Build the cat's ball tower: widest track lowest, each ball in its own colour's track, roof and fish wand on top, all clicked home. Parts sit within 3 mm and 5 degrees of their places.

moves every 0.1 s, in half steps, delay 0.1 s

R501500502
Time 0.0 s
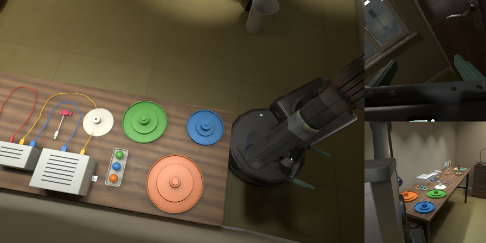C569 R627696281593507463464544418110e603604316

B500498502
B498494506
B497489512
B495483519
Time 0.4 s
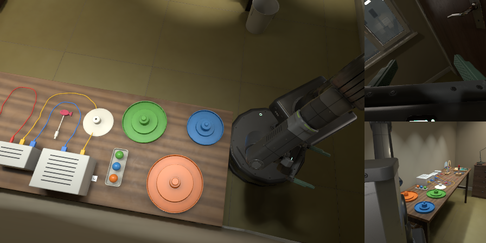C569 R628697282593507464465544417110e603604316

B494476525
R502498504 B493471531
B492466537
B490461542
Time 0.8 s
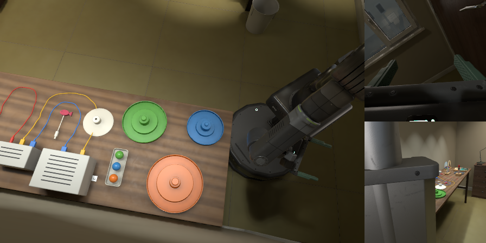C569 R632697291596507472472544415110e604604321

B489456547
B489452552
B489448556
B488444560
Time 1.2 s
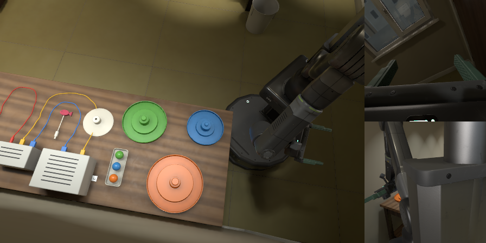C569 R637697306599507487485544411110e605604331

B487441564
B486438567
B486435570
B486433572
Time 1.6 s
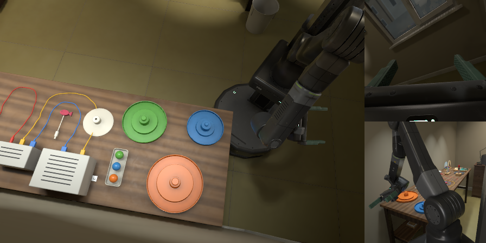C569 R640697327600507507503544410110e603604345

B485431574
B485430575
B485430575
B485430575
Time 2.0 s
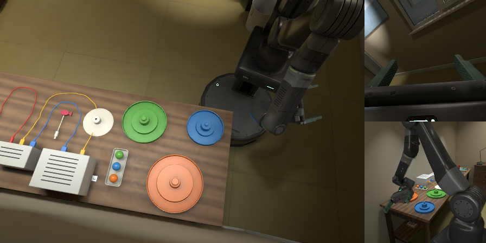C569 R638696351595507529524544413110e598604360

B486430575
B486431574
B486432573
B486434571
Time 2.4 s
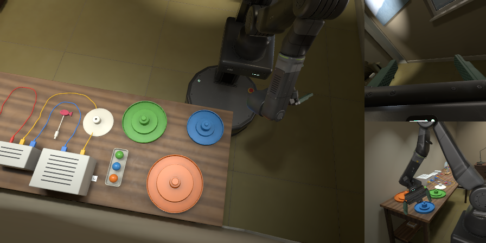C569 R630696374586507551543544421110e589604374

B486437568
B486440565
B487443562
B488446558
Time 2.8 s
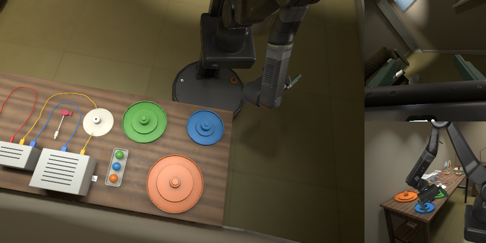C569 R619696393574507567559544432110e579604385

B489450554
B490454550
B490459544
B491464539
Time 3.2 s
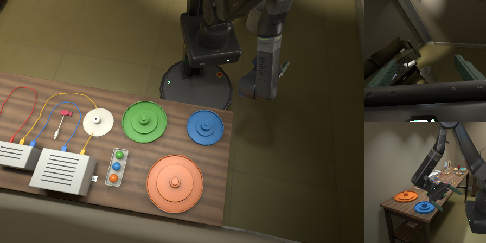C569 R608696406562507579569544442110e569604391

B492469533
B494475528
B495480522
B496486516
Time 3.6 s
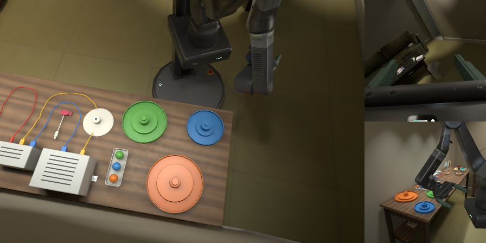C569 R600696412554507584574544449110e562604394

B497492509
hold
hold
R497500499500502500500
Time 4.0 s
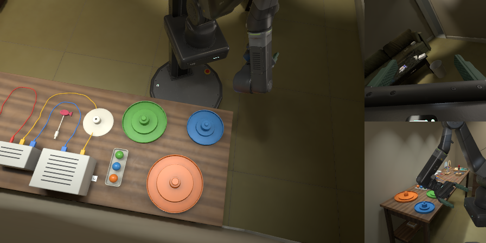C569 R598696414552507585575544451110e560604395

R481504485500508504500
R463510470498516510500
R446514454499524514500
R436516443499530516500
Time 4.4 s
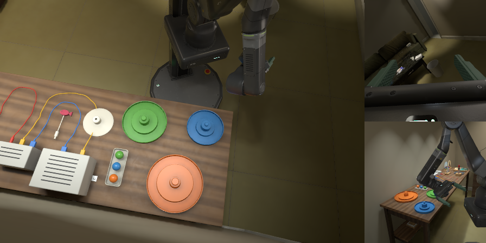C569 R593698409559510580568547444110e556604394

R432518436499532516500
R431520437498530517500
R431520439498530517500
R431520439498532517500
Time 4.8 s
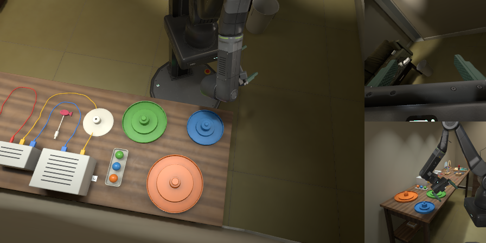C569 R578702395574519564546554430110e541603390

R431520437499532519500
R431520437499532519460
R432520436498532517460
R431520437498530517460
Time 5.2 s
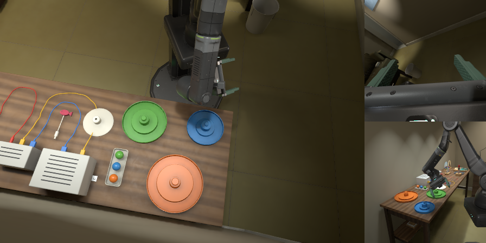C569 R562707380585530544520558421110e527603390

R428520436499530519500
R428520436499532519460
R431520437498532517473
R431520437498532517500
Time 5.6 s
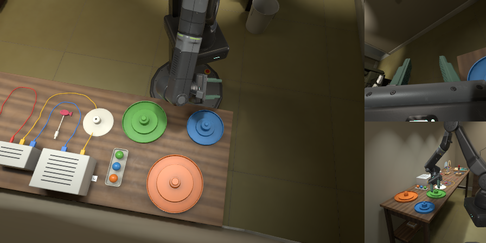C569 R546712365588542522492558419045e516603391

R428520436499532519500
R427518435499532519500
R428518436499532519500
R426520437499532519500
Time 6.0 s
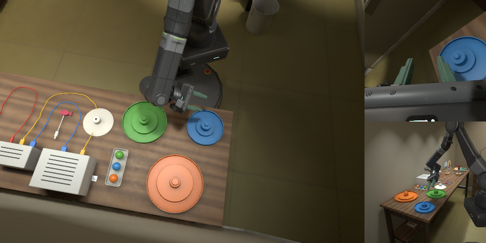C569 R529716350584554501465555424044e508604392

R426520437498532517500
R426520437498532517500
R426518437499532519500
R424518438499532519500
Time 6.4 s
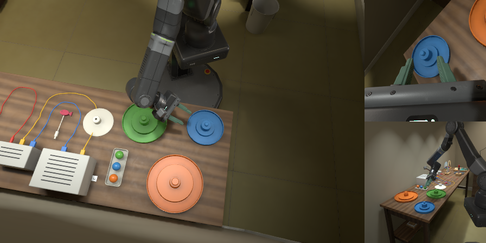C569 R512721336574565481441548435044e502606392

R424520438499532519500
R422520437499532519500
R422516437498532517500
R423516439498532517500
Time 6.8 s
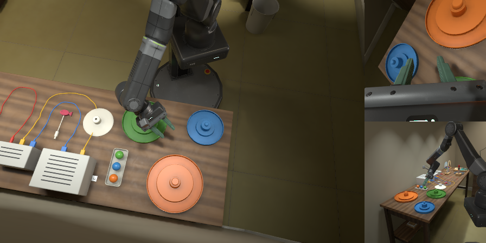C569 R494725321558573464421539452044e498609390

R423518439499534519500
R423518439499534519500
R423518439499532519500
R423516441499532519500
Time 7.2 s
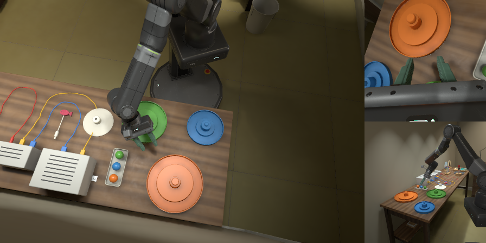C569 R476730307537579452407527473044e495613386

R432514448499532519500
R441510457497532520500
R453510466499532519500
R461508473499532519500
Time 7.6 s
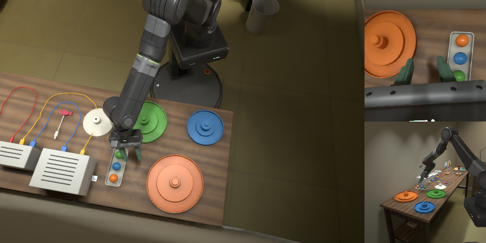C569 R461733296513582445401514497044e495618382

R464506478499532519500
R465508478499530519500
R451514463499518512500
R439520449500506504500
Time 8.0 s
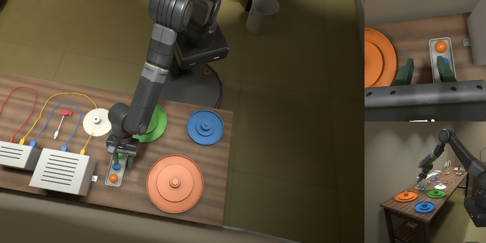C569 R452735290490582444402501519044e498620377

R443524456
R464520471
R485510488
hold
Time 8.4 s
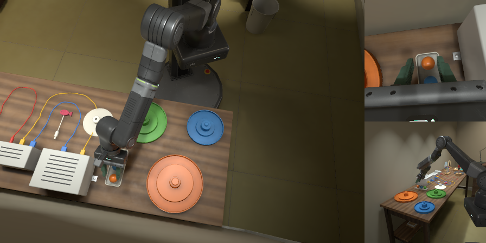C569 R441740281489582445402500520044e492631371

hold
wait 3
R504496503
hold
hold
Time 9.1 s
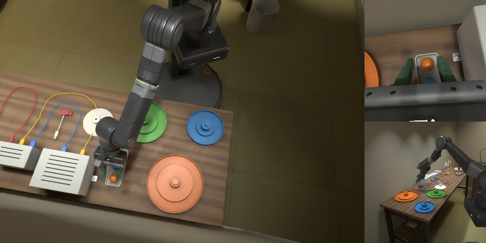C569 R441740281489582444402500520044e492632371

hold
R498518501
R496538497
R495548496
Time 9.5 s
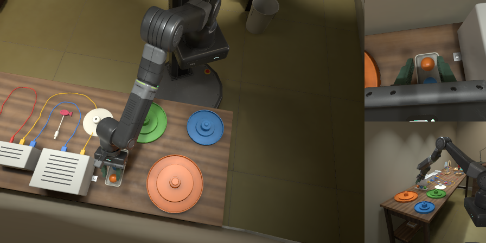C569 R441743281489582444402500520044e492633370

R496548497498502501500
R501540502
R502528504
R501512502
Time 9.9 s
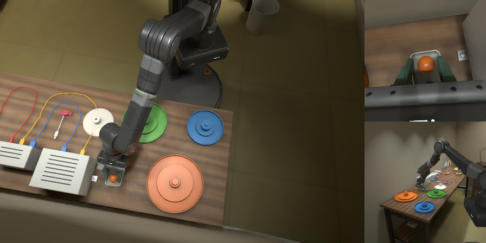C569 R440753280488582444402500521044e490640366

hold
hold
R501498502500500500487
hold
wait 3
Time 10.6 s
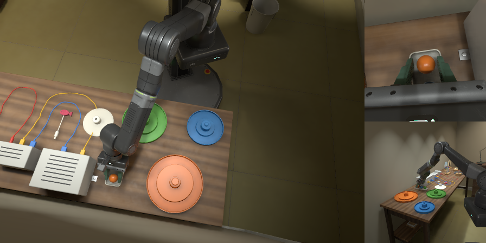C569 R440754280488582444402500521044e490642366

hold
R502492504
R502472504500500500495
R506450503
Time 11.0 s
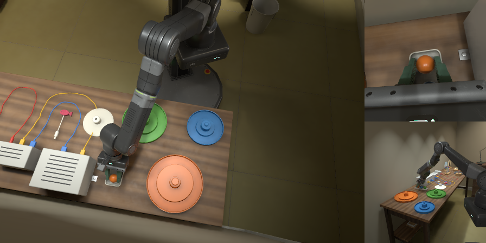C569 R440754280488582444402500521034e490641366

R526438511500498500500
R549436519500494500500
R562452524500484500500
R571476523502472499500
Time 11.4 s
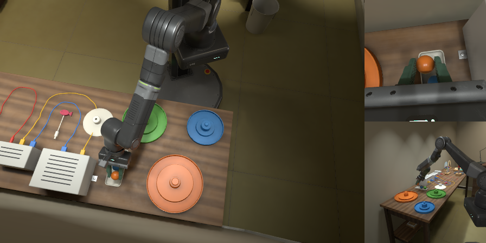C569 R446742282489582444402500519034e494631370

R582492527502470499500
R592494533502472499500
R596494535503472501500
R597496534503470501500
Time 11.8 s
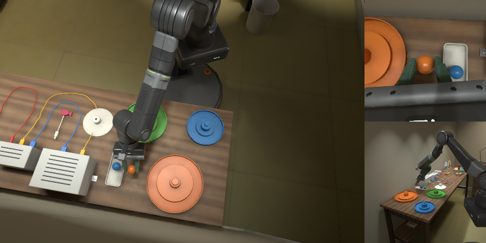C569 R463739288501583444400500498034e500623375

R596498535502470499500
R593498534502472499500
R582500531502472499500
R570502526502476499500
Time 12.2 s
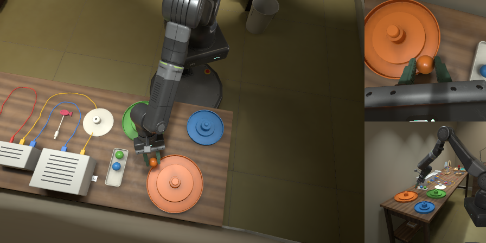C569 R485738295512583446403499476034e507616378

R551510518502486499500
R534514513
R518510509
hold
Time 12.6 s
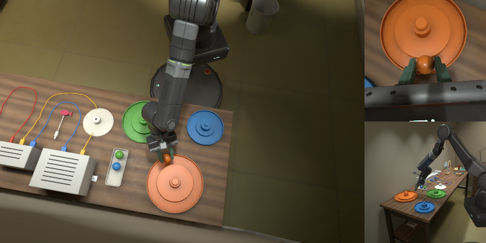C569 R496741299519584449406500465034e511615378

hold
hold
hold
R498518501498498501500
R496536500
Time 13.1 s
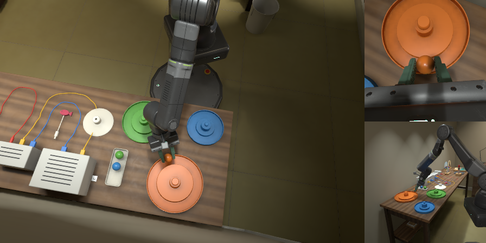C569 R497741299519584449406500465034e511615378

R496544500
R499540503
R502532504
R501522502500500500512
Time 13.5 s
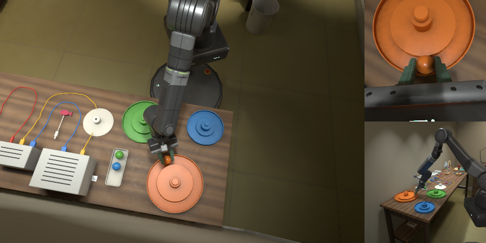C569 R496750299519584449407499464034e509621373

hold
R501500502
hold
hold
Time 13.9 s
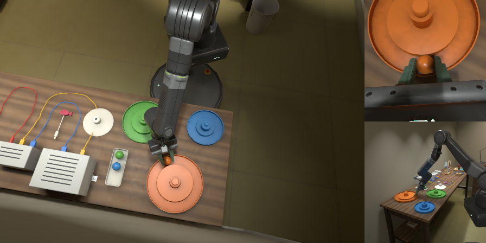C569 R496753299519584449407500464034e508623371

hold
hold
hold
R498472508
R490448519
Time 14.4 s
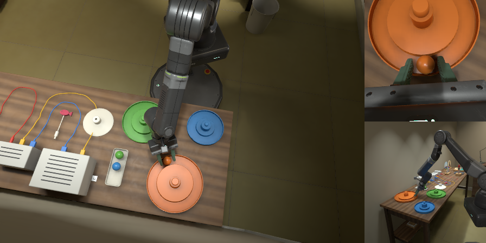C569 R496753299519584449407500464046e508623371

R472450549500506500500
R455466578502514499520
R446474590503516501500
R445478593503514501500
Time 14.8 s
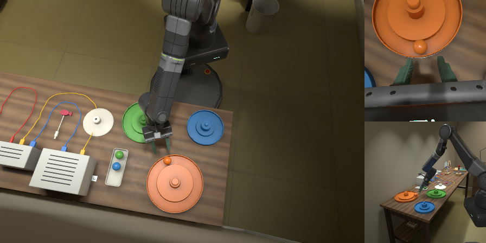C569 R489743312516584448404500471046e506614381

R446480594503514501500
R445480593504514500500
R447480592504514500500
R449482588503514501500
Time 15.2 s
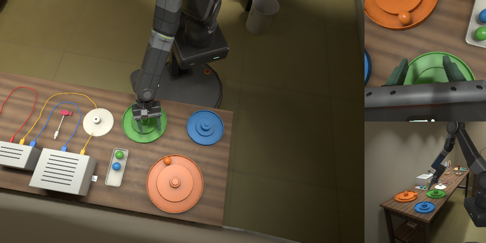C569 R476739332510585449402500481066e500606393

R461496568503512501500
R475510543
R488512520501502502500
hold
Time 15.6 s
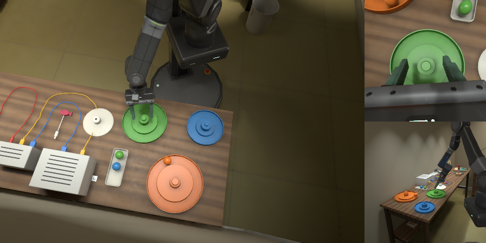C569 R468739345506586449401500488066e495603401

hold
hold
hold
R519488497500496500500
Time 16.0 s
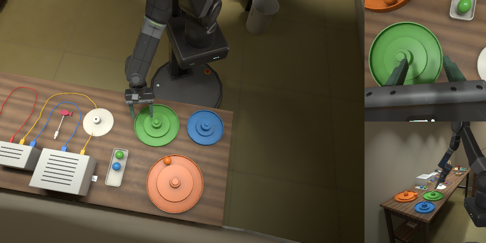C569 R468739345506586449401500489066e495603401

R537478494500492500500
R553478490502488499500
R557488488502486499500
R538508491
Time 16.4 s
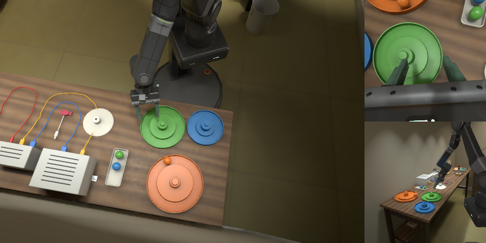C569 R477736343510586451402500482066e500601401

R516522496
R506518499
hold
R502498504
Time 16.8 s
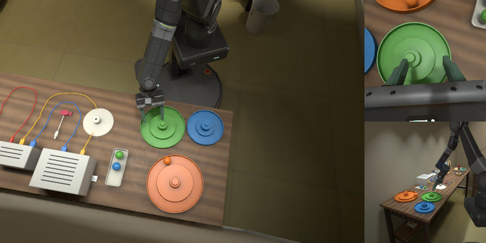C569 R480739342511586451402501480066e501602398

hold
R504498500500498500500
R520488496500494500500
R539486493498490501500
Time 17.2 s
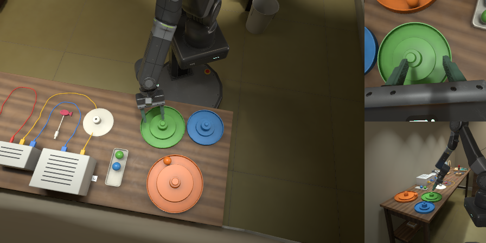C569 R481739342511586451402501478066e501602398

R545512492499490503500
R541544492501490502500
R524558494500494500500
R508554498
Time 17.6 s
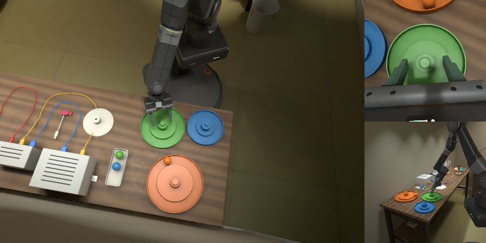C569 R490744340514587452404499471066e504604395

R501542502
R502530504
R502516504
hold
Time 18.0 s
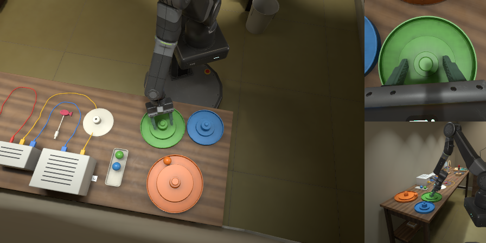C569 R490753340514586452404500471066e499611387

hold
R501498502500500500460
R501498502500500500460
R501498502500500500460
hold
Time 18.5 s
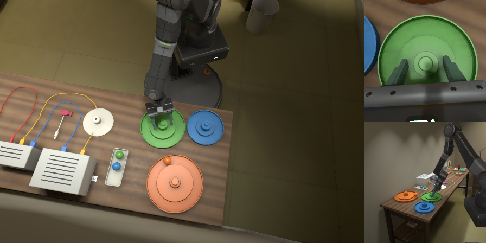C569 R490753340514586452404500471058e499611387

R501498502500500500460
R501498502500500500490
R501498502500500500490
R501498502500500500490
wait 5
R502474499
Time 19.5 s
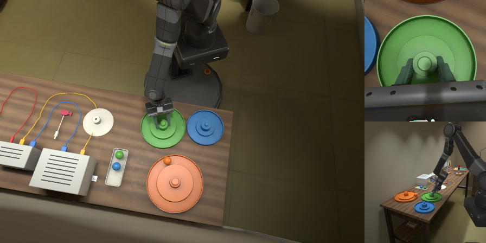C569 R490753340514587452404500471042e499611387

R503446494
R509430475
R514428450
R520444426498502501500
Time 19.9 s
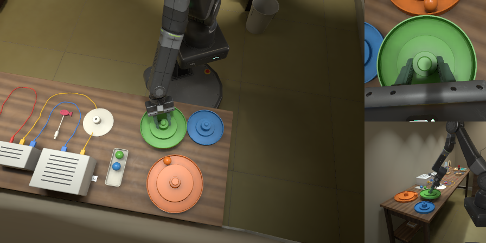C569 R491741335514587452404500471042e505605392

R521466412
R522480405500504500500
R524482404
R526482405497504499500
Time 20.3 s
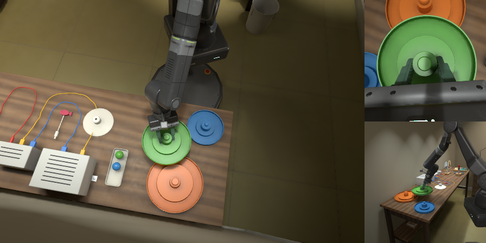C569 R496734315513587452404500473042e513605390

R525482405
R525484405498502501500
R525486405500502500500
R524492408498504501500
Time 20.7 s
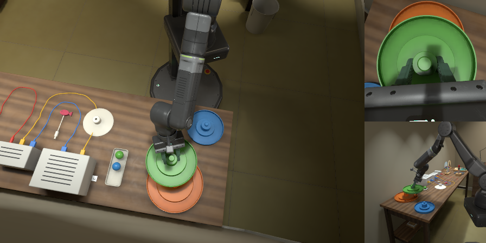C569 R501732293512587452403500475042e518611381

R521504416
R515520442
R508530473
R502520495
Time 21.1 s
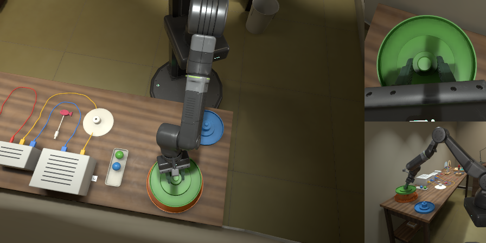C569 R505735277511587451403499476042e522620372

hold
hold
hold
R499510503501502497500
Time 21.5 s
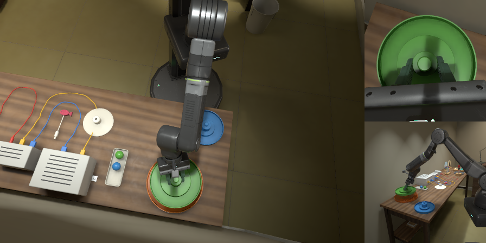C569 R505736277511586451403499476042e521622370

R498520501
R498522501
R501520502
R502520499
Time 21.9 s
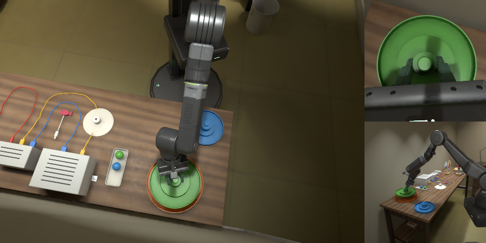C569 R505741277512586451403501477042e521624368

R504522498
R503530496
R503538494
hold
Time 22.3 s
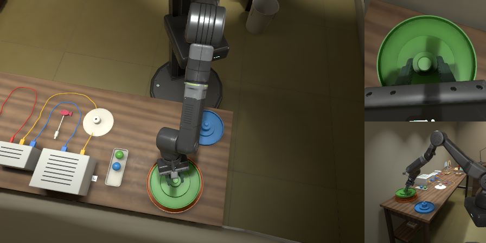C569 R505741277512586451403500477042e521625367

hold
R503524496
R503512501
R501502502
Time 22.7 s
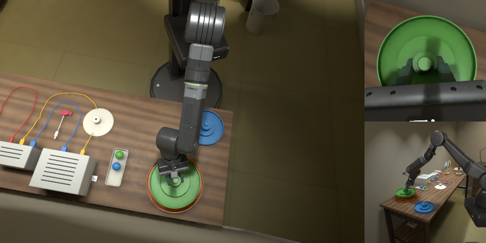C569 R505741277512586450403500477042e521625367

R501494502
R501494502
R501494502
hold
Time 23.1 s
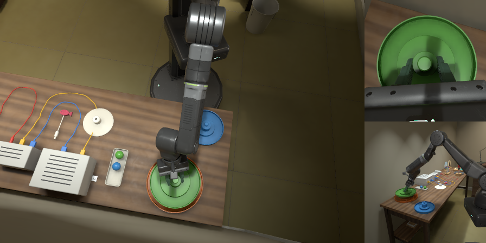C569 R505741277512587451403501477042e521624368

hold
R501488502
R501486502
R501500502
R503518501
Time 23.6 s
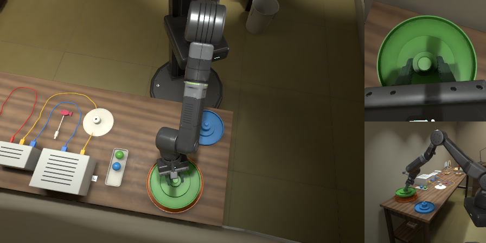C569 R505739277512587451403501477042e521623369

R504524498
R503524496
R503534494
R503544494
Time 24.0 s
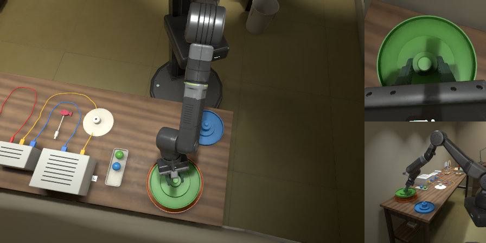C569 R505741277512586450403500477042e521625367

R502546492
hold
R504544491
hold
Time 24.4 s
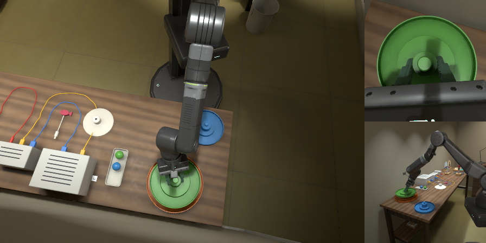C569 R505741277512586450403500477042e521626367

R504542491
R502528495
R502514499
R503502501
R501496502
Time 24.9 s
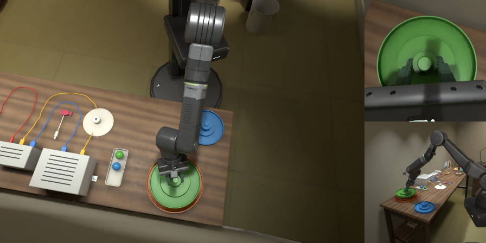C569 R505741277512586450403500477042e521625367

R501494502
hold
hold
R501494502503500501519
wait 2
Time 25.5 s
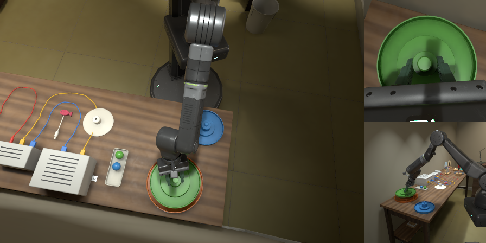C569 R505741277512586450403500477042e521624368

hold
R502498504
R502500504502500499500
R501484502
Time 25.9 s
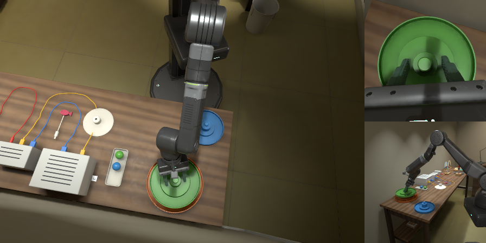C569 R505741277512586451403500477061e521624368

R499456503
R492430506
R481412512
R458430522500506500500
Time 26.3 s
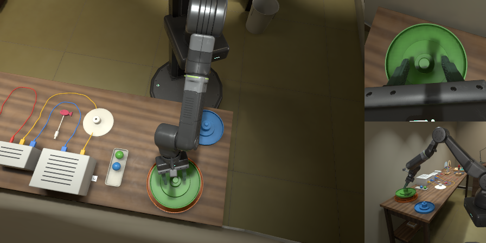C569 R503730277512586451403500477061e521620372

R430476535498516501500
R410512543498520501482
R404522546497518499500
R403524547497518499500
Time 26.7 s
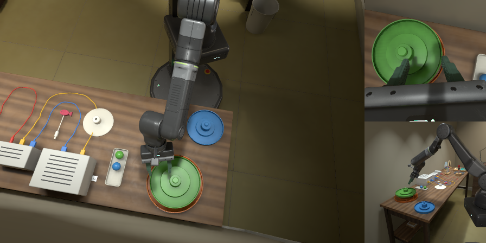C569 R487726285506586449401500488061e515614378

R403526547498518501500
R404526546498518501500
R404524546498518501500
R405524548498518501500
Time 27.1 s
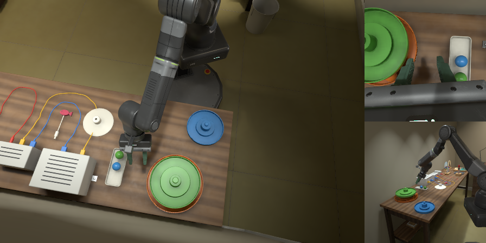C569 R465732295500585447400501502043e504615380

R407524547498520501500
R423526539500516500500
R448528525500510500500
R473524514
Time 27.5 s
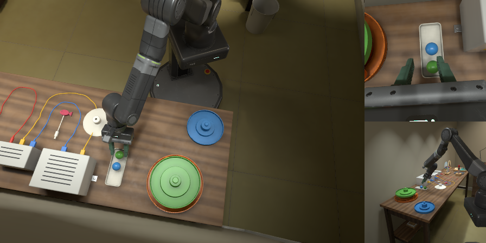C569 R446738303493585447401501514043e494618382

R490512507
hold
hold
R504516503
R502536504499500503500
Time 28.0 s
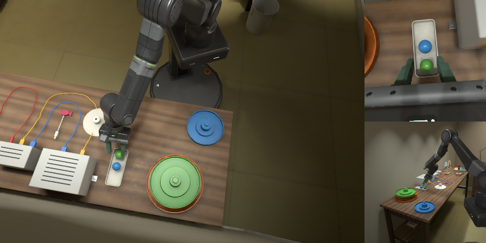C569 R444740304492585447401501515043e491621381

R499546503
R499546503
R502538504
R502526504
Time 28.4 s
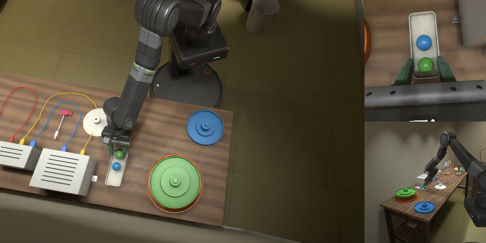C569 R444750305491584447401500515043e489626377

R501512502
hold
hold
R501498502500498500487
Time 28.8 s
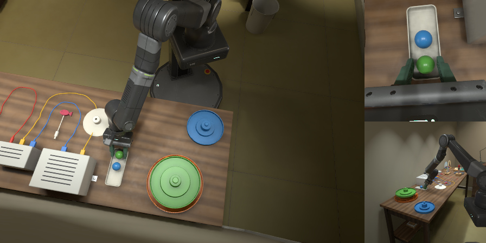C569 R444754305491584447401500515043e488629376

hold
hold
hold
hold
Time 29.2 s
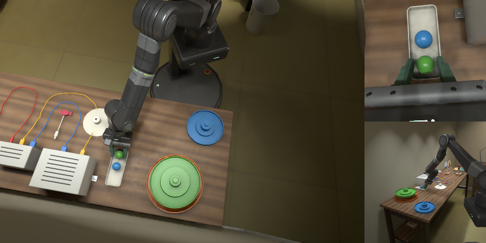C569 R444754305492584447401500514039e487629376

hold
R502494504
R505472502500500500495
R513450500
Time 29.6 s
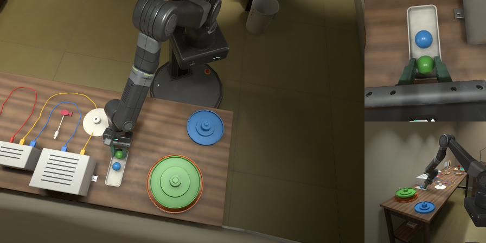C569 R444753305492584447401500514034e487628376

R541442496500498500500
R570442492498494501500
R586448488498484501500
R593458487500476500500
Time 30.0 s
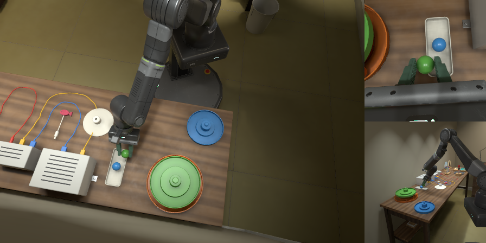C569 R455741303493584446401499511034e495620380

R595466486500476500500
R599468486499478498500
R600470488499476498500
R598472489500476500500
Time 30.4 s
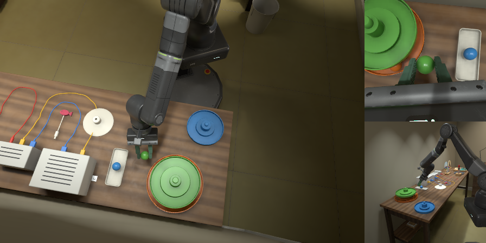C569 R476733300503584446400499493034e506613382

R597474487500478500500
R591478488499480498500
R569490493499488498500
R544502497
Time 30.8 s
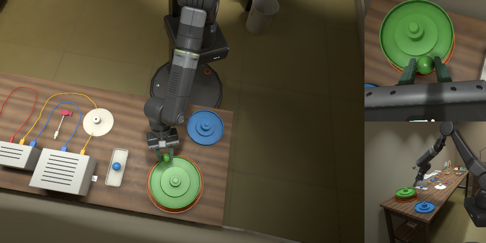C569 R497729297512584447403499477034e515609384

R522504499
R507500501
hold
hold
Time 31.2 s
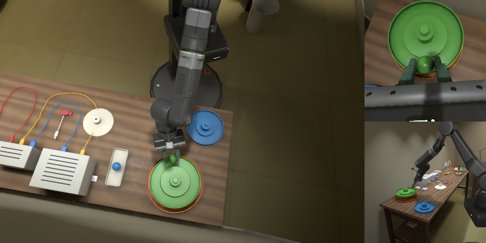C569 R501730296513584447403500477034e518609383

hold
hold
R499516503
R498536501
R498544501
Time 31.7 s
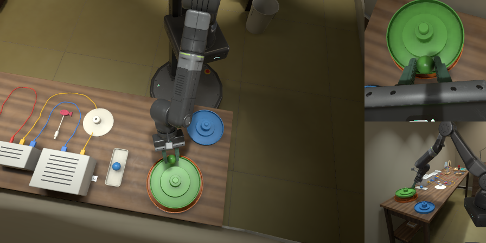C569 R500732296513584447403500477034e518610382

R501540502
R501530502
R501520502498500501512
R501510502
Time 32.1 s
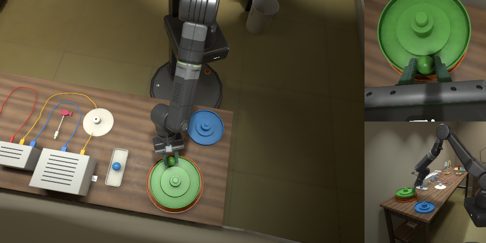C569 R500741296512584447403500477034e516615377

hold
hold
hold
hold
R503472505
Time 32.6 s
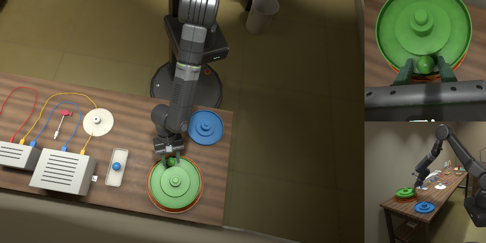C569 R500742296512584446403499477046e516616376

R509446513
R530442536500496500500
R551456557502492499520
R562476569503480501500
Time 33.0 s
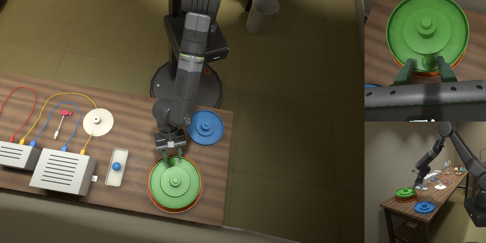C569 R503733299513584447403499476046e519609383

R566494574504470503500
R568506577504468503500
R570512581503470501500
R570516581504470500500
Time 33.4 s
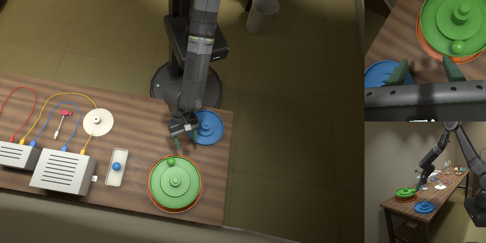C569 R517731315521585452409499458066e523602391

R569518579504468500500
R564520575503472501500
R556520568503480501500
R544520554503488501500
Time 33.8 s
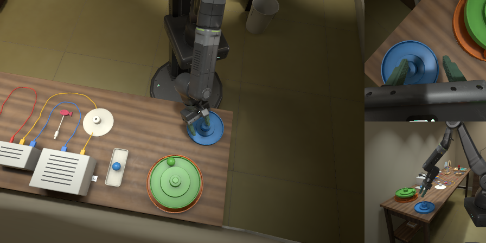C569 R532735332531586460421499439066e527600395

R530520536
R517514518
hold
R499498503
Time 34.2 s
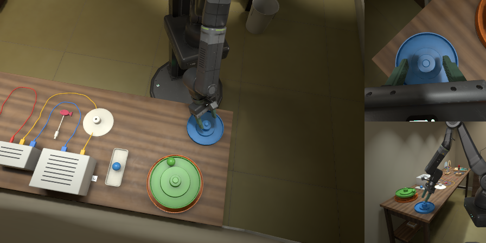C569 R539739340532587462424499434066e530600394

hold
hold
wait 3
R499500503
hold
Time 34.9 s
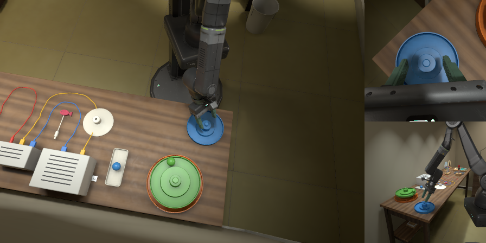C569 R539739341532587462424500435066e530600394

hold
hold
R502518499
R503536496
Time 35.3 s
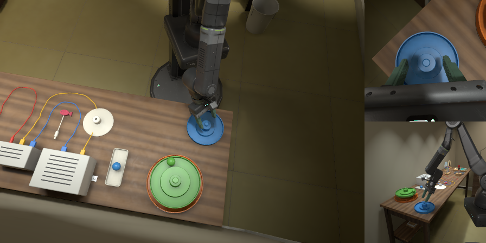C569 R539740341532587462424500435066e530600394

R503546496
R502548499
R500540500
R501528502
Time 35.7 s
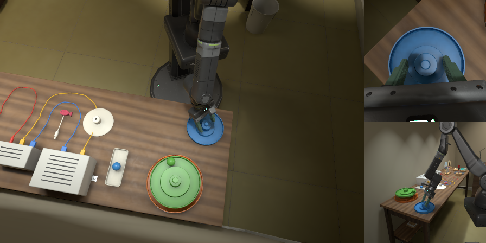C569 R540750340532587462424500435066e528607385

R501512502
R499502503
hold
R502498504499500498460
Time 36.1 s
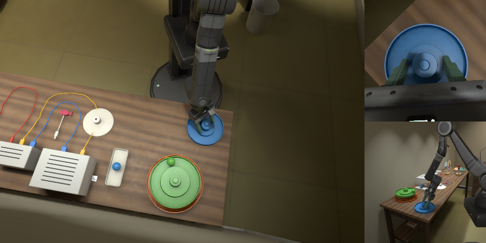C569 R539753340532587462424500435066e527610381

R501498502499500498460
R499500503500500500460
R501500502500500500460
R501498502500500500460
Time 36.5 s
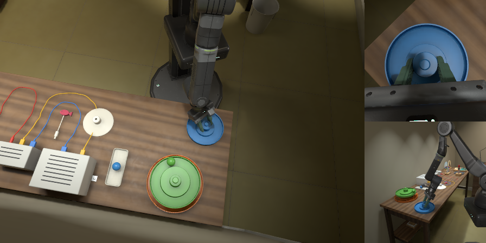C569 R539753340533586462424500435043e526610381

R501498502500500500490
R501494502500500500490
R501472502500500500490
R499446498
R491424487
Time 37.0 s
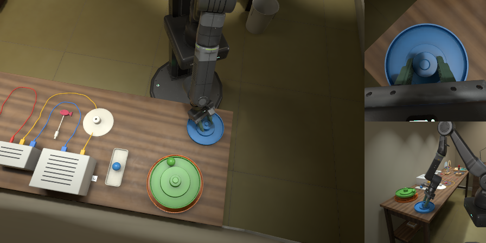C569 R539751340533587462424500435042e527608383

R485412472
R476418454500504500500
R466432436498510501500
R458448425498518501500
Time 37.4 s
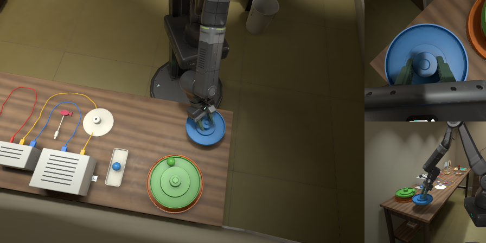C569 R536733333533587462424500435042e529599396

R454460418500526500500
R452470414500526500500
R450476411498524501500
R450482411498524501500
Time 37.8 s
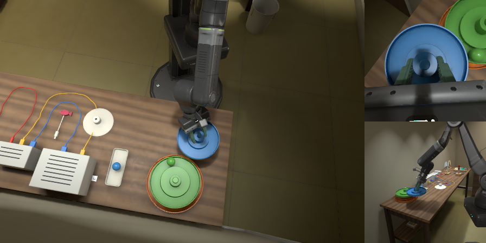C569 R526724315526587458414500449042e528599395

R451484413498524501500
R451486413498526501500
R451488415500528500500
R451496417500522500500
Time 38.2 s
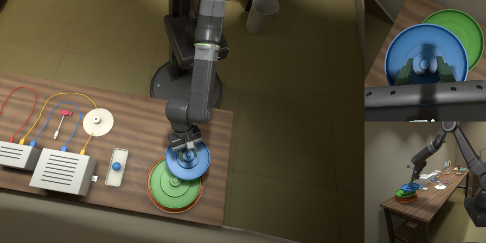C569 R515721295517587453406500466042e526605387

R456504421498514501500
R471518445
R485526472
R495516491
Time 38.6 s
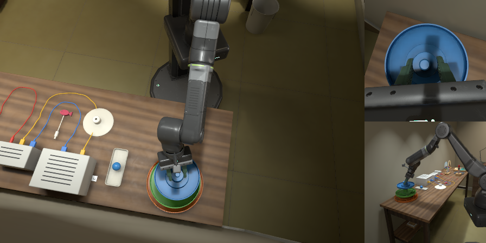C569 R506722278511587452403500477042e523614377

R500502500
hold
hold
R501512502
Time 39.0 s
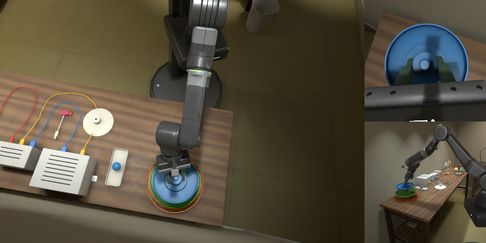C569 R505725276511587452403500477042e522616375

R501526502499500498500
R501528502
R503522501
R504520498
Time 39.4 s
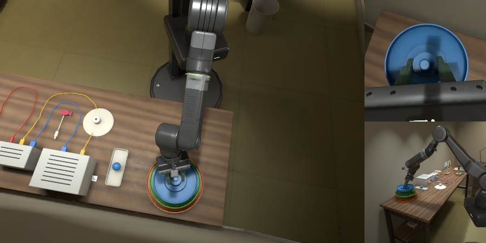C569 R505729276512587451403501477042e522619373

R503528496
R503538494
R503546494
hold
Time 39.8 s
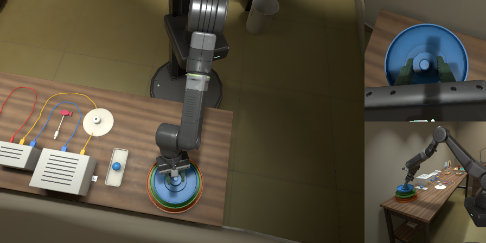C569 R505730276512586451403500477042e521620372

R504546491
hold
hold
R503530496
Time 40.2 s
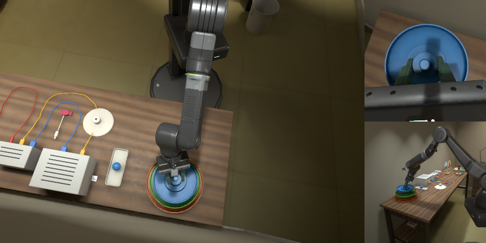C569 R505730276512586450403500477042e521620371

R502514499
R501504502
R501496502
R501494502
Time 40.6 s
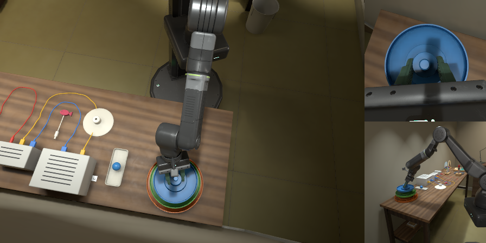C569 R505730276512586450403500477042e522619373

hold
hold
R501494502503500501520
hold
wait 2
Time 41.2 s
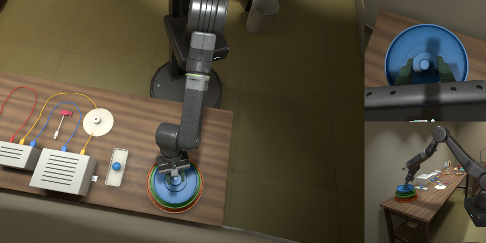C569 R505730276512586450403500477042e522619373

hold
hold
R502486504
R502464504
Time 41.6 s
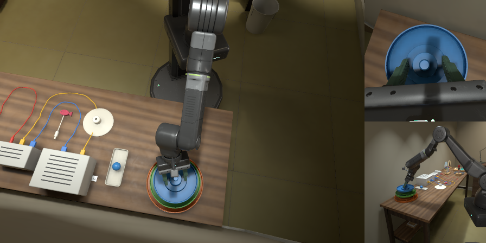C569 R505729276512586451403500477062e522619373

R496438505
R488416507
R467432511500504500500
R441476518497510499500
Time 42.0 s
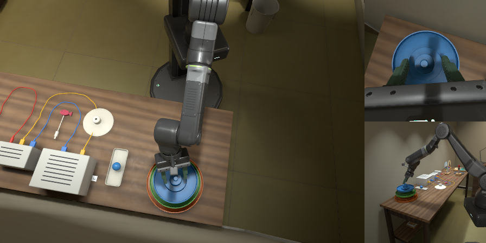C569 R503717277512586451403500477062e522613378

R423514521497514499481
R415530523497516499500
R413536524498516501500
R411538524496514502500
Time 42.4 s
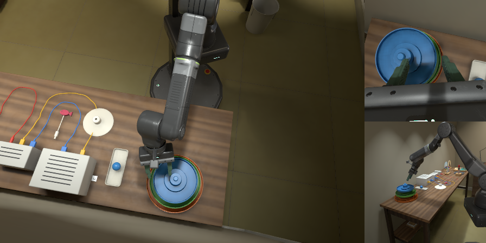C569 R487717281507586449401501486062e515613380

R414538525496514500500
R414538525497514499500
R413536524498516501500
R413538524498516501500
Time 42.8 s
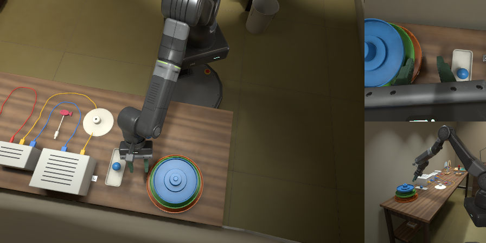C569 R468726286502584446400501497043e505617378

R416536524496516500500
R417536523496516500500
R433534519498512501500
R459534513
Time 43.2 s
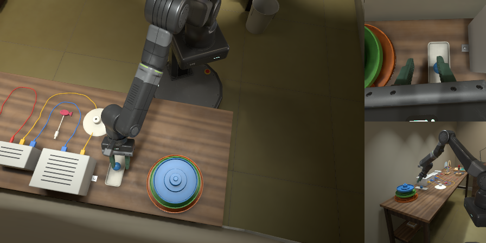C569 R448735290495583445400501510043e494623377

R481526508
R493510504
hold
hold
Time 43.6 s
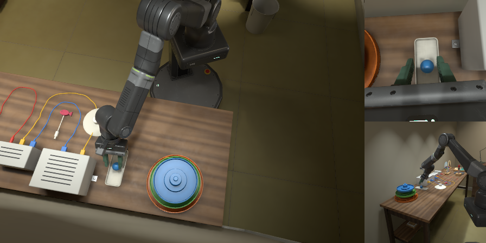C569 R442741292494583445401500512043e490627376

hold
hold
hold
R504496503
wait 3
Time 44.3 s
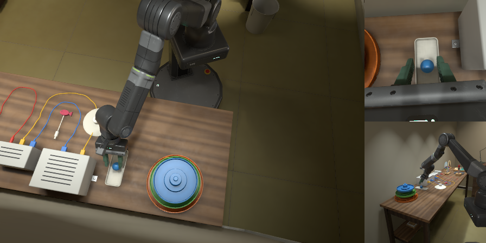C569 R442740292494583445401500512043e490627376

R501518502
R500536504498502501500
R499546503
R499544503
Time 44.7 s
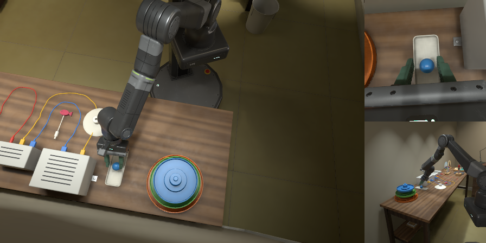C569 R442746292493583445401500513043e489629374

R499538503
R502526504
R502512504
R501502502
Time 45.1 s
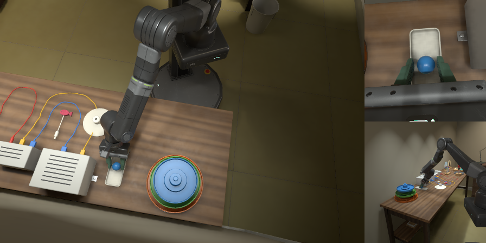C569 R442754292493583444401500513043e488634371

hold
R501498502500500500487
hold
hold
hold
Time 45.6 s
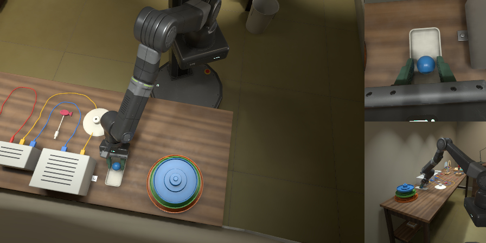C569 R442754292493583444401500513037e487635371

hold
hold
R502494504500500500496
R504474503
R508450502
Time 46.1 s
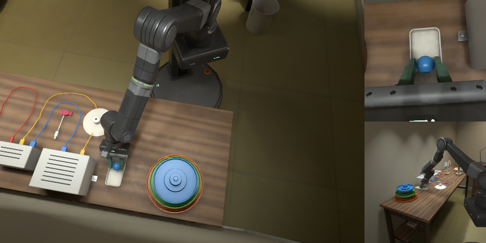C569 R442753292493583445401500513034e488634371

R529432503
R551426502
R571432501500494500500
R581442500500488500500
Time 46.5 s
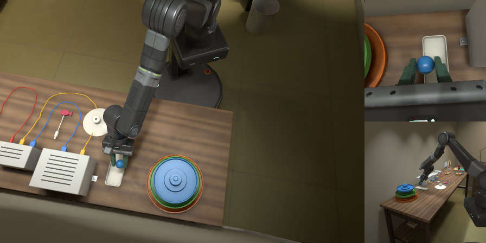C569 R450739292493583444401500512034e494625376

R586450500502486499500
R589454501502486499500
R591458501500486500500
R594460502500486500500
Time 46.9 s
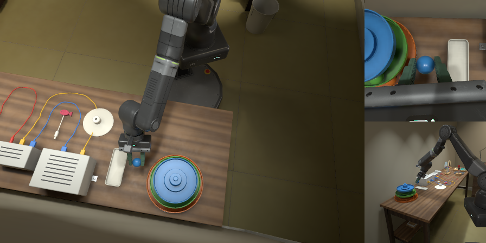C569 R469728292499583445400500502034e505615380

R593462500500486500500
R591464501500486500500
R591466501500488500500
R587470502502490499500
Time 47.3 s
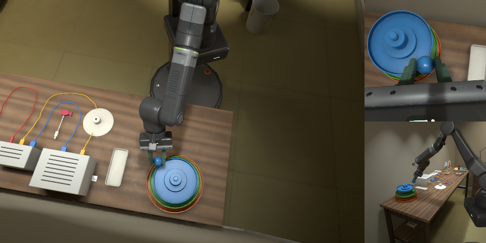C569 R490720292504583445400500491034e515608385

R566484501
R542498503500498500500
R520502503
hold
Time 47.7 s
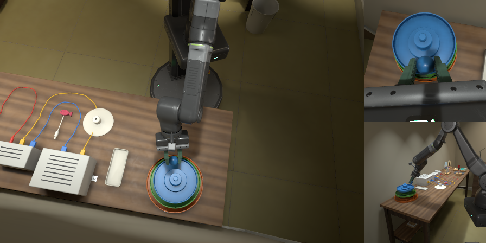C569 R503718292506584446401500488034e523605387

hold
hold
R501498502
R501508502
R501526502499498498500
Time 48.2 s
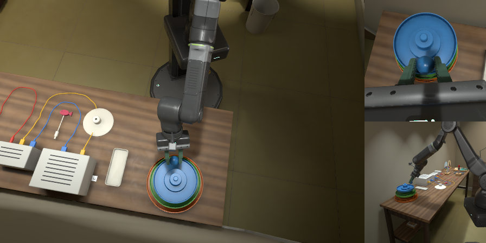C569 R503718292506584446401500488034e523605388

R500538500
R500540500
R501536502
R502526504
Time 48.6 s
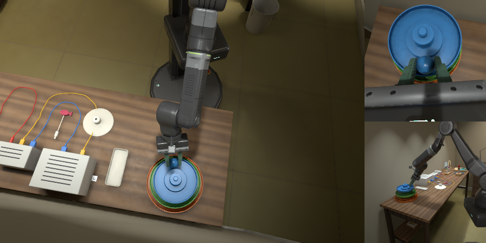C569 R503727291508584446401501487034e522609383

R502516504500500500512
hold
hold
hold
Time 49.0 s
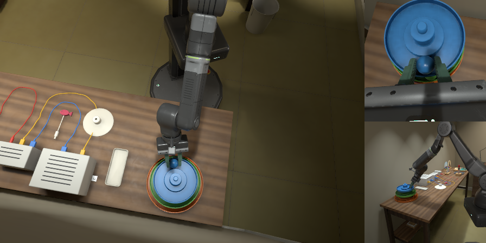C569 R503730292508584446401501487038e521611381

hold
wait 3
R496470505
R485446510
R457446530
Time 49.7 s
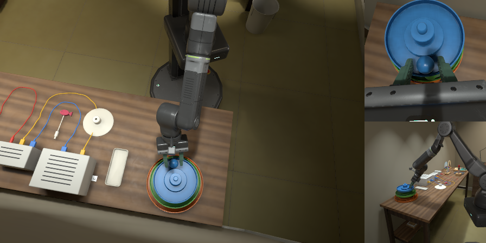C569 R502728292508584446401501487046e521609382

R428464547500504500500
R411486554500512500500
R407502556501520502510
R407512556503520501500
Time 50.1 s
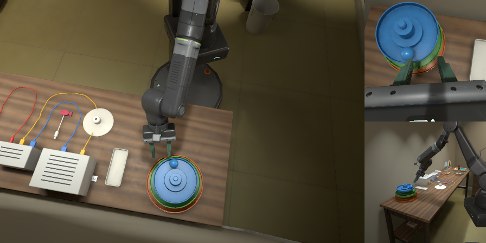C569 R488720300505583445400501491046e515604390

R407518559500516500500
R407522559500516500500
R408522558500514500500
R410520557501514502500
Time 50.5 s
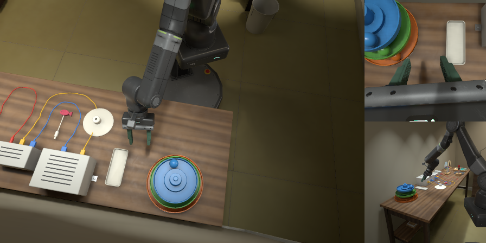C569 R467724312498584446400501505056e505604394

R408520558503514501500
R407522556502514499500
R407522556500514500500
R410522557501518502500
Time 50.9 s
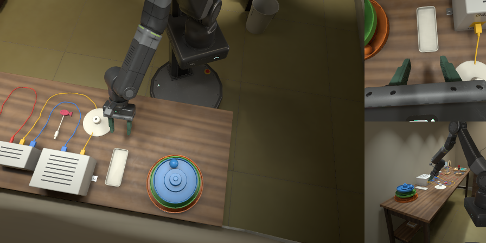C569 R446729325493584447401501515056e494607396

R410522557501520502500
R409524555500516500500
R415528554500512500500
R434528542
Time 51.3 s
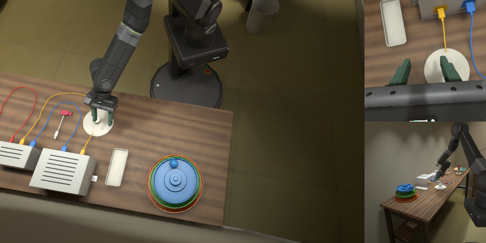C569 R425734337486584448404501528056e482611399

R458524527
R480512513
hold
hold
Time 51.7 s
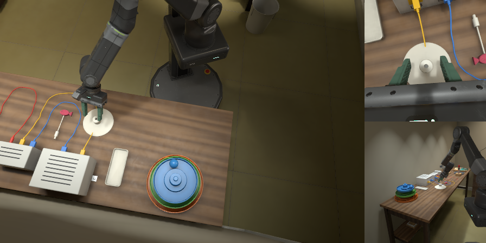C569 R414740343484584449405501530056e474615401

R503498501
hold
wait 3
R503518501501502502500
R503538501
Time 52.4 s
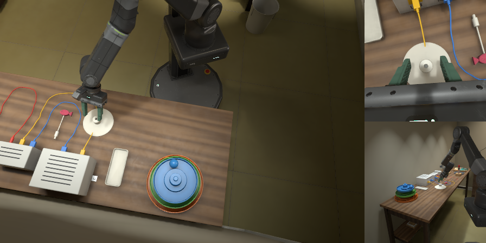C569 R415740343484584449405500531056e474615401

R501548502
R502546504
R502538504
R501526502
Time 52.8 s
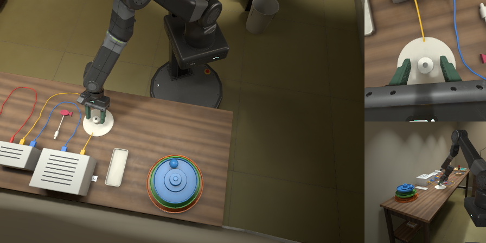C569 R415750343483585449405500531056e470621397

R501514502
hold
hold
R503498501500500500460
R503498501500500500460
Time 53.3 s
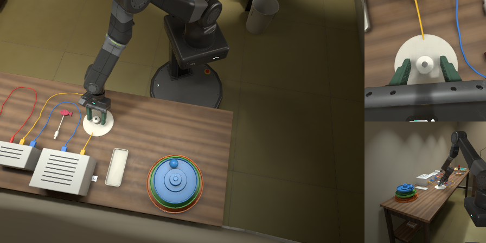C569 R415753344483585449405500531056e468623396

R501498502500500500460
hold
hold
R502498499500500500460
hold
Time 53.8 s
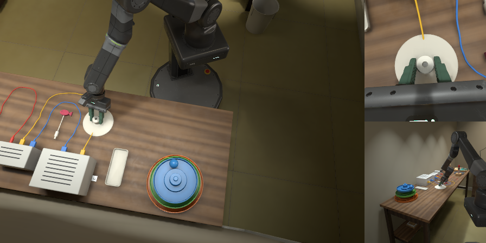C569 R415753344483585449405500531033e468623396

hold
R503494501
R507476496
R519454488
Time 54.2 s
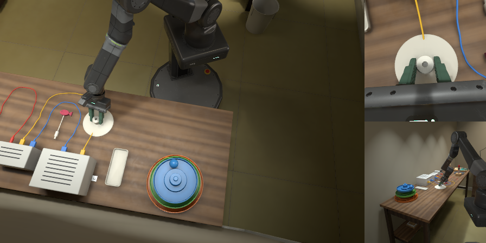C569 R415753343483585449405500531032e469623396

R543444470500498500500
R566446454500494500500
R575452445501488502500
R578456443500482500500
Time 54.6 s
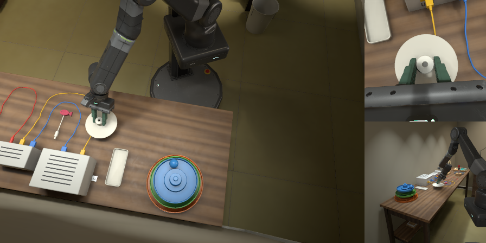C569 R423742337484585449404500529032e478615396

R578458443500480500500
R578458443500482500500
R578460443500484500500
R578458443499486498500
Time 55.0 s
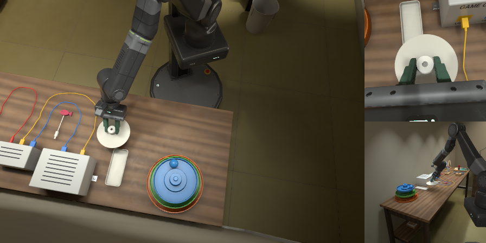C569 R441733324491585448401499516032e490610394

R580460442499486498500
R580460442498486501500
R578460443498486501500
R576460444500486500500
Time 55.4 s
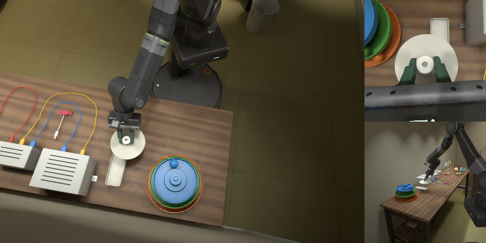C569 R458724311497585447400499505032e501607392

R578458443499486498500
R579458444499486498500
R579460444500486500500
R579462444500484500500
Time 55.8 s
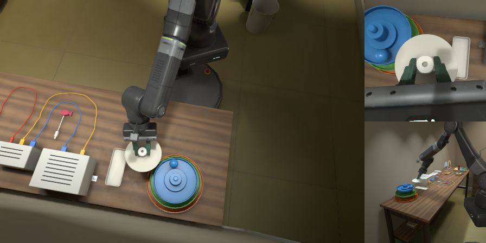C569 R476716298503585447400500495032e510605390

R581464443500478500500
R581470443497476499500
R580486442497484499500
R574502447
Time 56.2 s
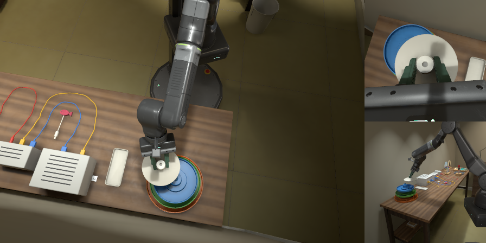C569 R493709284511585448402500479032e518607386

R550522467
R523532488
R505522497
R501506502
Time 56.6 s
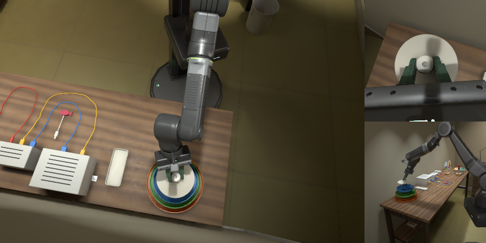C569 R505713276512585448403500477032e522611380

hold
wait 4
R500496504
hold
hold
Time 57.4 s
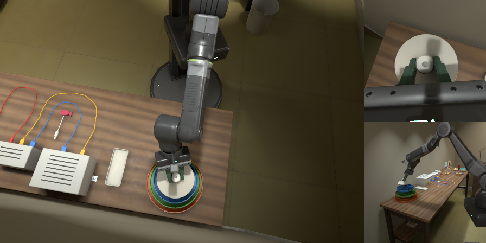C569 R504714276512585448403500477032e522611380

hold
R502512504
R505524504
R504526503
R502522499
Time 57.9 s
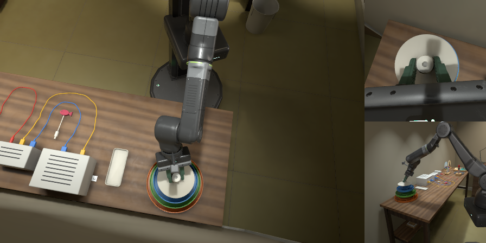C569 R505717276512585448403500477032e522612379

R502520499
R503528496
R503536494
R503544494
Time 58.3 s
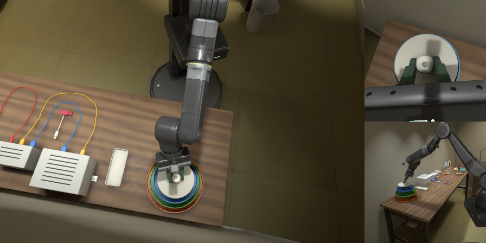C569 R505718276512584447403500477032e522614377

R503546494
hold
hold
R503528496
R502514499
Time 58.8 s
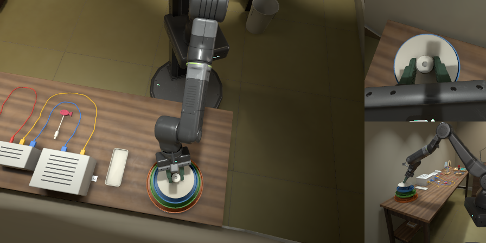C569 R505719276512584447403500477032e522614377

R501504502
R502496504
R502494504
hold
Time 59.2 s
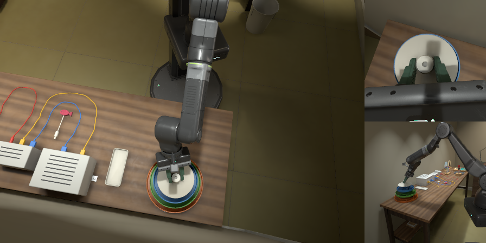C569 R505719276512584447403500477032e522613378

hold
R501494502502500499520
hold
hold
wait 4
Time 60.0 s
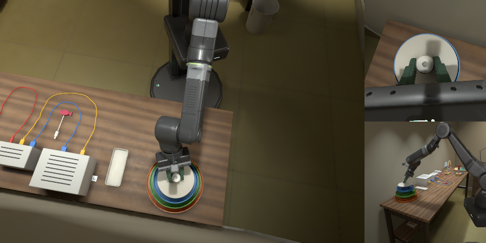C569 R505719276512584447403500477032e522613378

hold
R500486504
R498458505
R479442511
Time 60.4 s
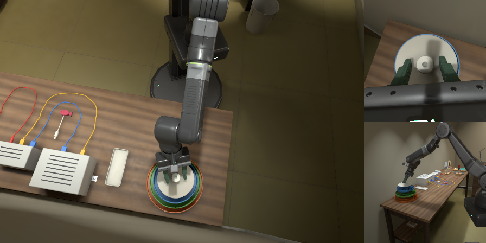C569 R505717276512585448403500477052e522612379

R445448525501502502500
R421470535501506502500
R408500540502510499500
R403520540502510499500
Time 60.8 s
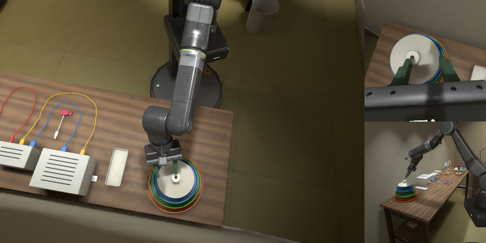C569 R494707281511585448402500479052e518608385

R403526540500508500500
R404526542500508500484
R404526542501510502500
R404526542501510502500
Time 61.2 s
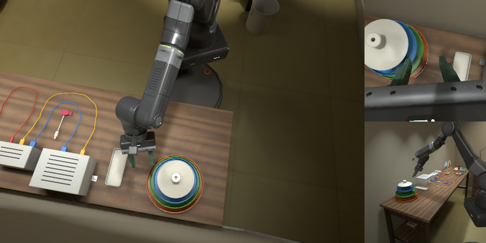C569 R472712289508585448401501486052e507609386

R404526542500508500500
R403524540500508500500
R403526540501508502500
R406524541501508502500
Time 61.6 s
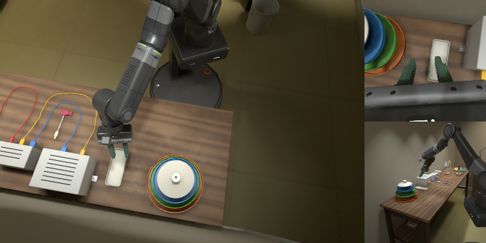C569 R450719298504585448400500493036e496613387

R404524542502510499500
R404526542502510499500
R404526542501508502500
R404524542501508502500
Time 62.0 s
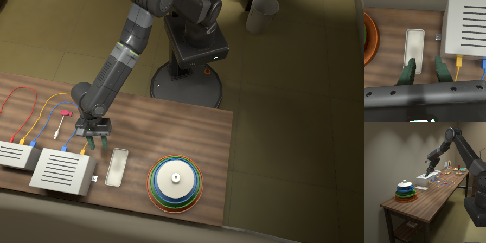C569 R428725306501586449400501500036e484619388

R403524540500508500500
R405526539500508500500
R404526542501510502500
R404526542501510502500
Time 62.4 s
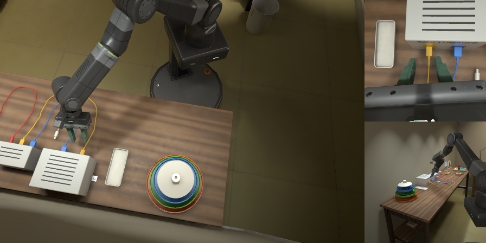C569 R407731315498586449400501506036e471627390

R403524540501508502500
R406526541500508500500
R408528540500512500500
R420530533501510502500
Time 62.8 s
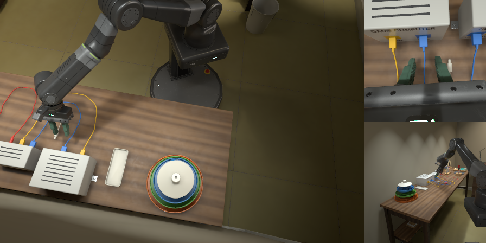C569 R385737324494587450401500512036e459638392

R447530524
R471522513
R489508506
hold
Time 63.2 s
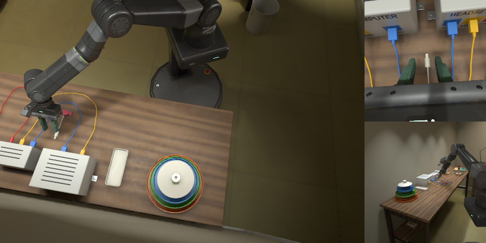C569 R372743329492587451401500516036e451648394

hold
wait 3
R502498499
hold
hold
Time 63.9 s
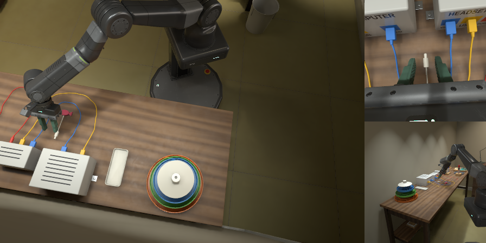C569 R371744329491587451401500517036e451648394

R503498501
hold
R503502501
R503518501
R502536504
R502546504
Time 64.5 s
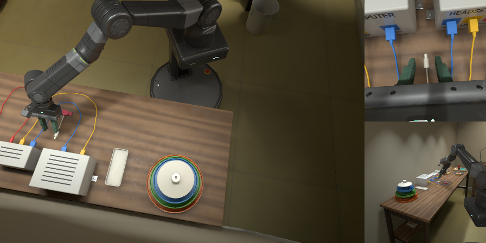C569 R372745329492587451401500517036e451649394

R501548502
R503540501
R503528501
R501512502
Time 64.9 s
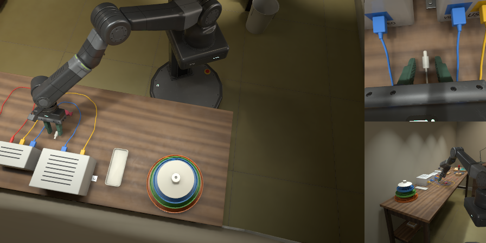C569 R372756329492587451401500517036e449655392

R501502502
hold
R503498501499500498464
hold
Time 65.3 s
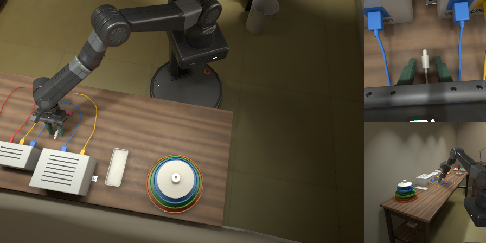C569 R372758329492587451401500517036e448656392

hold
hold
hold
hold
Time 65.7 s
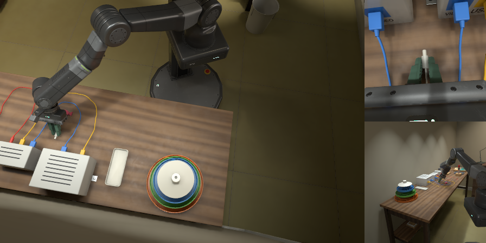C569 R372758329492587451401501517012e448656392

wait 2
R510476497
R525452491
R552444484501500502500
R571454476503496505500
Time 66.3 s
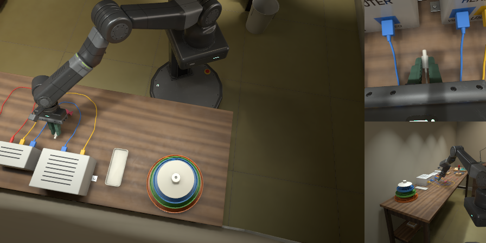C569 R375751328492586450401500517012e450652392

R559468480508486511500
R537482489512478519500
R529486491514476522500
R535484488515476524500
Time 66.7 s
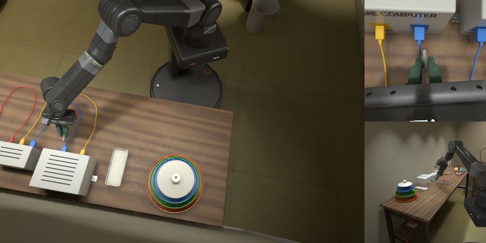C569 R387745324488589455401489505012e459640390

R539482488515476524500
R545482487515474524500
R552478484514474522500
R558476481514476522500
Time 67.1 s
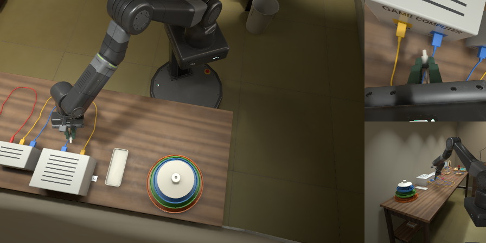C569 R396742321480590462406472483012e468634386

R561476479515476524500
R565474477515476524500
R565474477514476522500
R566474479514474522500
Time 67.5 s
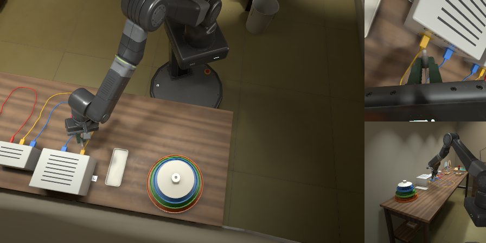C569 R410736316470590468417459462012e480626383

R565474477512474523500
R565474477512476523500
R565474477514476522500
R565474477514474522500
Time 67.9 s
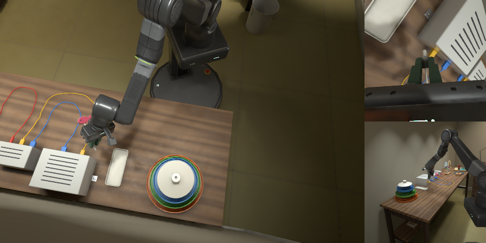C569 R424731310461587470434451443012e491620381

R563472478515474524500
R564472480515476524500
R565472477514476522500
R565472477514474522500
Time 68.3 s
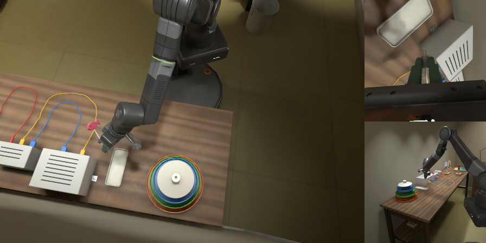C569 R438725305451582471456448426012e501617380

R565474477512474523500
R565472477512476523500
R565472477514476522500
R566472474514476522500
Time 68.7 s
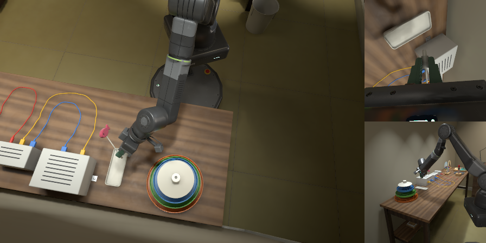C569 R453719299443576469481451415012e510614380

R566472474514474522500
R565472477515474524500
R565472477515476524500
R566472474512476523500
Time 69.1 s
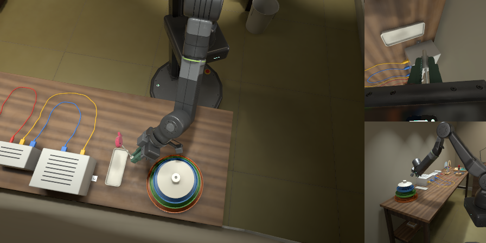C569 R467714293436569466506460408012e519613379

R564472475512474523500
R559474478514474522500
R551478482514476522500
R543482484514476522500
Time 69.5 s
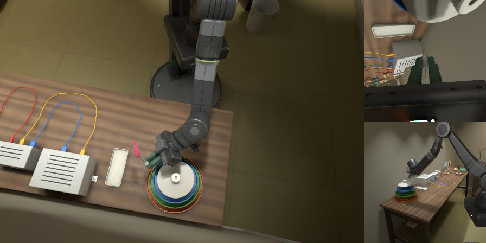C569 R481708287432561460530473408012e527612379

R537484485514476522500
R532486488514474522500
R528488489512474523500
R532488488511476521500
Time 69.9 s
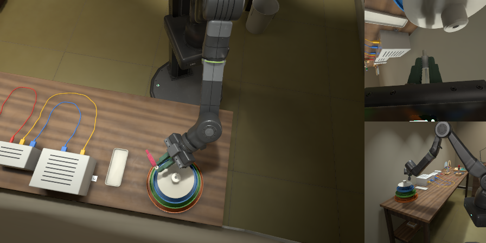C569 R488705284430554453551490414012e531612378

R555488480510484515500
R575490474504494507500
R564506480
R539520488
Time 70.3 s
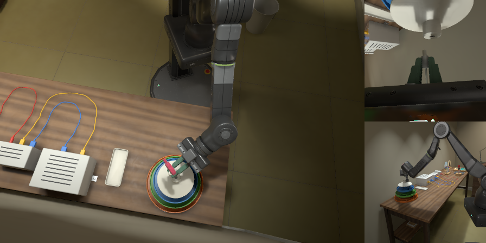C569 R501703279430550449559500419012e537614377

R516514496
hold
R499498503
hold
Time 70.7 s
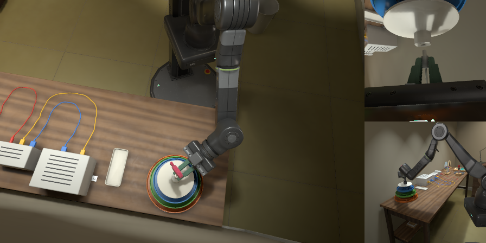C569 R504706278430550449559500419012e540616375

R501500502
hold
R500498504
hold
R500500504
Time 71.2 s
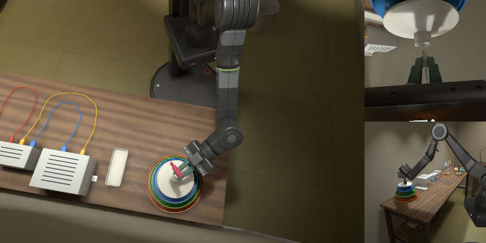C569 R505706278430550449559500419012e540616375

hold
hold
hold
R499504503
R498510501502498499500
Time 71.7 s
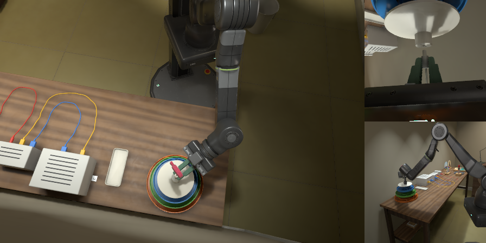C569 R504706278430550449559500419012e539616375

R498512501
R501508502
R501508502
R501508502
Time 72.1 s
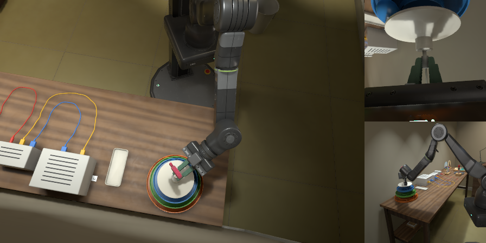C569 R504709278431551449560500420012e539617374

hold
hold
hold
hold
R498508501
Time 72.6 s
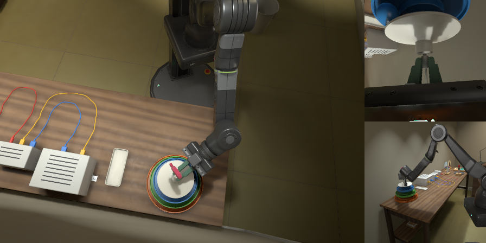C569 R504710278431551449560500420012e539618373

R496518500
R496520500
R495528498
R495528498
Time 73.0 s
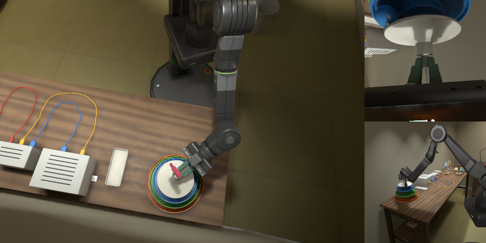C569 R504711278430549448560500420012e539619372

hold
hold
R496516500
R498508501
R499500503
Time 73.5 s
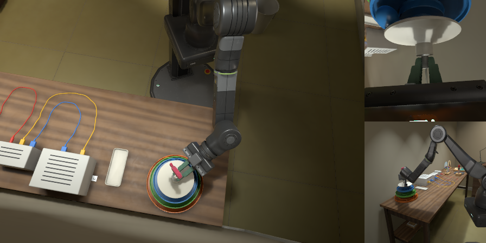C569 R504711278430548448560500420012e539619372

R499496503502500499500
R499494503
hold
hold
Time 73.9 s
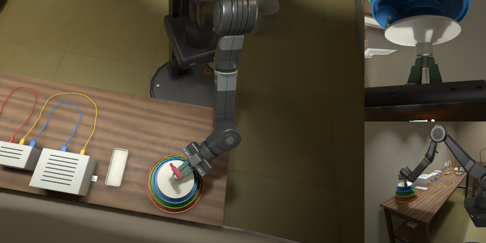C569 R504711278431550448560500420012e539619373

R499494503500500500528
hold
hold
hold
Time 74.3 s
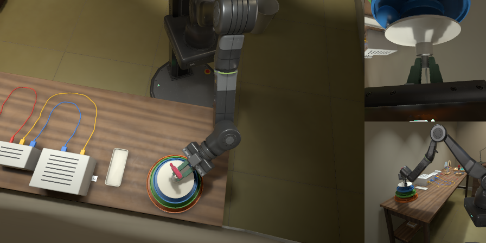C569 R504711278431551448560500420024e539618373

hold
hold
R508494507
R523484517
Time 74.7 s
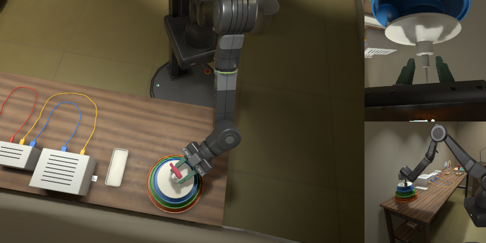C569 R504711278431550448560500420040e539618373

R539472531
R555466543
R564464548500500500540
R565466549
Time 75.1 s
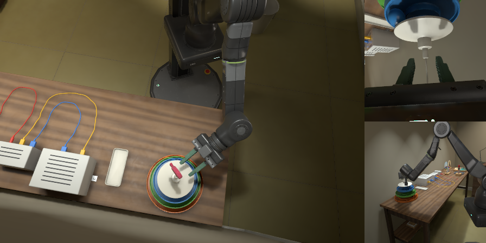C569 R514705285431550448560500420040e543613378

R565468549
R564468548
R554472542
R537480532
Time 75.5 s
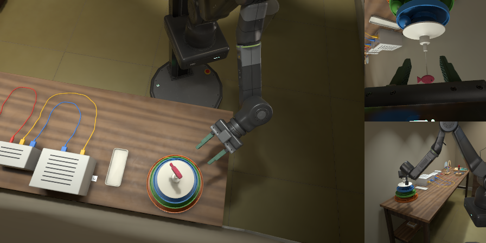C569 R528698295431550448560500420065e551606388

R521488518
R508496507
R501498502
hold
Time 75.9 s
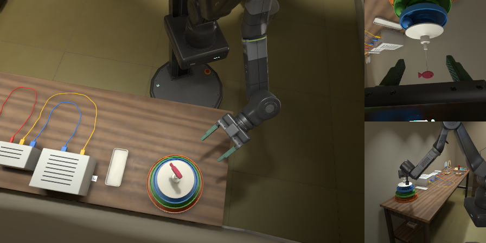C569 R532696299431550448560500420080e554604392

hold
hold
hold
hold
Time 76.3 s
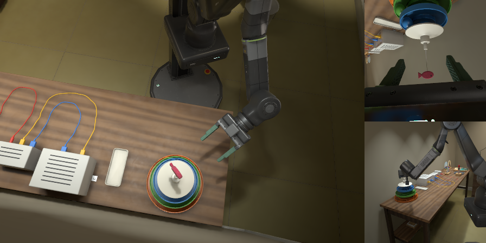C569 R532696299431550448560500420080e554604392

R498498501
hold
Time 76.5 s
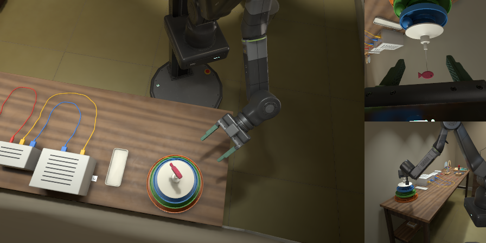C569 R532696299431550448560500420080e554604392

hold
hold
hold
hold
hold
hold
R499498503
done
